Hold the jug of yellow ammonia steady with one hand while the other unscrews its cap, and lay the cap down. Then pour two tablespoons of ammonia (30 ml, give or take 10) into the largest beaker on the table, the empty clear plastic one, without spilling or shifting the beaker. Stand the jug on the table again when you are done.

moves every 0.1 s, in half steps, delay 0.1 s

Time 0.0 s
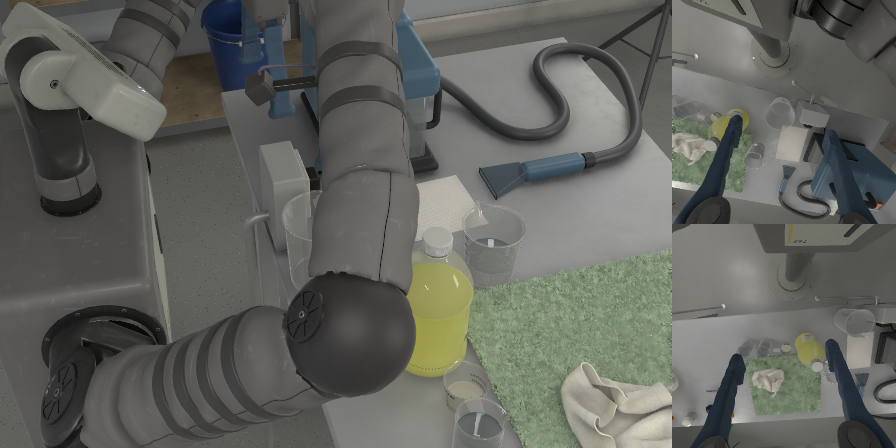C542 R504673448500600500465500594124e503636370 L476682518500600500465500594124e451654589

hold
R502514502508506506500
R507538505518516516500
R512566508530526526500
R516584509539534534500
R517592511544538541500
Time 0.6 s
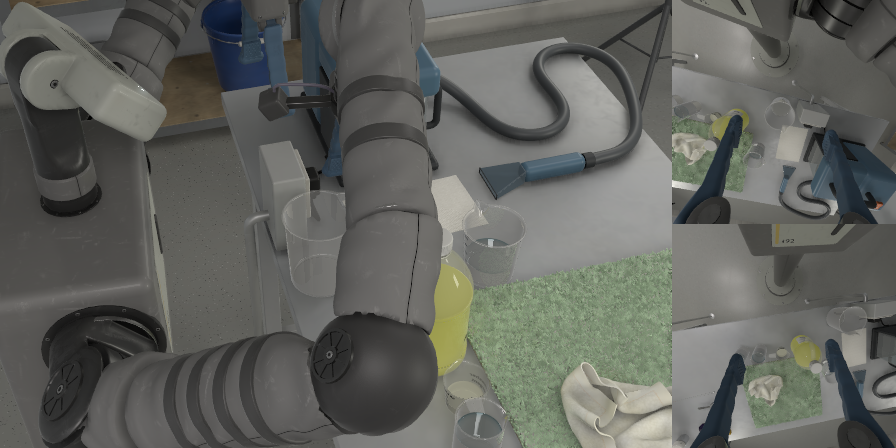C542 R505679449492599511474487596124e507643366 L476682518500600500465500594124e451654589

R517596511545542545500
R519596512546544547500
R519596512544546548500
R519596512542548548500
R521596512542550548500e455630400
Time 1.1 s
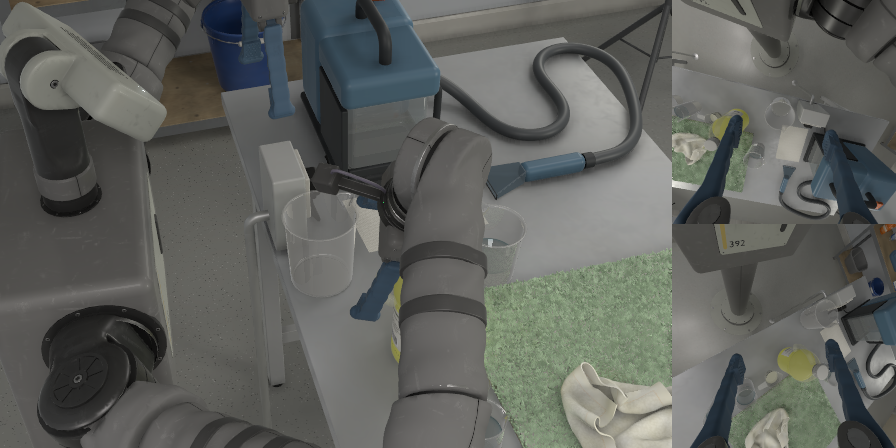C542 R509700452472582550515453587124e513680344 L476682518500600500465500594124e451654589

R521596512542554548500
R523594511542556548500
R525594511540560548500
R527594508540562548500
R527592510540564548500
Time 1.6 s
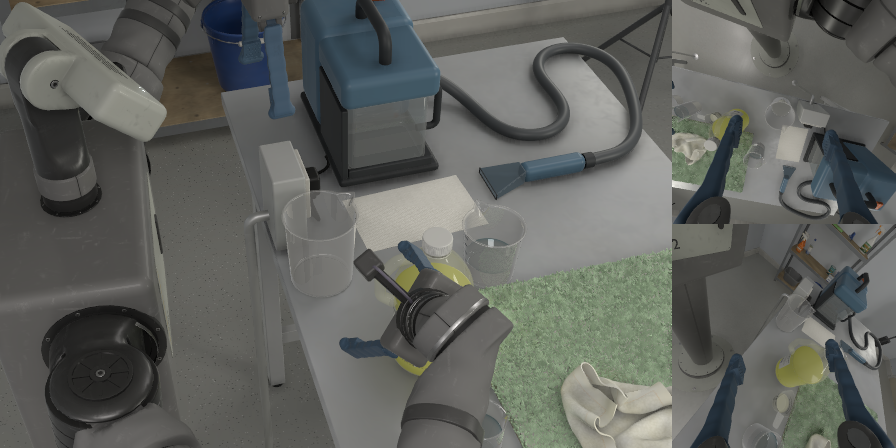C542 R513718454474557578557444560124e502698329 L476682518500600500465500594124e451654589

R525592513542568548500
R522592517542570548500
R519590522543574546500
R516584523540570542500
R513574522535564537500
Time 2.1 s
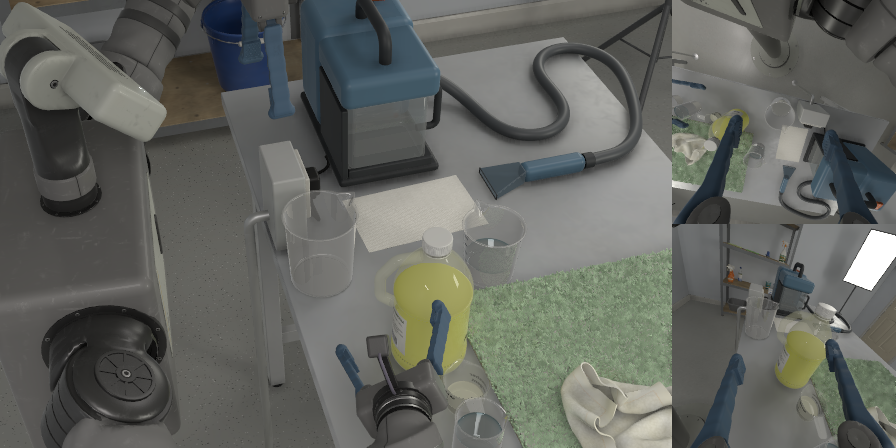C542 R518736457502525597590458509124e484710318 L476682518500600500465500594124e451654589

R511566520530558532500
R507564523530558532500
R503568530534562533500
R501568531534562533500
R500560527533558527500
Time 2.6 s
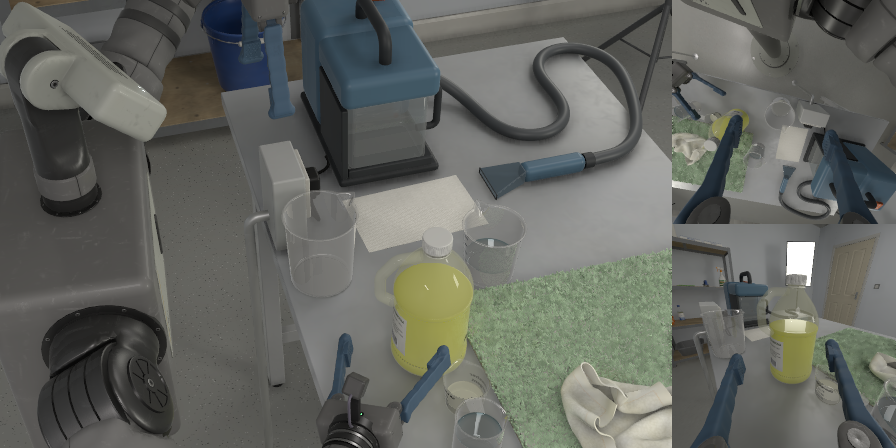C542 R520751463542505590590487459124e478735323 L476682518500600500465500594124e451654589

R500544518523546521500
R500526510
R501512504
hold
hold
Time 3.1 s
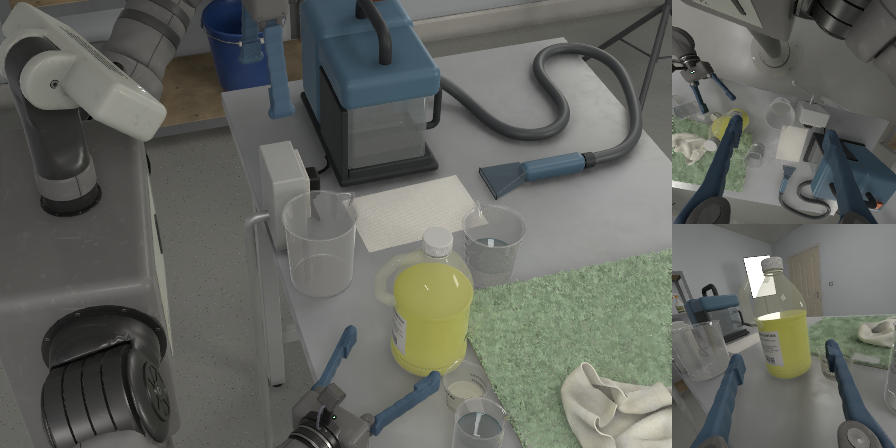C542 R520757465559500580580500441124e473750330 L476682518500600500465500594124e451654589

hold
R515500521
R530500542
R546500566502500500500
R552500574
R552502574
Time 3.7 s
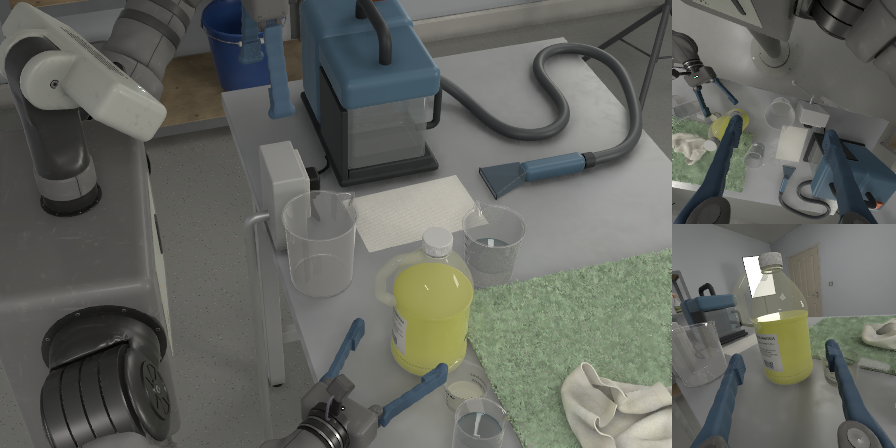C542 R525757472559500580580500441124e479756338 L476682518500600500465500594124e451654589

R548502567
R540502557
R533500546
R521500530
hold
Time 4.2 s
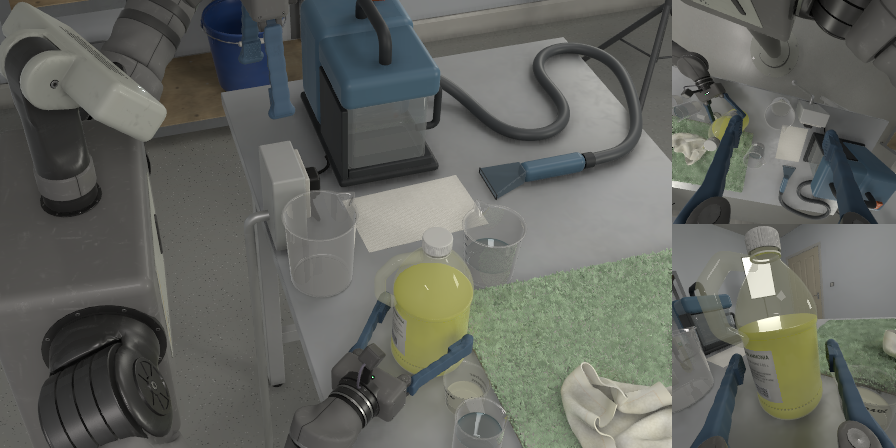C542 R533758483559499580580500441124e486760347 L476682518500600500465500594124e451654589

hold
R500500500498500500469
hold
hold
R500500500500500500500
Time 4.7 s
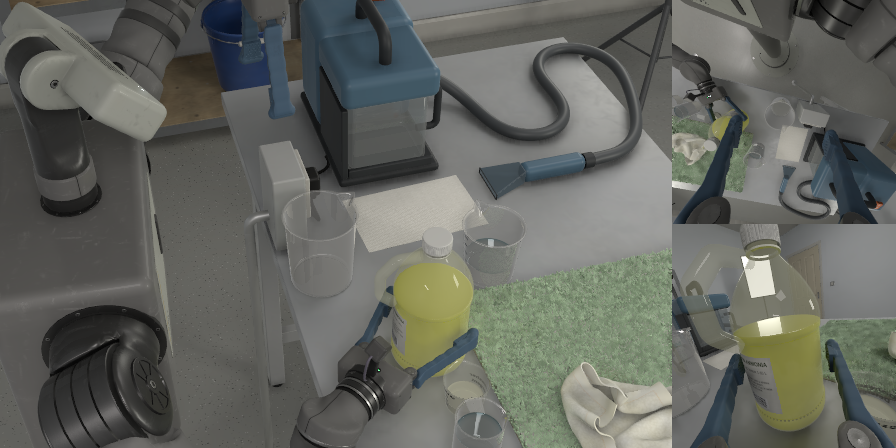C542 R535757485559500581581500441114e488760349 L476682518500600500465500594124e451654589

hold
hold
hold
hold
hold
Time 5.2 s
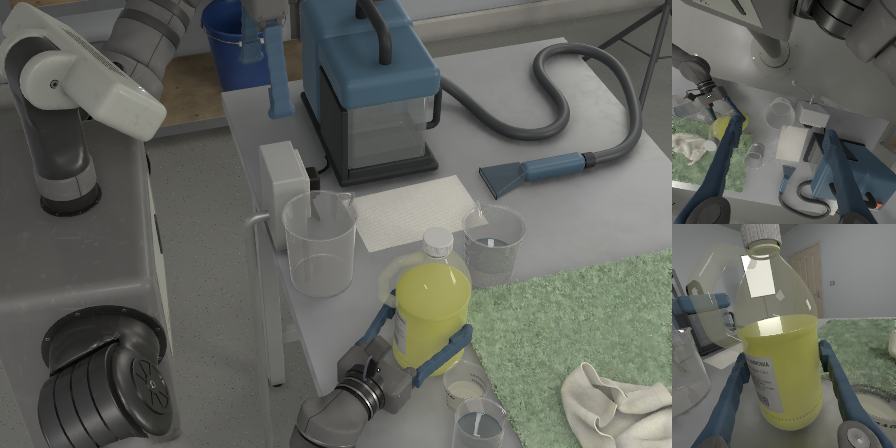C542 R535757485559500581581500441103e488760349 L476682518500600500465500594124e451654589

hold
L503500497
L516502490500504502500
L543506474498510502500e528488479
L576514454497518505500e549478462
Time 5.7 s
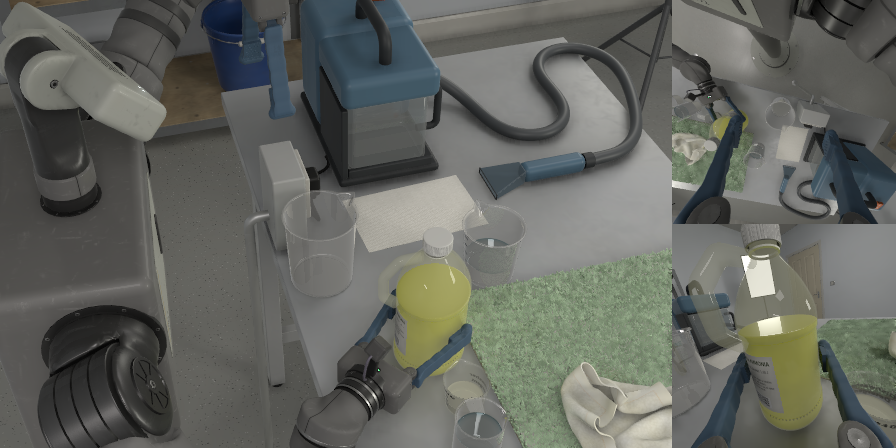C542 R535757485559500580580500441102e488760349 L476682518500600500465500594124e452654589

L610524432495524507500e569470441
L638540413495526507500e585466423
L660558402495528505500e596466407
L674578397496526501500e597470394
L675590403499524496500e592476389
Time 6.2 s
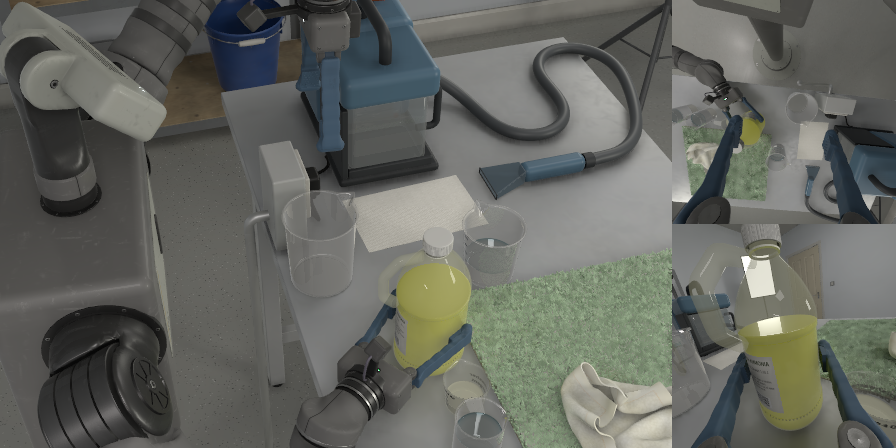C542 R535757485559500580580500441102e488760349 L497687504494600498480501598124e465648576

L665596413500520492500e582482391
L646592430502518489500e568488403
L620578448501514487500e552494421
L587556466502510489500e534498443
L551532480502506491500
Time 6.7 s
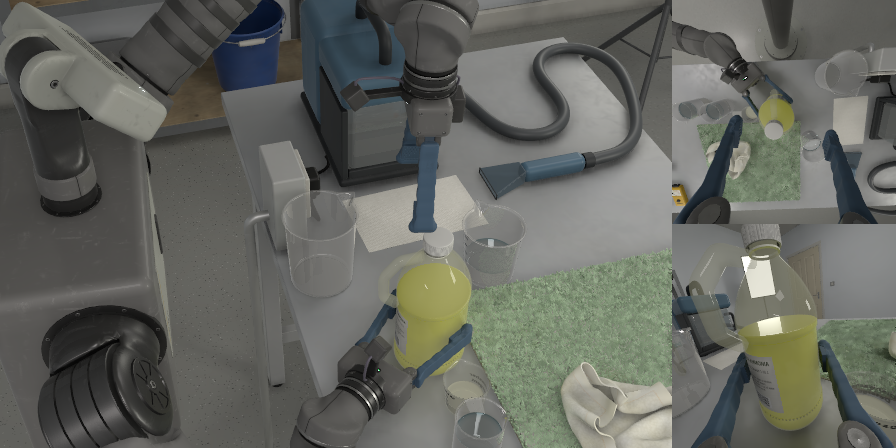C542 R535757485559500580580500441102e488760349 L529706486497600500495500600124e482644552

hold
hold
hold
hold
L500520500500500498460
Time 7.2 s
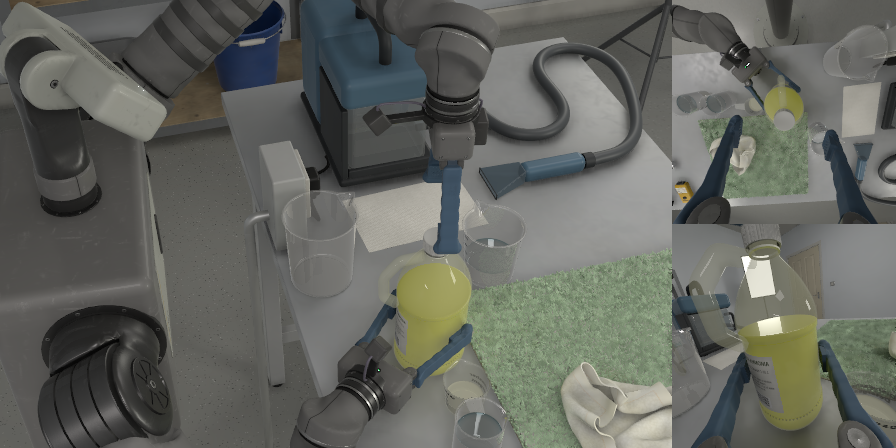C542 R535757485559500580580500441102e488760349 L534709484500600500497500600124e483644550

L500538500500500500460
L500554502500500500460
L500556502
L500550500
L500544500498500500460
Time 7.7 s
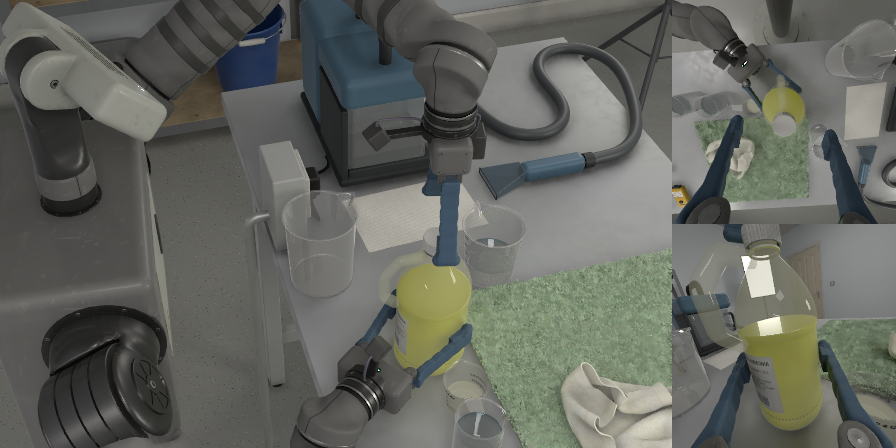C542 R535757485559500580580500441102e488760349 L534716484500600500497500600101e485648551

L500528500498500500473
L500516500
L500506500500500500500
L500502498500500500460
L500500500500500500460
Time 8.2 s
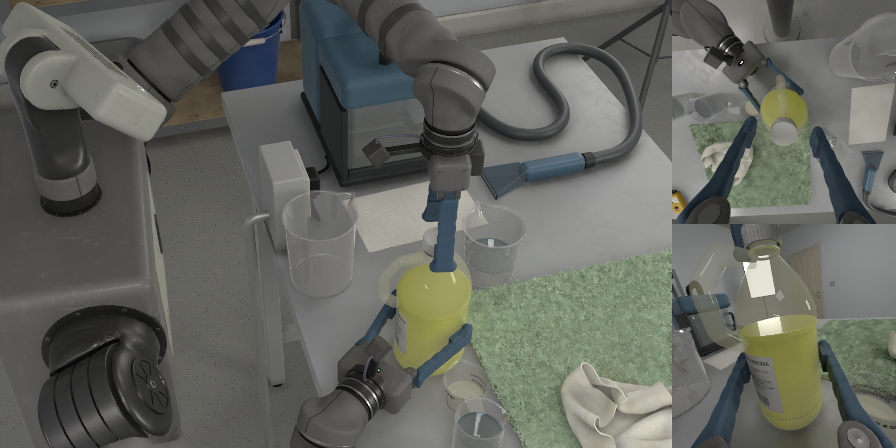C542 R535757485559500580580500441102e488760349 L534721484500600500497500600084e486650552

L500500500500500500460
hold
L500500500500500500460
L500500500500500500460
L500500500500500500460
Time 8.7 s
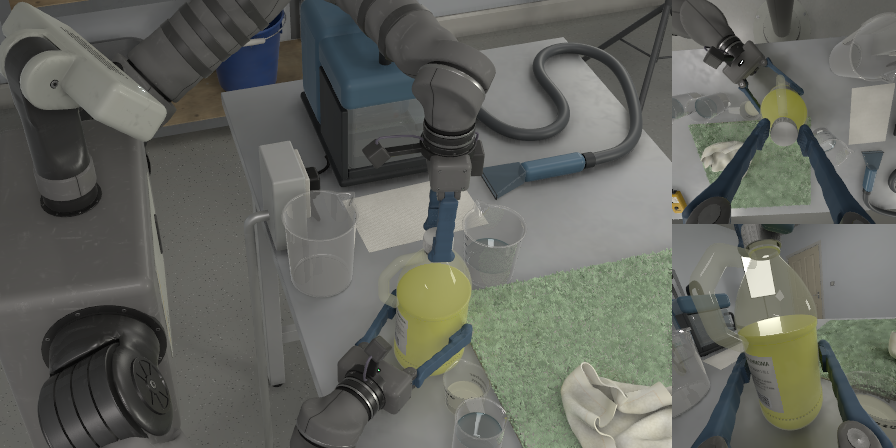C542 R535757485559500580580500441102e488760349 L534721484500600500497500600044e486650552

L500500500500500500460
L500500500500500500460
L500500500500500500461
L500500500500498500500
L500500500502484500500
L500498500502464500500
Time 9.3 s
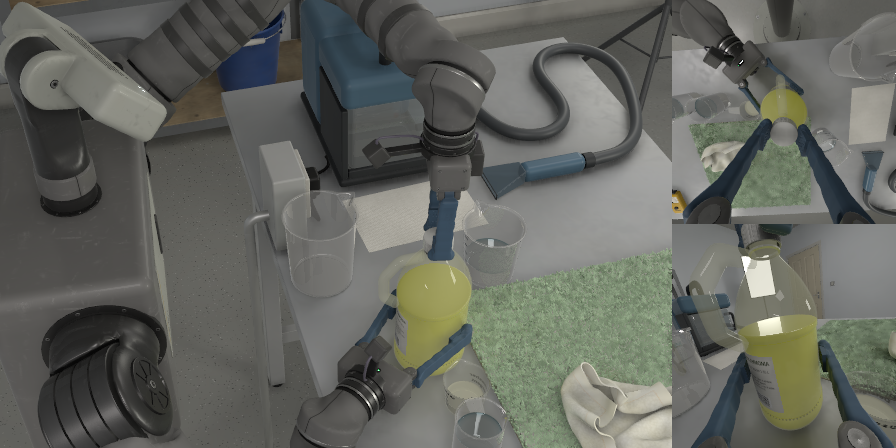C542 R535757485559500580580500441102e488760349 L534721484500600500496500600039e486650552

L500498500502434500500
L502498500500410500500
L502498500500384500500
L502498500500368500500
L500498500502356500500
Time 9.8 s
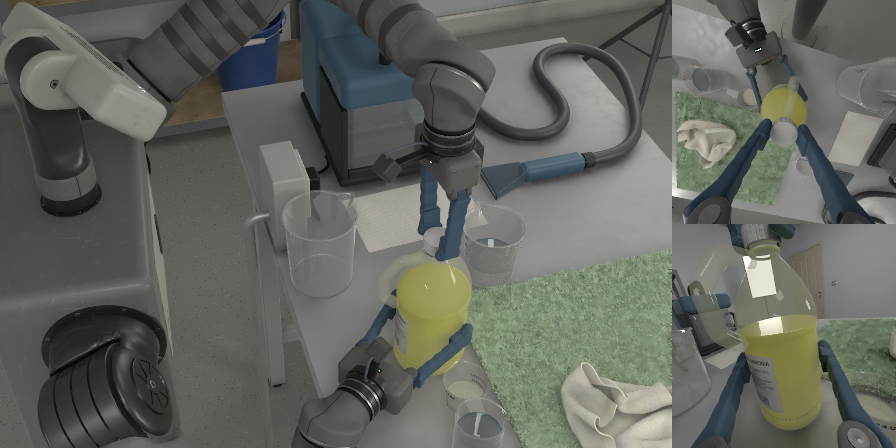C542 R535757485559500581581500441102e488760349 L534721484500600500447500585039e486650552

L500498498502352500500
L500498498500350500500e497492497
L500498500500350500500
L500498500500350500500
L500498498500350500500
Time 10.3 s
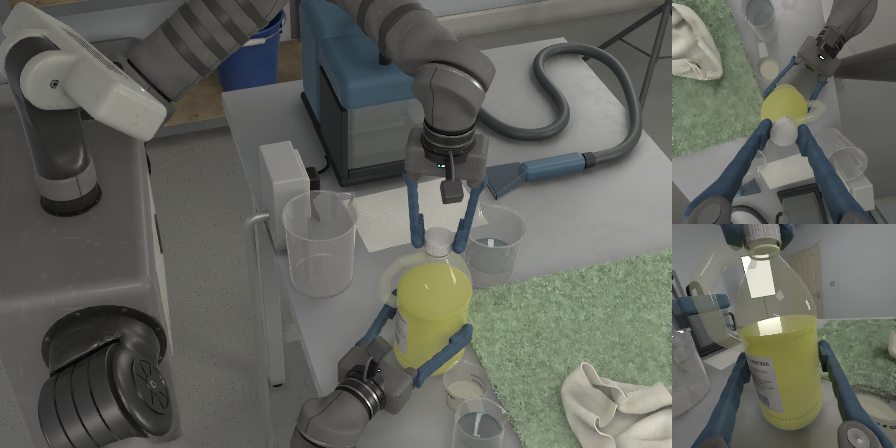C542 R535757485559500580580500441102e488760349 L534721484500600500400500499039e486649552

L500498498500350500500
L500498498500350500500
L500498500500350500500
L500498500500350500500
L500498500500350500500
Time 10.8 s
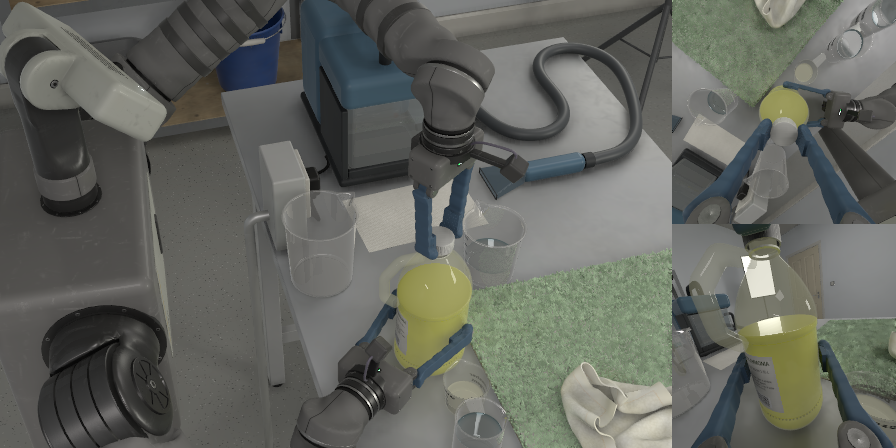C542 R535757485559500580580500441102e488760349 L534721484500600500450500414039e486649552

L502498500500350500500
L502498500500350500500e497492495
L502498500500350500500e497490495
L500498500500350500500
L500498500500350500500
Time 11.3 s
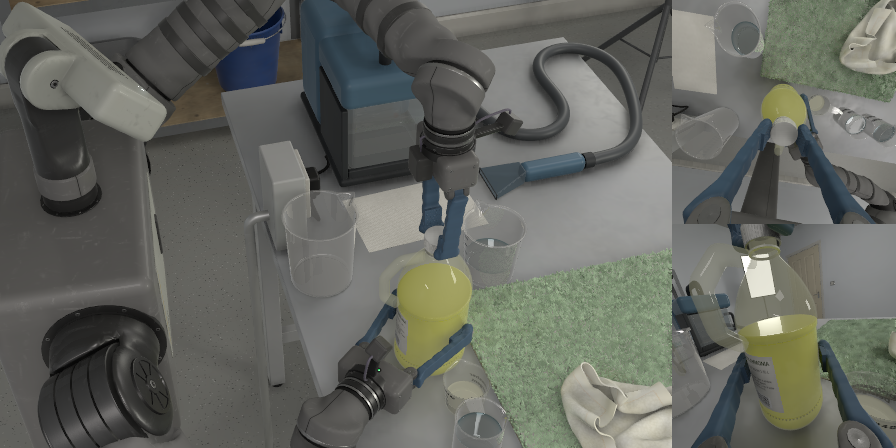C542 R535757485559500581581500441102e488760349 L534721484500600500540500408039e485648551

L500498500500350500500
L502498500500350500500
L502498500500350500500
L502498500500358500513
L500498500500396500500
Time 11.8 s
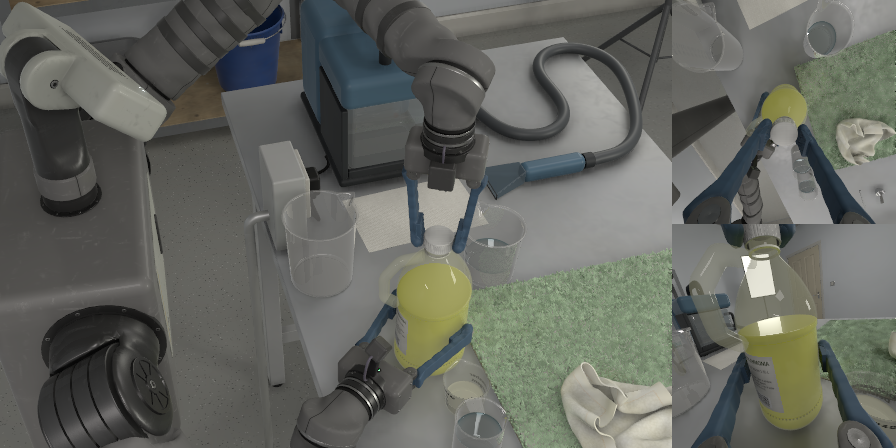C542 R535757485559500581581500441102e488760349 L534721484500600500599500487039e485647551

hold
hold
L500500500500494500500
hold
L500502500500508500500
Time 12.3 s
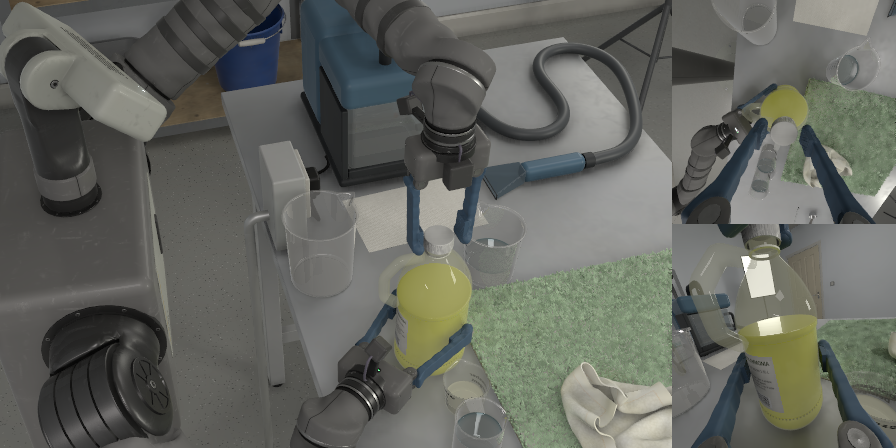C542 R535757485559500580580500441102e488760349 L534720484500600500595500532052e485647551

L500502500500546500500
L500500500500590500500
L500500500500626500500
L500500500500642500500
L500500500500648500500
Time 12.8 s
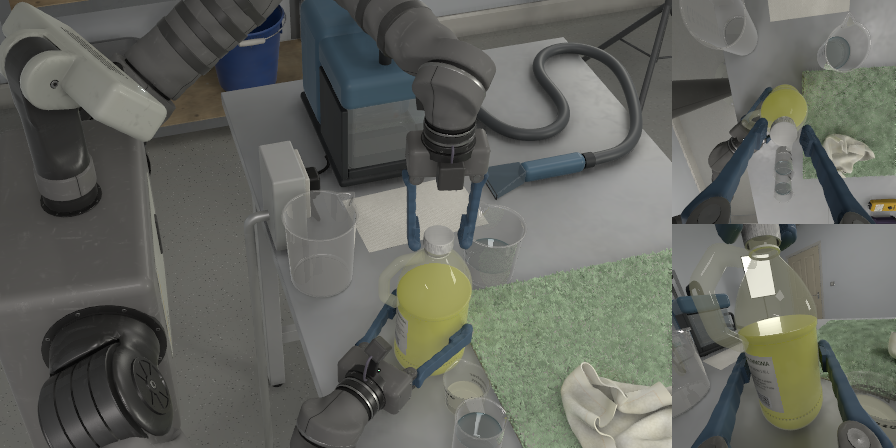C542 R535757485559500580580500441102e488760349 L534720484500600500599500486052e485647551

L500500500500650500500
L500500500500650500500
L500500500500642500500
L500500500500604500500
L500500500500560500500
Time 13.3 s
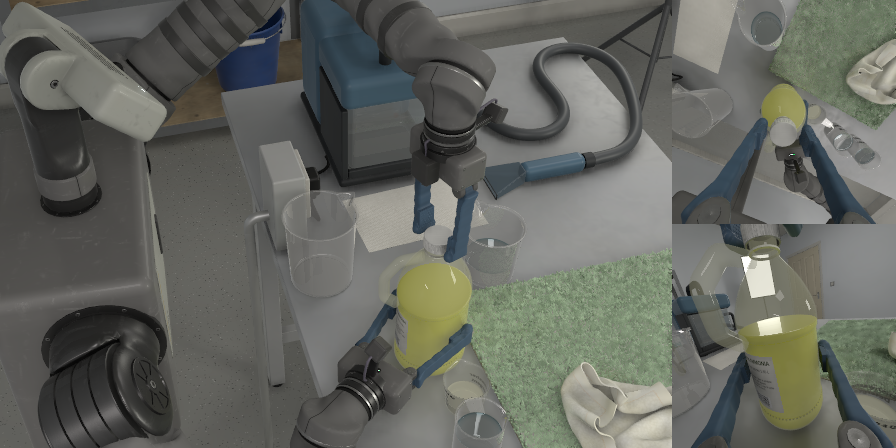C542 R535757485559500580580500441102e488760349 L534720484500600500540500408052e486648551

hold
L500500500500506500460
L500500500500500500460
L500500500500500500460
hold
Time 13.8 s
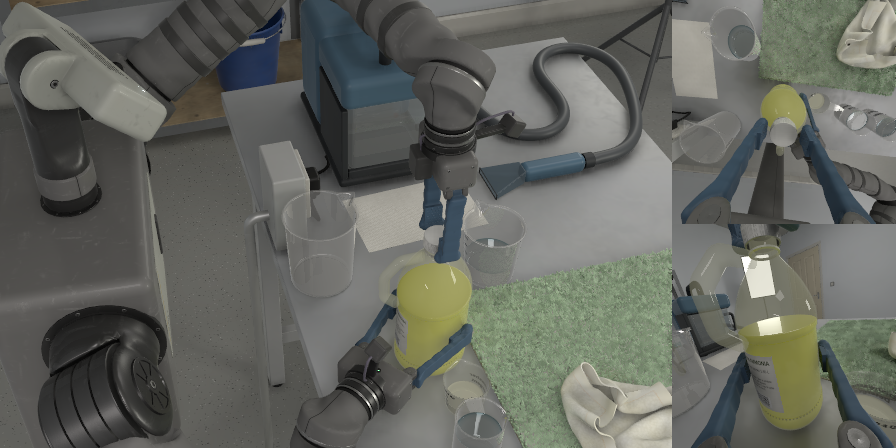C542 R535757485559500580580500441102e488760349 L534720484500600500524500403052e486649551

hold
L500500500500500500460
L500498498500492500500
L500498498500454500500e495492497
L500498498500408500500
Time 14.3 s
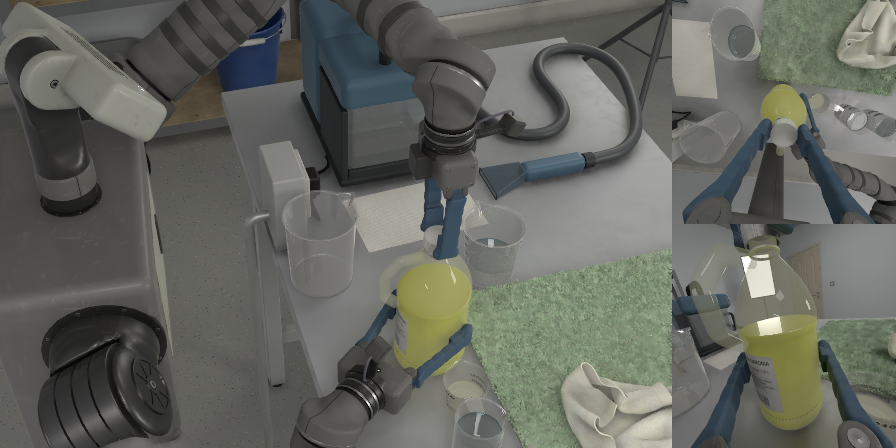C542 R535757485559500580580500441102e488760349 L534721484500600500524500403039e486649552

L500496498500372500500
L500496500500356500500
L500496500500352500500
L500496500500350500500
L500494498500350500500
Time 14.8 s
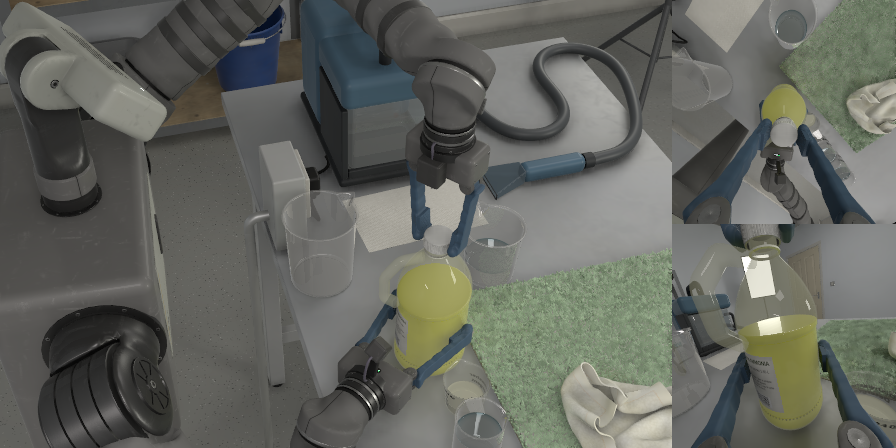C542 R535757485559500580580500441102e488760349 L534720484500600500585500448039e485647551

L500494498500358500500
L500494498500396500500
L500496500500440500500
hold
hold
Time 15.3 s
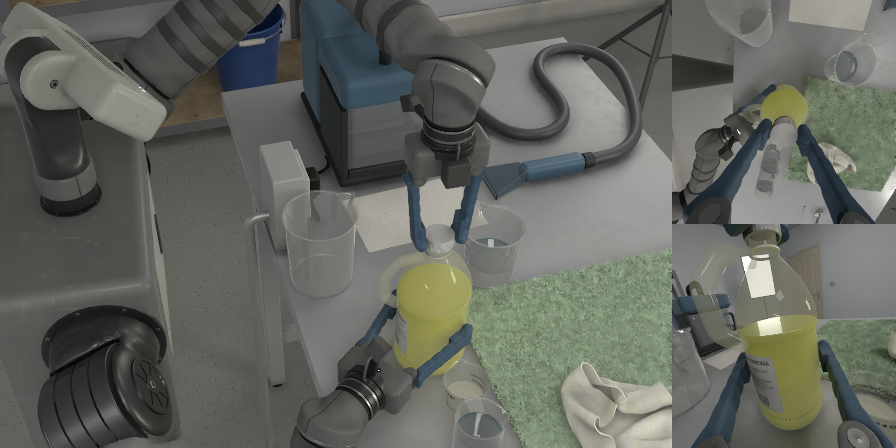C542 R535757485559500580580500441102e488760349 L534720484500600500596500529039e485646551

L500500500
hold
L500492500
L500480500
L501468512
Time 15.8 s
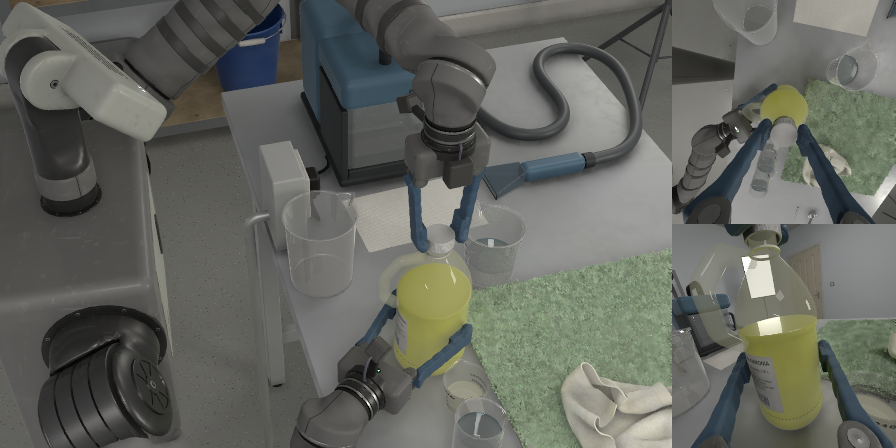C542 R535757485559500580580500441102e488760349 L534719484500600500595500532039e485646551

L499464531
L496472562
L495490594
L494506616
R500500500 L493516633e445510582
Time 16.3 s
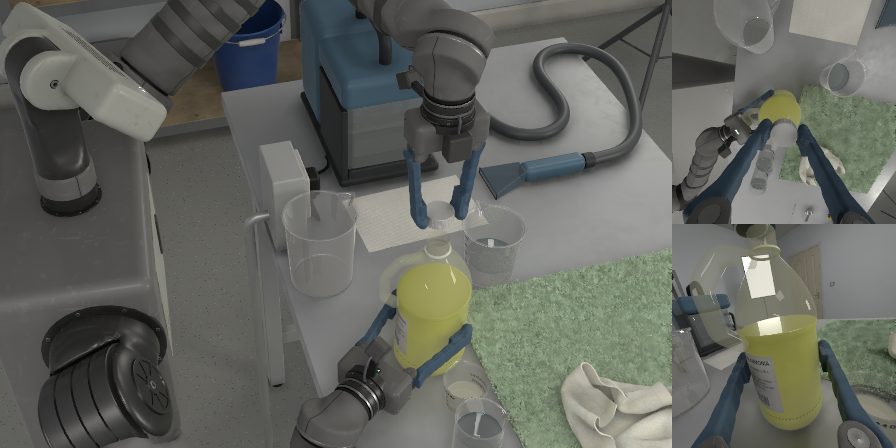C542 R535757485559500580580500441102e488760349 L534714494500600500595500532039e478645559

L493520639
L493522643
L493536639
L495556630
L495584604
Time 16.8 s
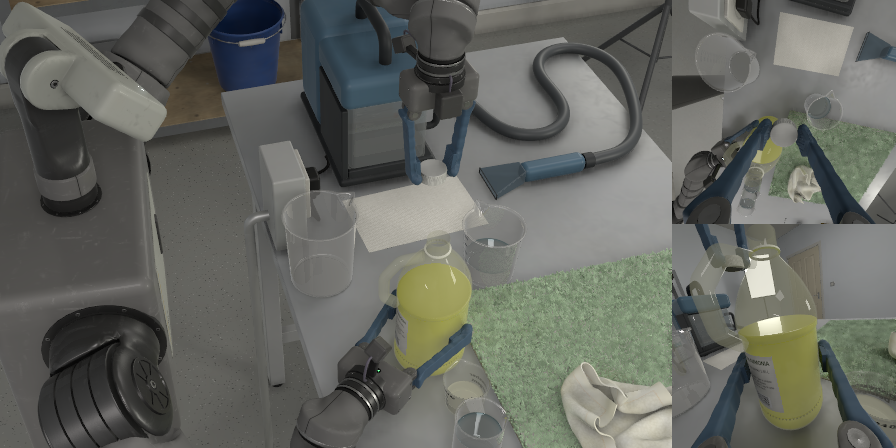C542 R535757485559500581581500441102e488760349 L534718519500600499595500532039e470648573

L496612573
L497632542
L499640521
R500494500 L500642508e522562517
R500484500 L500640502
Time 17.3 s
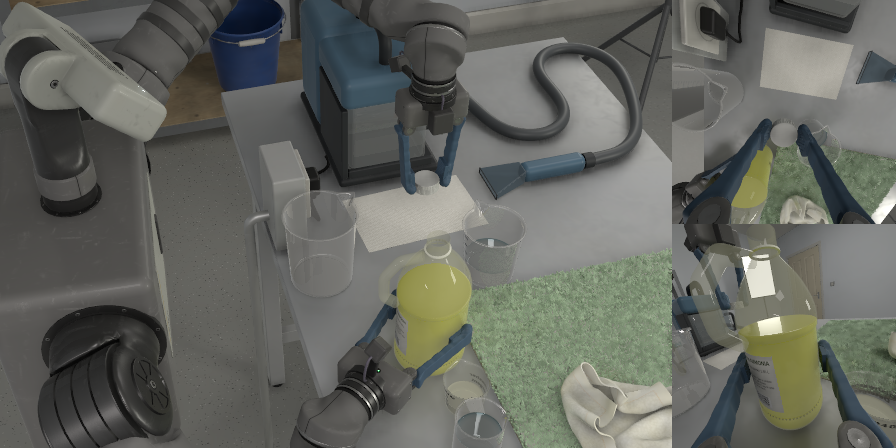C542 R535757485559500580580500441102e488760349 L534739534499600500595501532039e468660582

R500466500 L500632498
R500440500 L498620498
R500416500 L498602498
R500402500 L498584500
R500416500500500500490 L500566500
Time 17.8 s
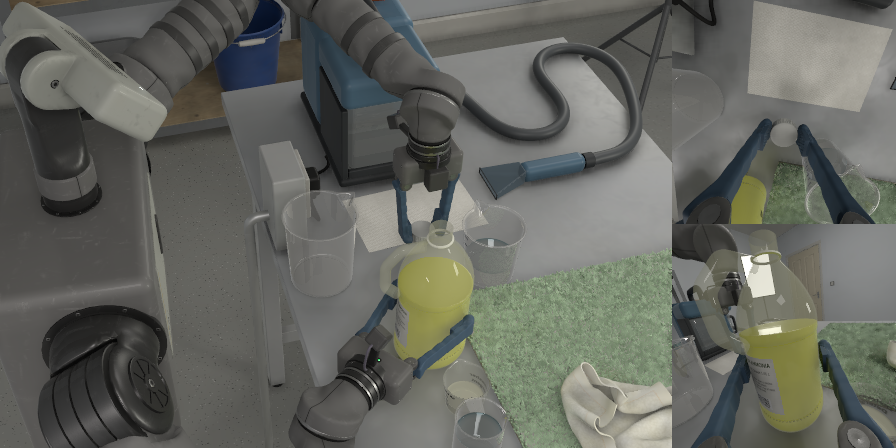C542 R535750485560500580580500440104e492757349 L534765534499600500595501532039e473672584

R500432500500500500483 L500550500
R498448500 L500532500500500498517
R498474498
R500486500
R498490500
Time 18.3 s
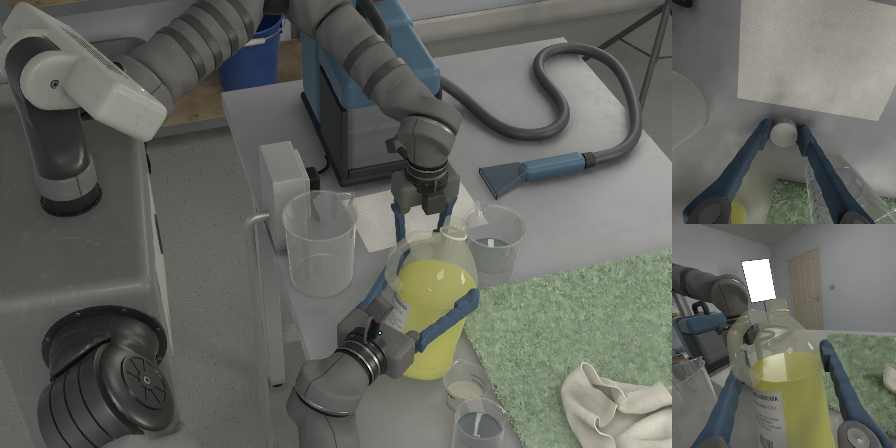C542 R535738485560500580580500440109e498752350 L534775534500600500595500532054e475677584

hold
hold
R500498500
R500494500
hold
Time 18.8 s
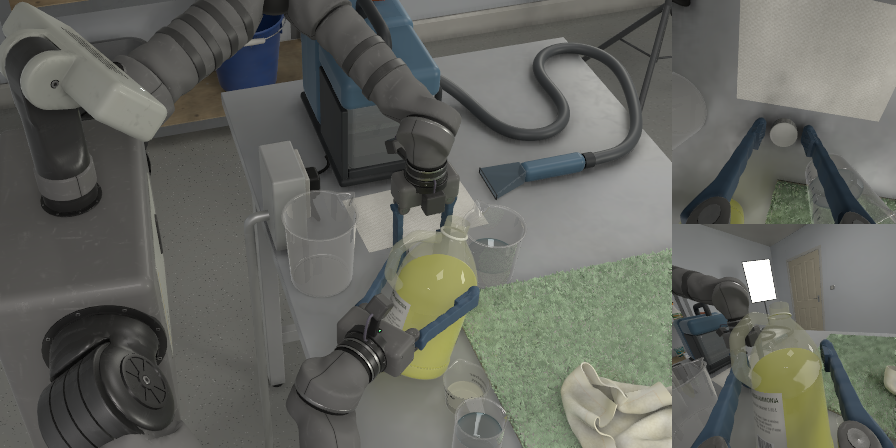C542 R535737485559500580580500441109e498752350 L534775534500600500595500532057e475677584

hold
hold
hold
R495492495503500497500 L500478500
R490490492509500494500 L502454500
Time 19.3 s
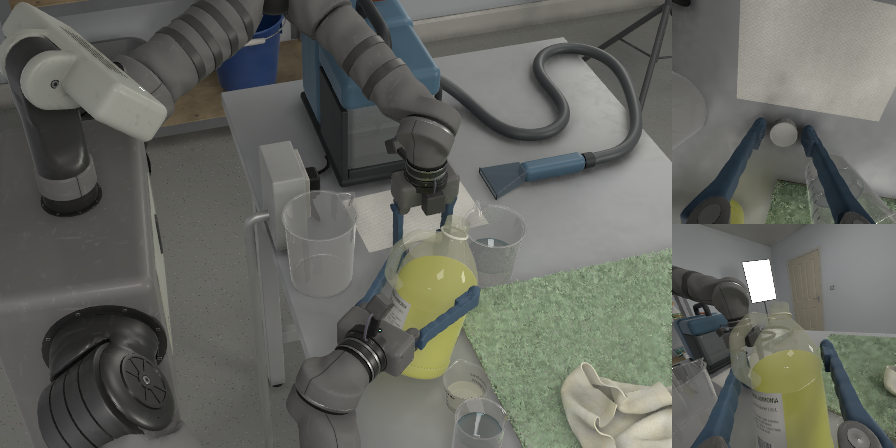C542 R535737485559500580580500441110e498752350 L534775534500600500595500532057e475677584

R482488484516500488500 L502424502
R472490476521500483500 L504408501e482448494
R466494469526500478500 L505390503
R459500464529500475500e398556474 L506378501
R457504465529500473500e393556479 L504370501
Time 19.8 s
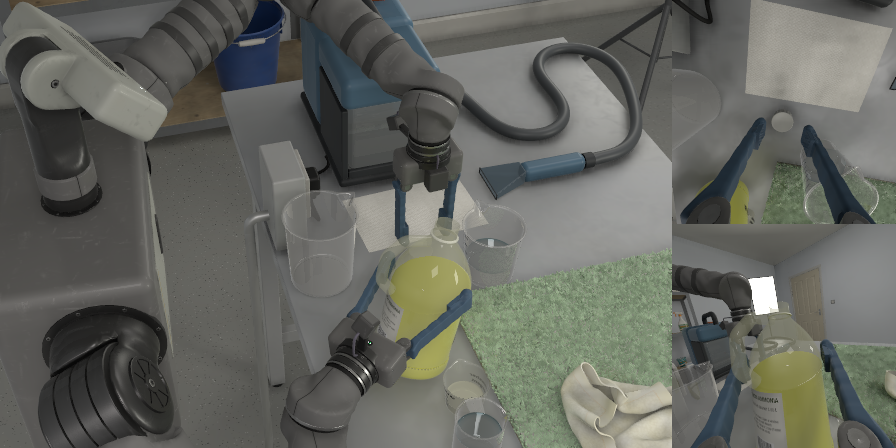C542 R531736482559486580580499441109e489758347 L534762534501600500595500532057e472670584

R458512467527502475500e402548485 L506368501
R463516472522502479500e426534492 L504376501
R470516478518500481500e452520495 L504386501
R480510486e475510498 L504402501
R488508492508500492523e490504500 L504418499
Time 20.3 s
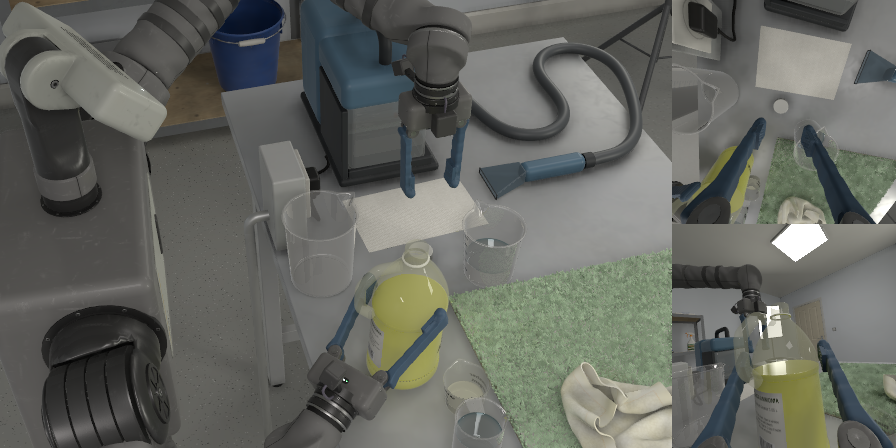C542 R523739476555463575580497440101e471767345 L535736535501600500595499532057e467658582

Re498502500 L502446500
hold
L500490500
hold
hold
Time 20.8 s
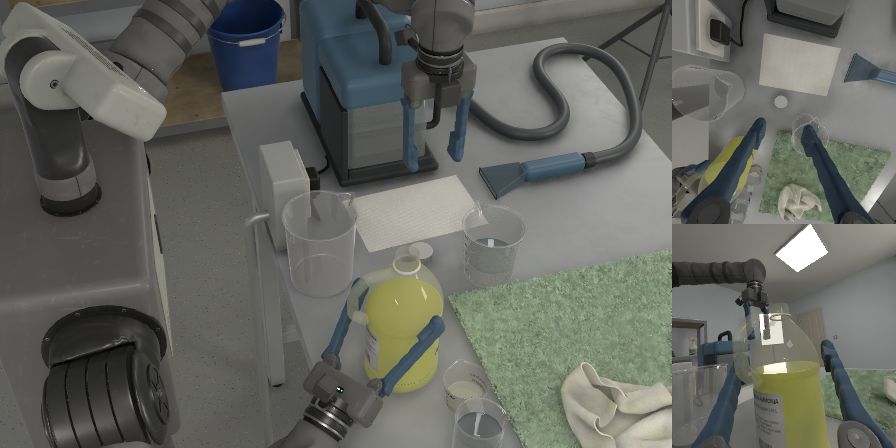C542 R522740475554458574580496440124e470767345 L536726535500600500595500532057e466653580

R500506500498500502500
R500520502492500508500
R500538502483500514500
R500552502474500520500
R501558504470500523500
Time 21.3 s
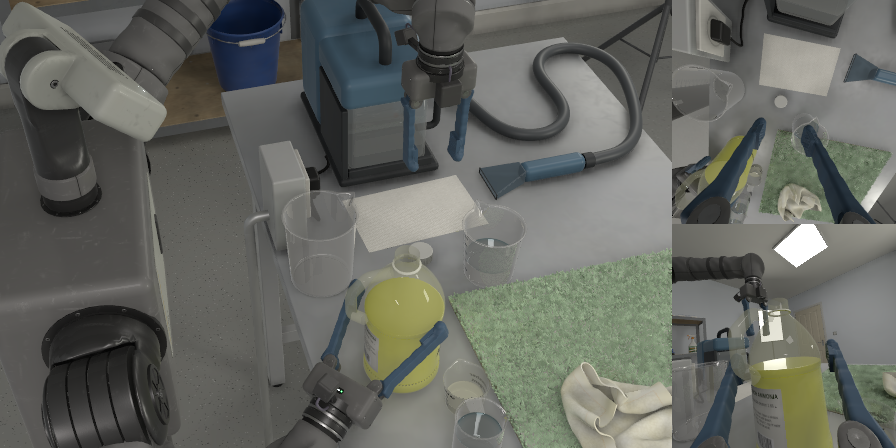C542 R522743475556465575580497440124e468767344 L536725535500600500595500532057e466653580

R506556507469500526500
R509556510469498526500
R511552514471498525500
R513546513473500525500
R509534510479500517500
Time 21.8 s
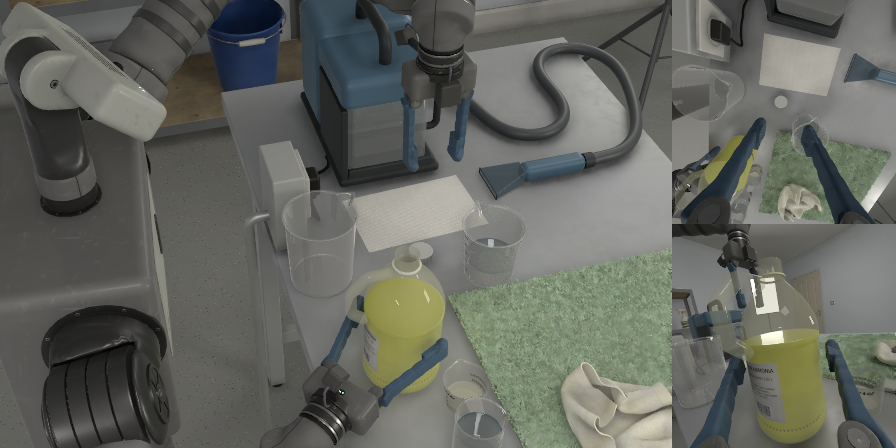C542 R523753476559488580580499440124e471764342 L536726535500600500595500532057e466653580

hold
hold
R502502500498500502465
hold
hold
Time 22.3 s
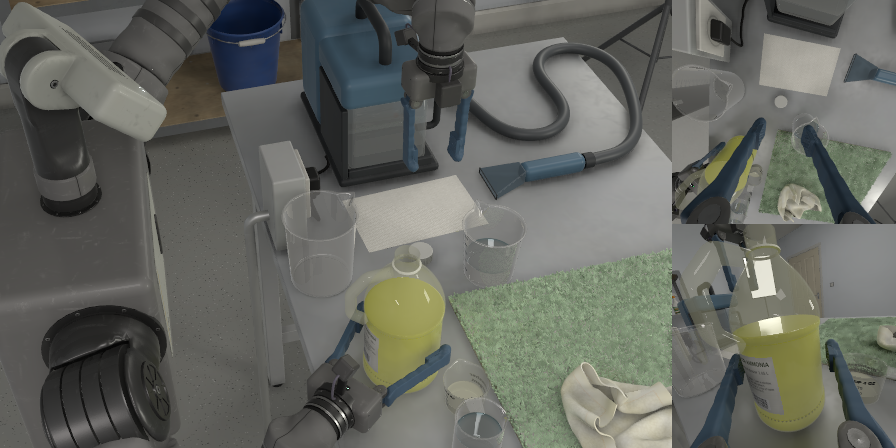C542 R524758478560500580580500440124e477761342 L536726535500600500595500532057e466653580

hold
hold
hold
hold
hold
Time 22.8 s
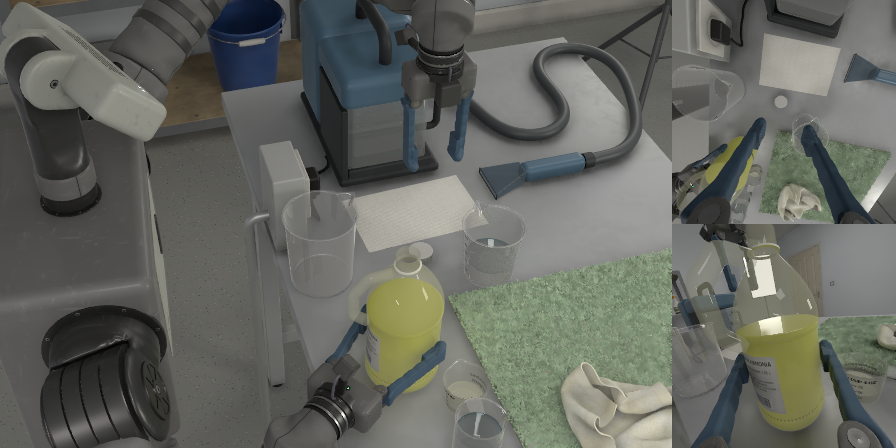C542 R524758478559500580580500441105e477761342 L536725535500600500595500532057e466653580

hold
hold
R502490502
R503478503
R509458512
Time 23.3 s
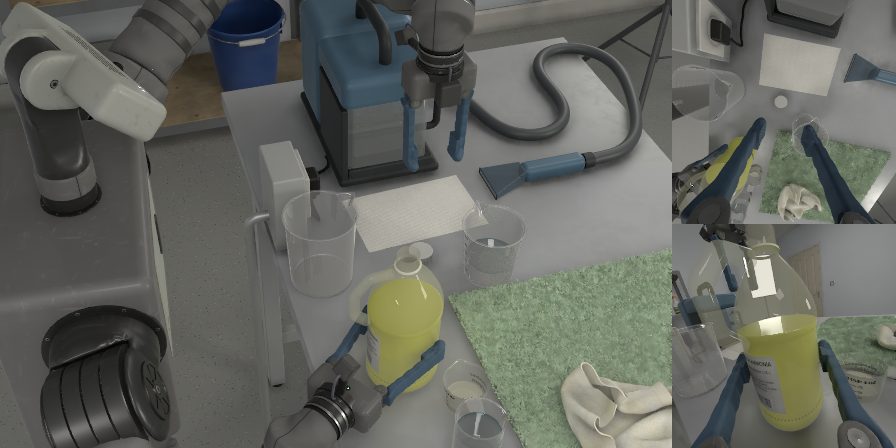C542 R524758478559500580580500441102e477761342 L536726535500600500595500532057e466653580

R513436522
R518420535
R524414542
R525416546
R524428542
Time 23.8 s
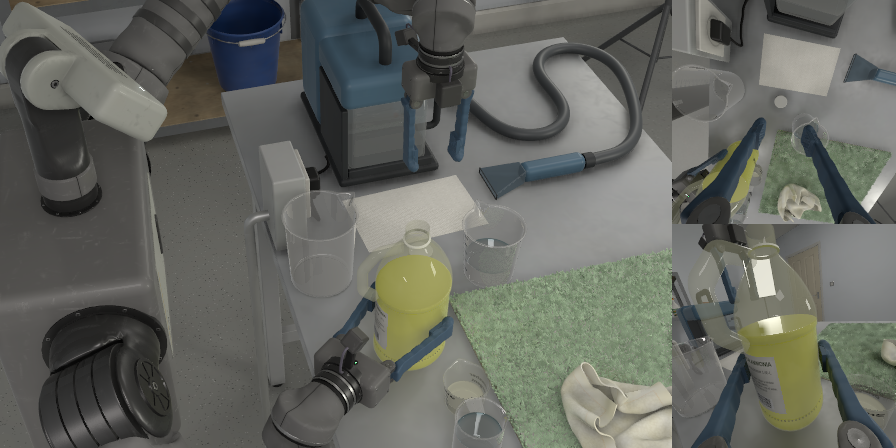C542 R527748482560501580580500440102e486760347 L536726535500600500595500532057e466653580

R518446533
R513462522
hold
hold
hold
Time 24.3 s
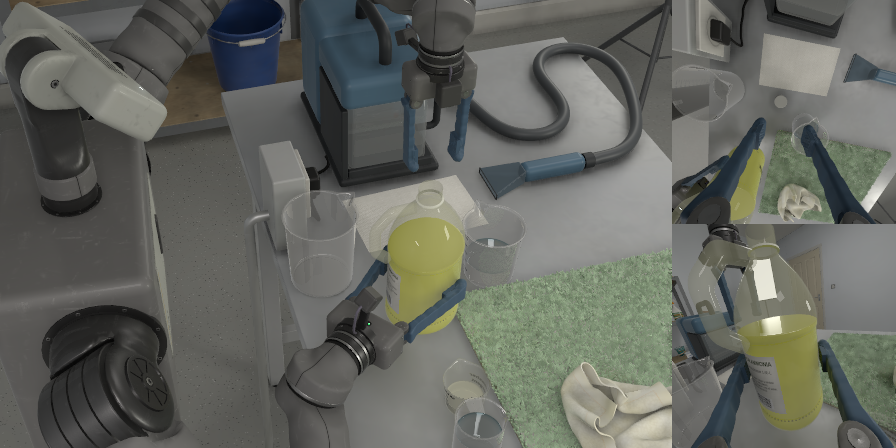C542 R531737488560501580580500440102e496758355 L536726535500600500595500532057e466653580

hold
R499494504496500491500
R499494506490500484500
R496492511482498473500
R495490515478498466500
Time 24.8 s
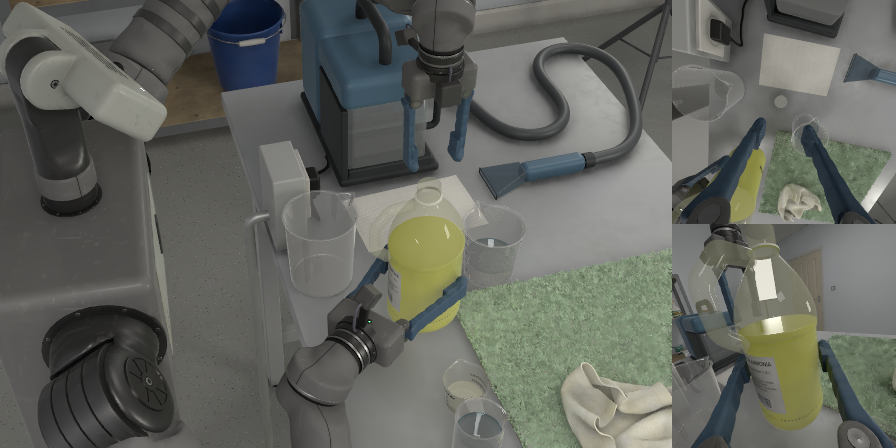C542 R532737489560500580580494440102e497757356 L536726535500600500595500532057e466653580

R495488522475498461500
R494488526474498459500
R494486528474496459500
R492486528474496459500
R492486528474496459500
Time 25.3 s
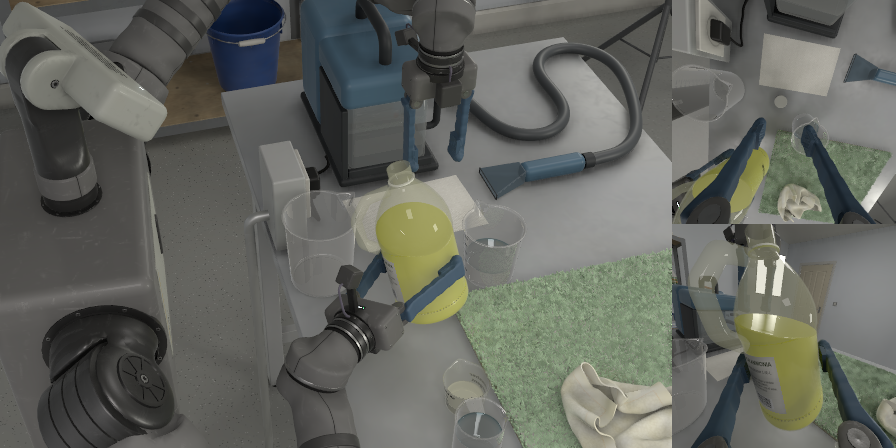C542 R531736494558500581575463446102e505752360 L536726535500600500595500532057e466653580

R492486528474498459500
R494488526474498459500
R495488524474498459500
R494490518477498462500
R497490513480498468500
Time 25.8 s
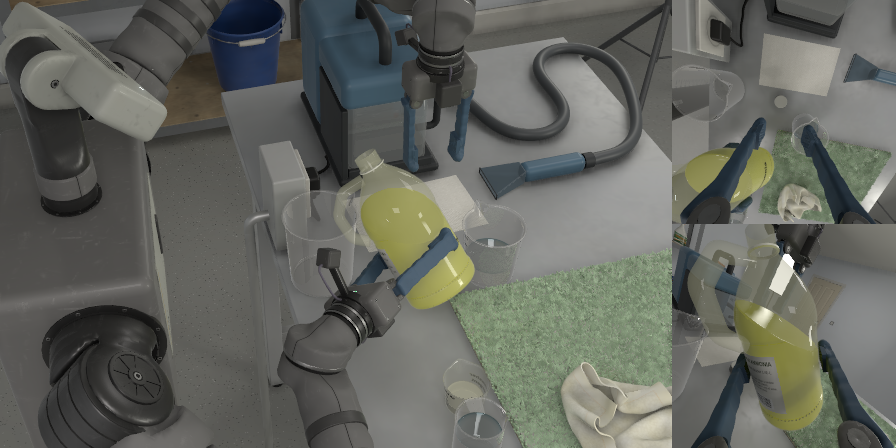C542 R530734499557500582563436456102e511748365 L536726535500600500595500532057e466653580

R497494507487498478500
hold
hold
hold
hold
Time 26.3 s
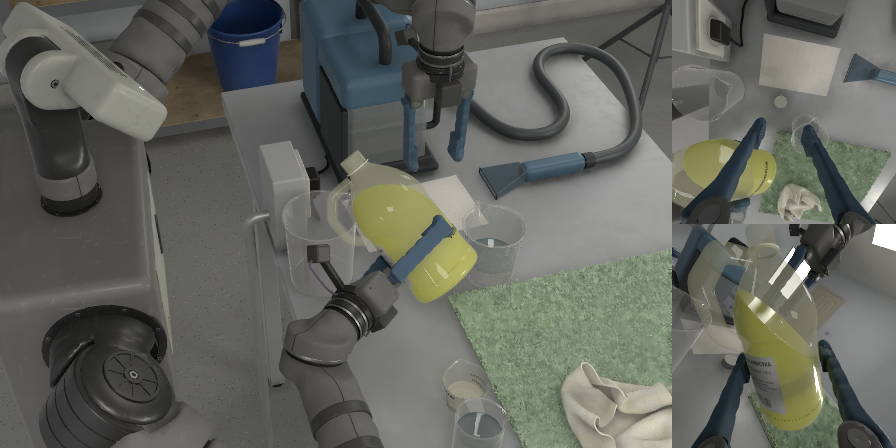C542 R529734500556500583553424464102e514744366 L536726535500600500595500532057e466653580

R500494500493502489500
R500494500487502478500
R498494500483500469500
R498494500480500468500
R500496500480500468500
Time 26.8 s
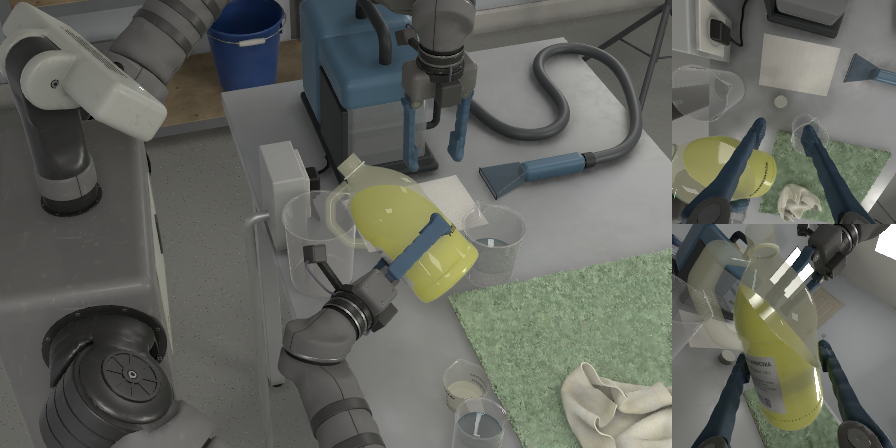C542 R529734500557500582546417468103e515742367 L536726535500600500595500532057e466653580

R500496500481500469500
R500496500484500473500
R500494500486500474500
R500496500487500478500
R500494500490500482500
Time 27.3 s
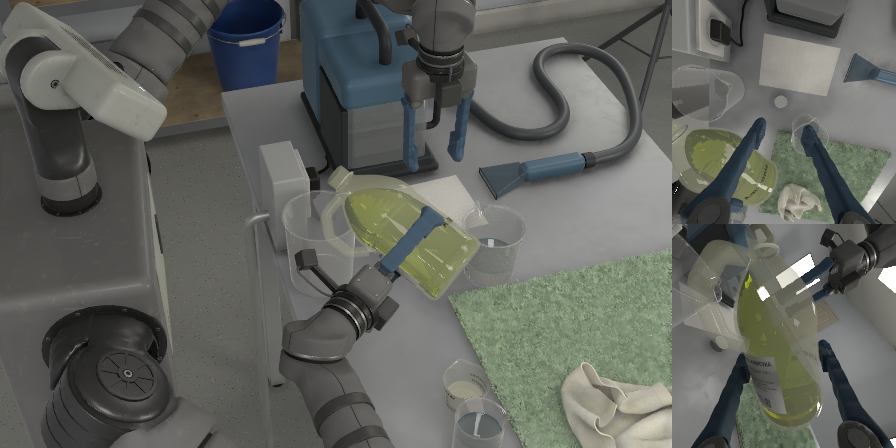C542 R529734500557500582527405482103e518737367 L536726535500600500595500532057e466653580

R500494500493500485500
R500496498493500487500
R500494500495500489500
R500496500496500493500
hold
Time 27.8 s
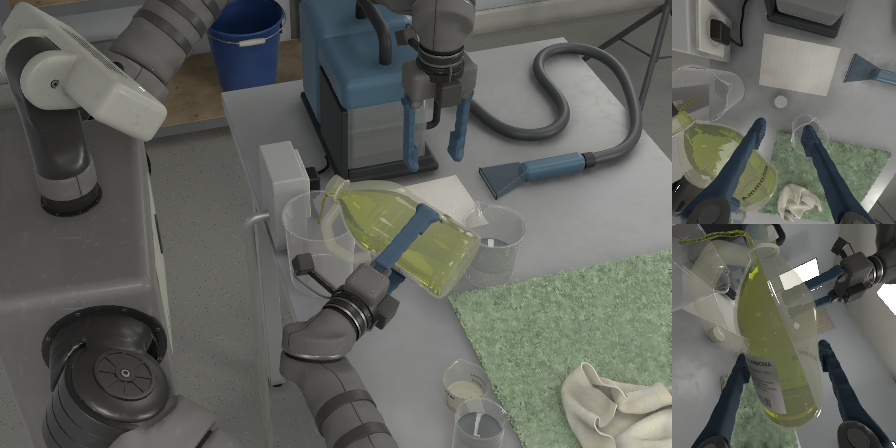C542 R529734500557500582517402488103e519735368 L536726535500600500595500532057e466653580

R498496500500500498500
hold
hold
hold
hold
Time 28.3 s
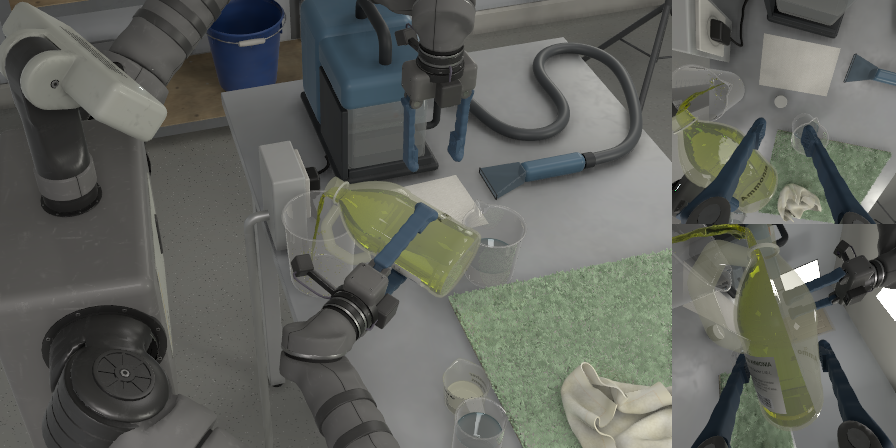C542 R529734500557500582516402489103e520734368 L536726535500600500595500532057e466653580

R500496500503500503500
R500496500506500507500
R500496500509500514500
R500496498515500521500
R500494498521500530500
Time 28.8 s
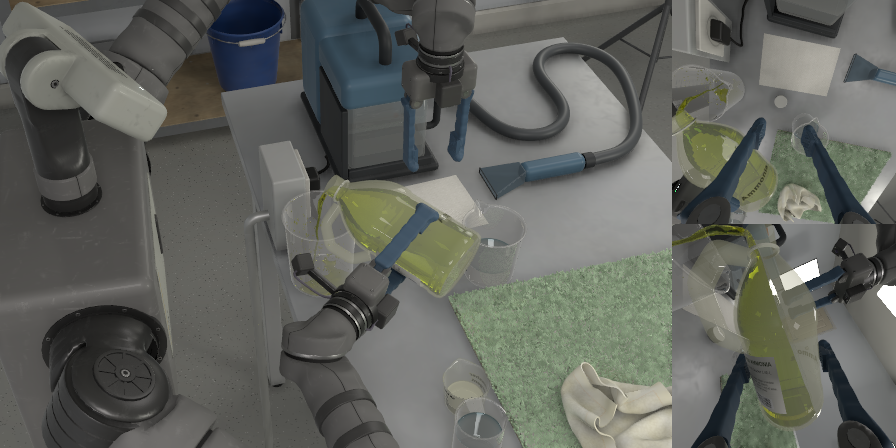C542 R529734500557500582519403487103e519735368 L536726535500600500595500532057e466653580

R500494498525500537500
R500496500528500543500
R500496500529500545500
R502496498529500545500
R501498494528500543500
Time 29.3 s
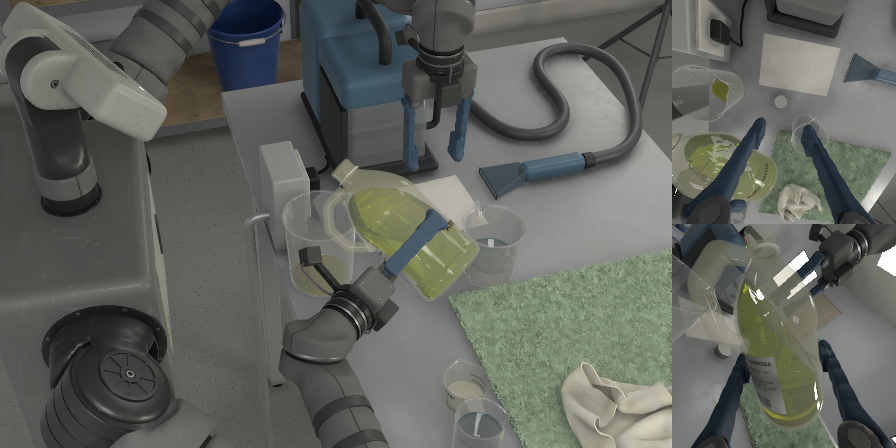C542 R529734500557500582545416470103e515742367 L536726535500600500595500532057e466653580

R503498487528500541500
R506500482527500539500
R509504477527500539500
R510508473528500541500
R509514469528500541500
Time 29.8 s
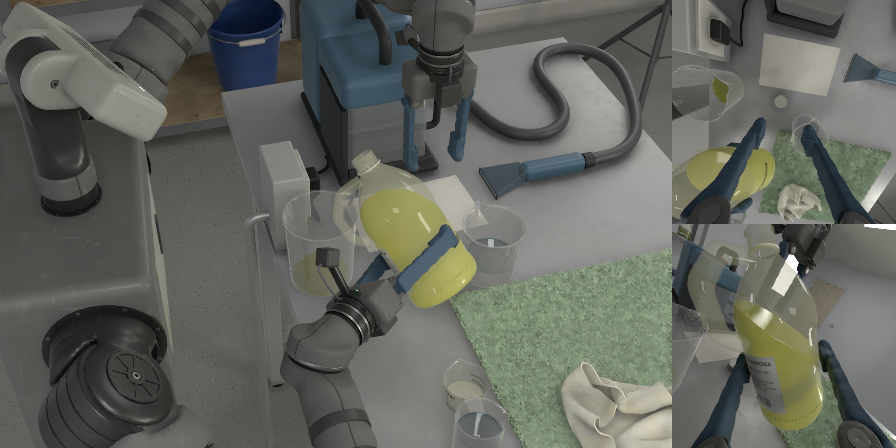C542 R530734498556500583564437456103e510747363 L536726535500600500595500532057e466653580

R511518467528500541500
R513524466526500541500
R513530466526502541500
R513536466525502539500
R511546469525502537500
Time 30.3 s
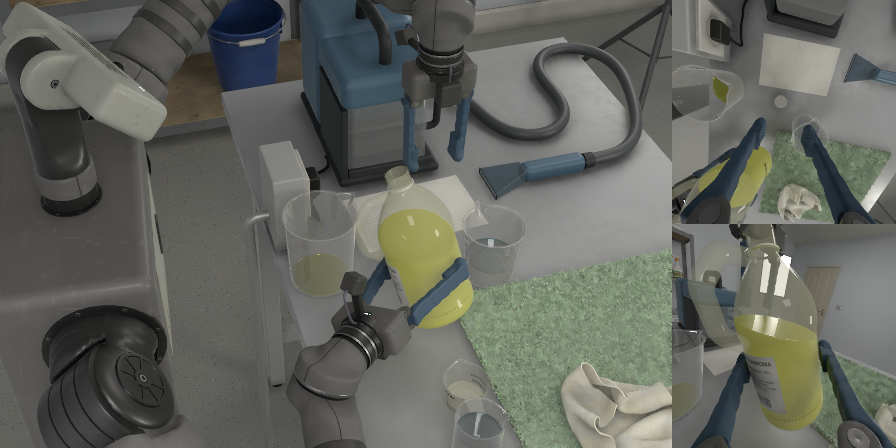C542 R533740491556500583579471446102e500753354 L536726535500600500595500532057e466653580

R510564473522500534500
R509578475519500531500
R506572480516500523500
R505556485510502516500
R502534491
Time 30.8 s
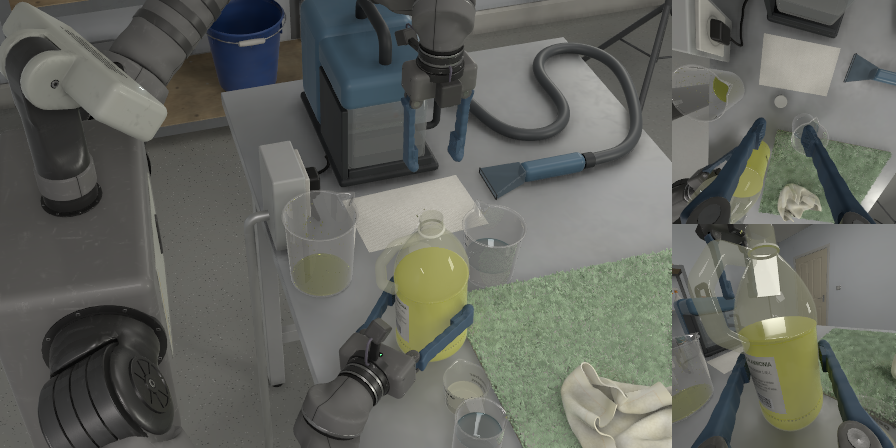C542 R534752486556500583583496444102e489759349 L536726535500600500595500532057e466653580

R502520498
R500512500
R500506500
hold
R498500500
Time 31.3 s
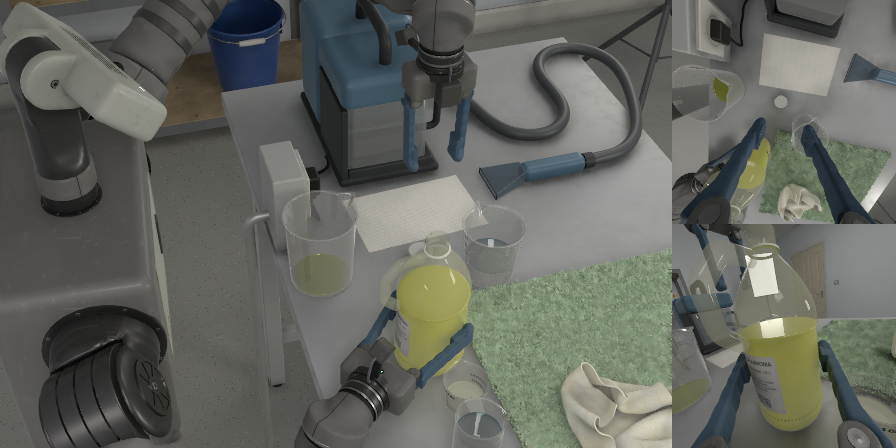C542 R535758485557500582582500443102e485762349 L536726535500600500595500532057e466653580

hold
hold
R498502500500498500522
hold
hold
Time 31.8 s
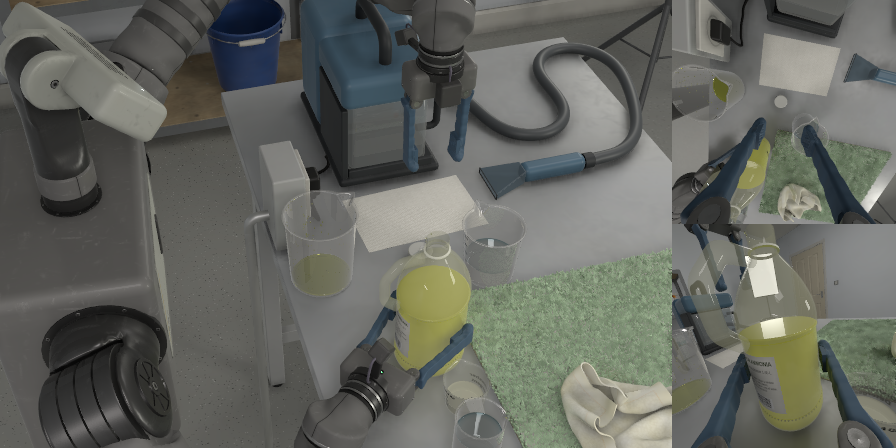C542 R535758485557500582582500443102e485762349 L536726535500600500595500532057e466653580

hold
hold
hold
R493502489
R483502471
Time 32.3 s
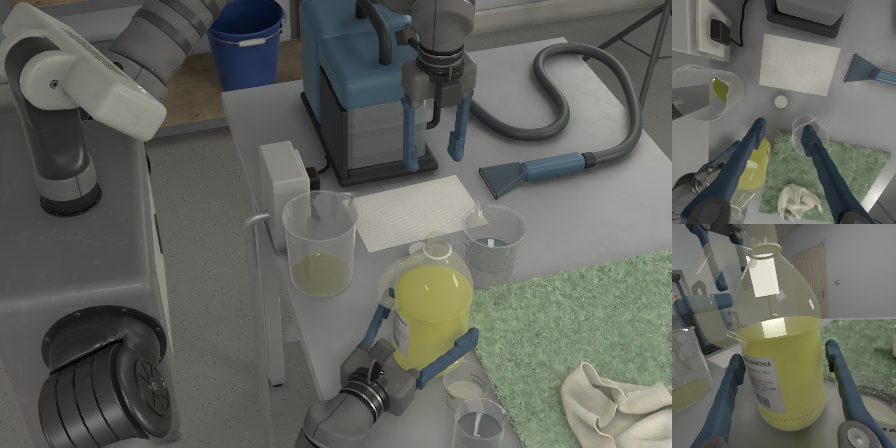C542 R535758485556500583583500444124e485762349 L536726535500600500595500532057e466653580

R468500450
R458498434
R450498423
R448498417
R449498421
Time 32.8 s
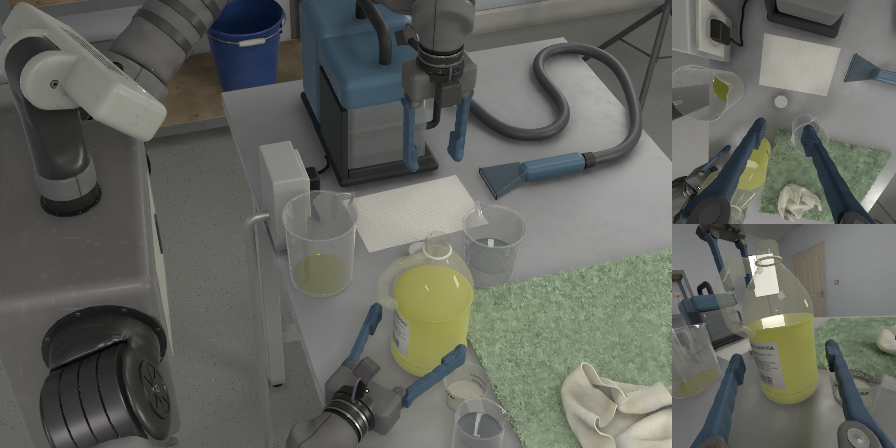C542 R528758476556500583583500444124e478758339 L536726535500600500595500532057e466653580

R455498428
R465500446
R478500468
hold
hold
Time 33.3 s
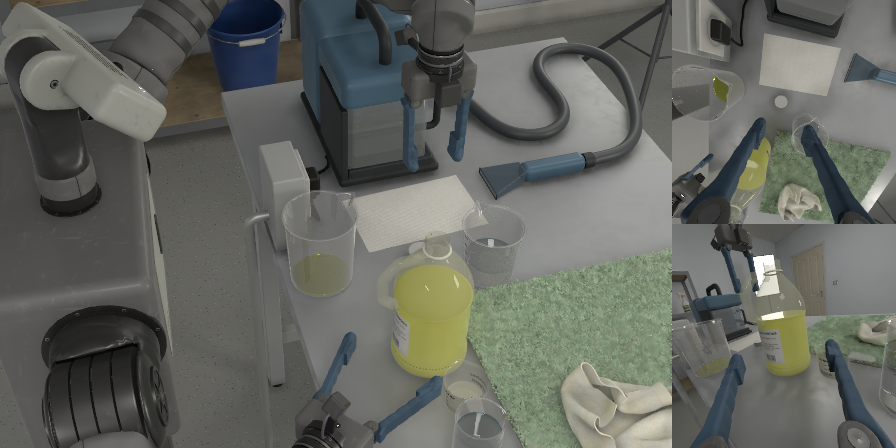C542 R519758463556500583583500444124e466751327 L536726535500600500595500532057e466653580

hold
hold
hold
hold
hold
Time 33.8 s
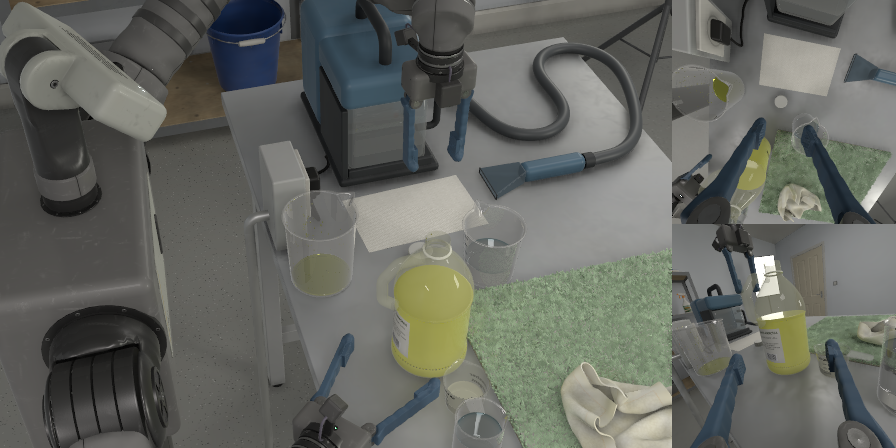C542 R519757462556500583583500444124e465751327 L536726535500600500595500532057e466653580

hold
hold
hold
hold
hold
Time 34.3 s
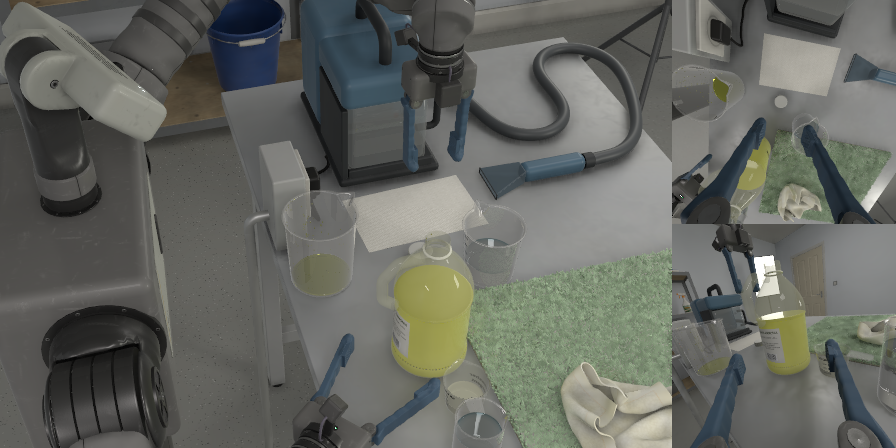C542 R519757462556500583583500444124e465751327 L536725535500600500595500532057e466653580

hold
hold
hold
hold
hold
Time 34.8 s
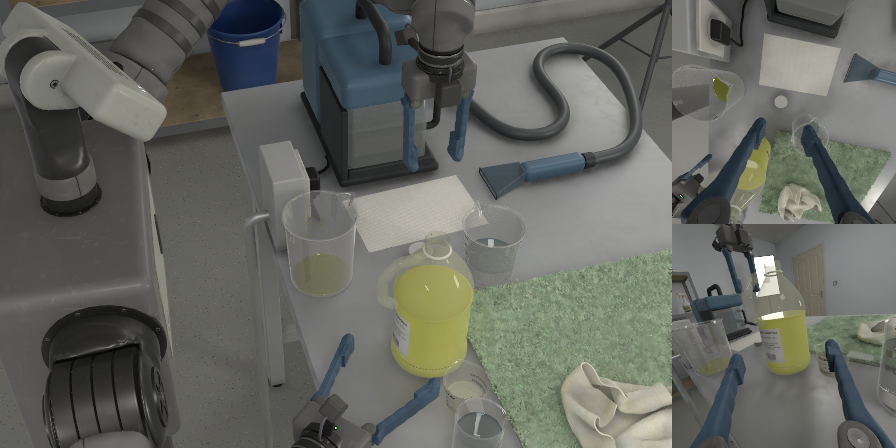C542 R519757462556500583583500444124e465751327 L536726535500600500595500532057e466653580

done
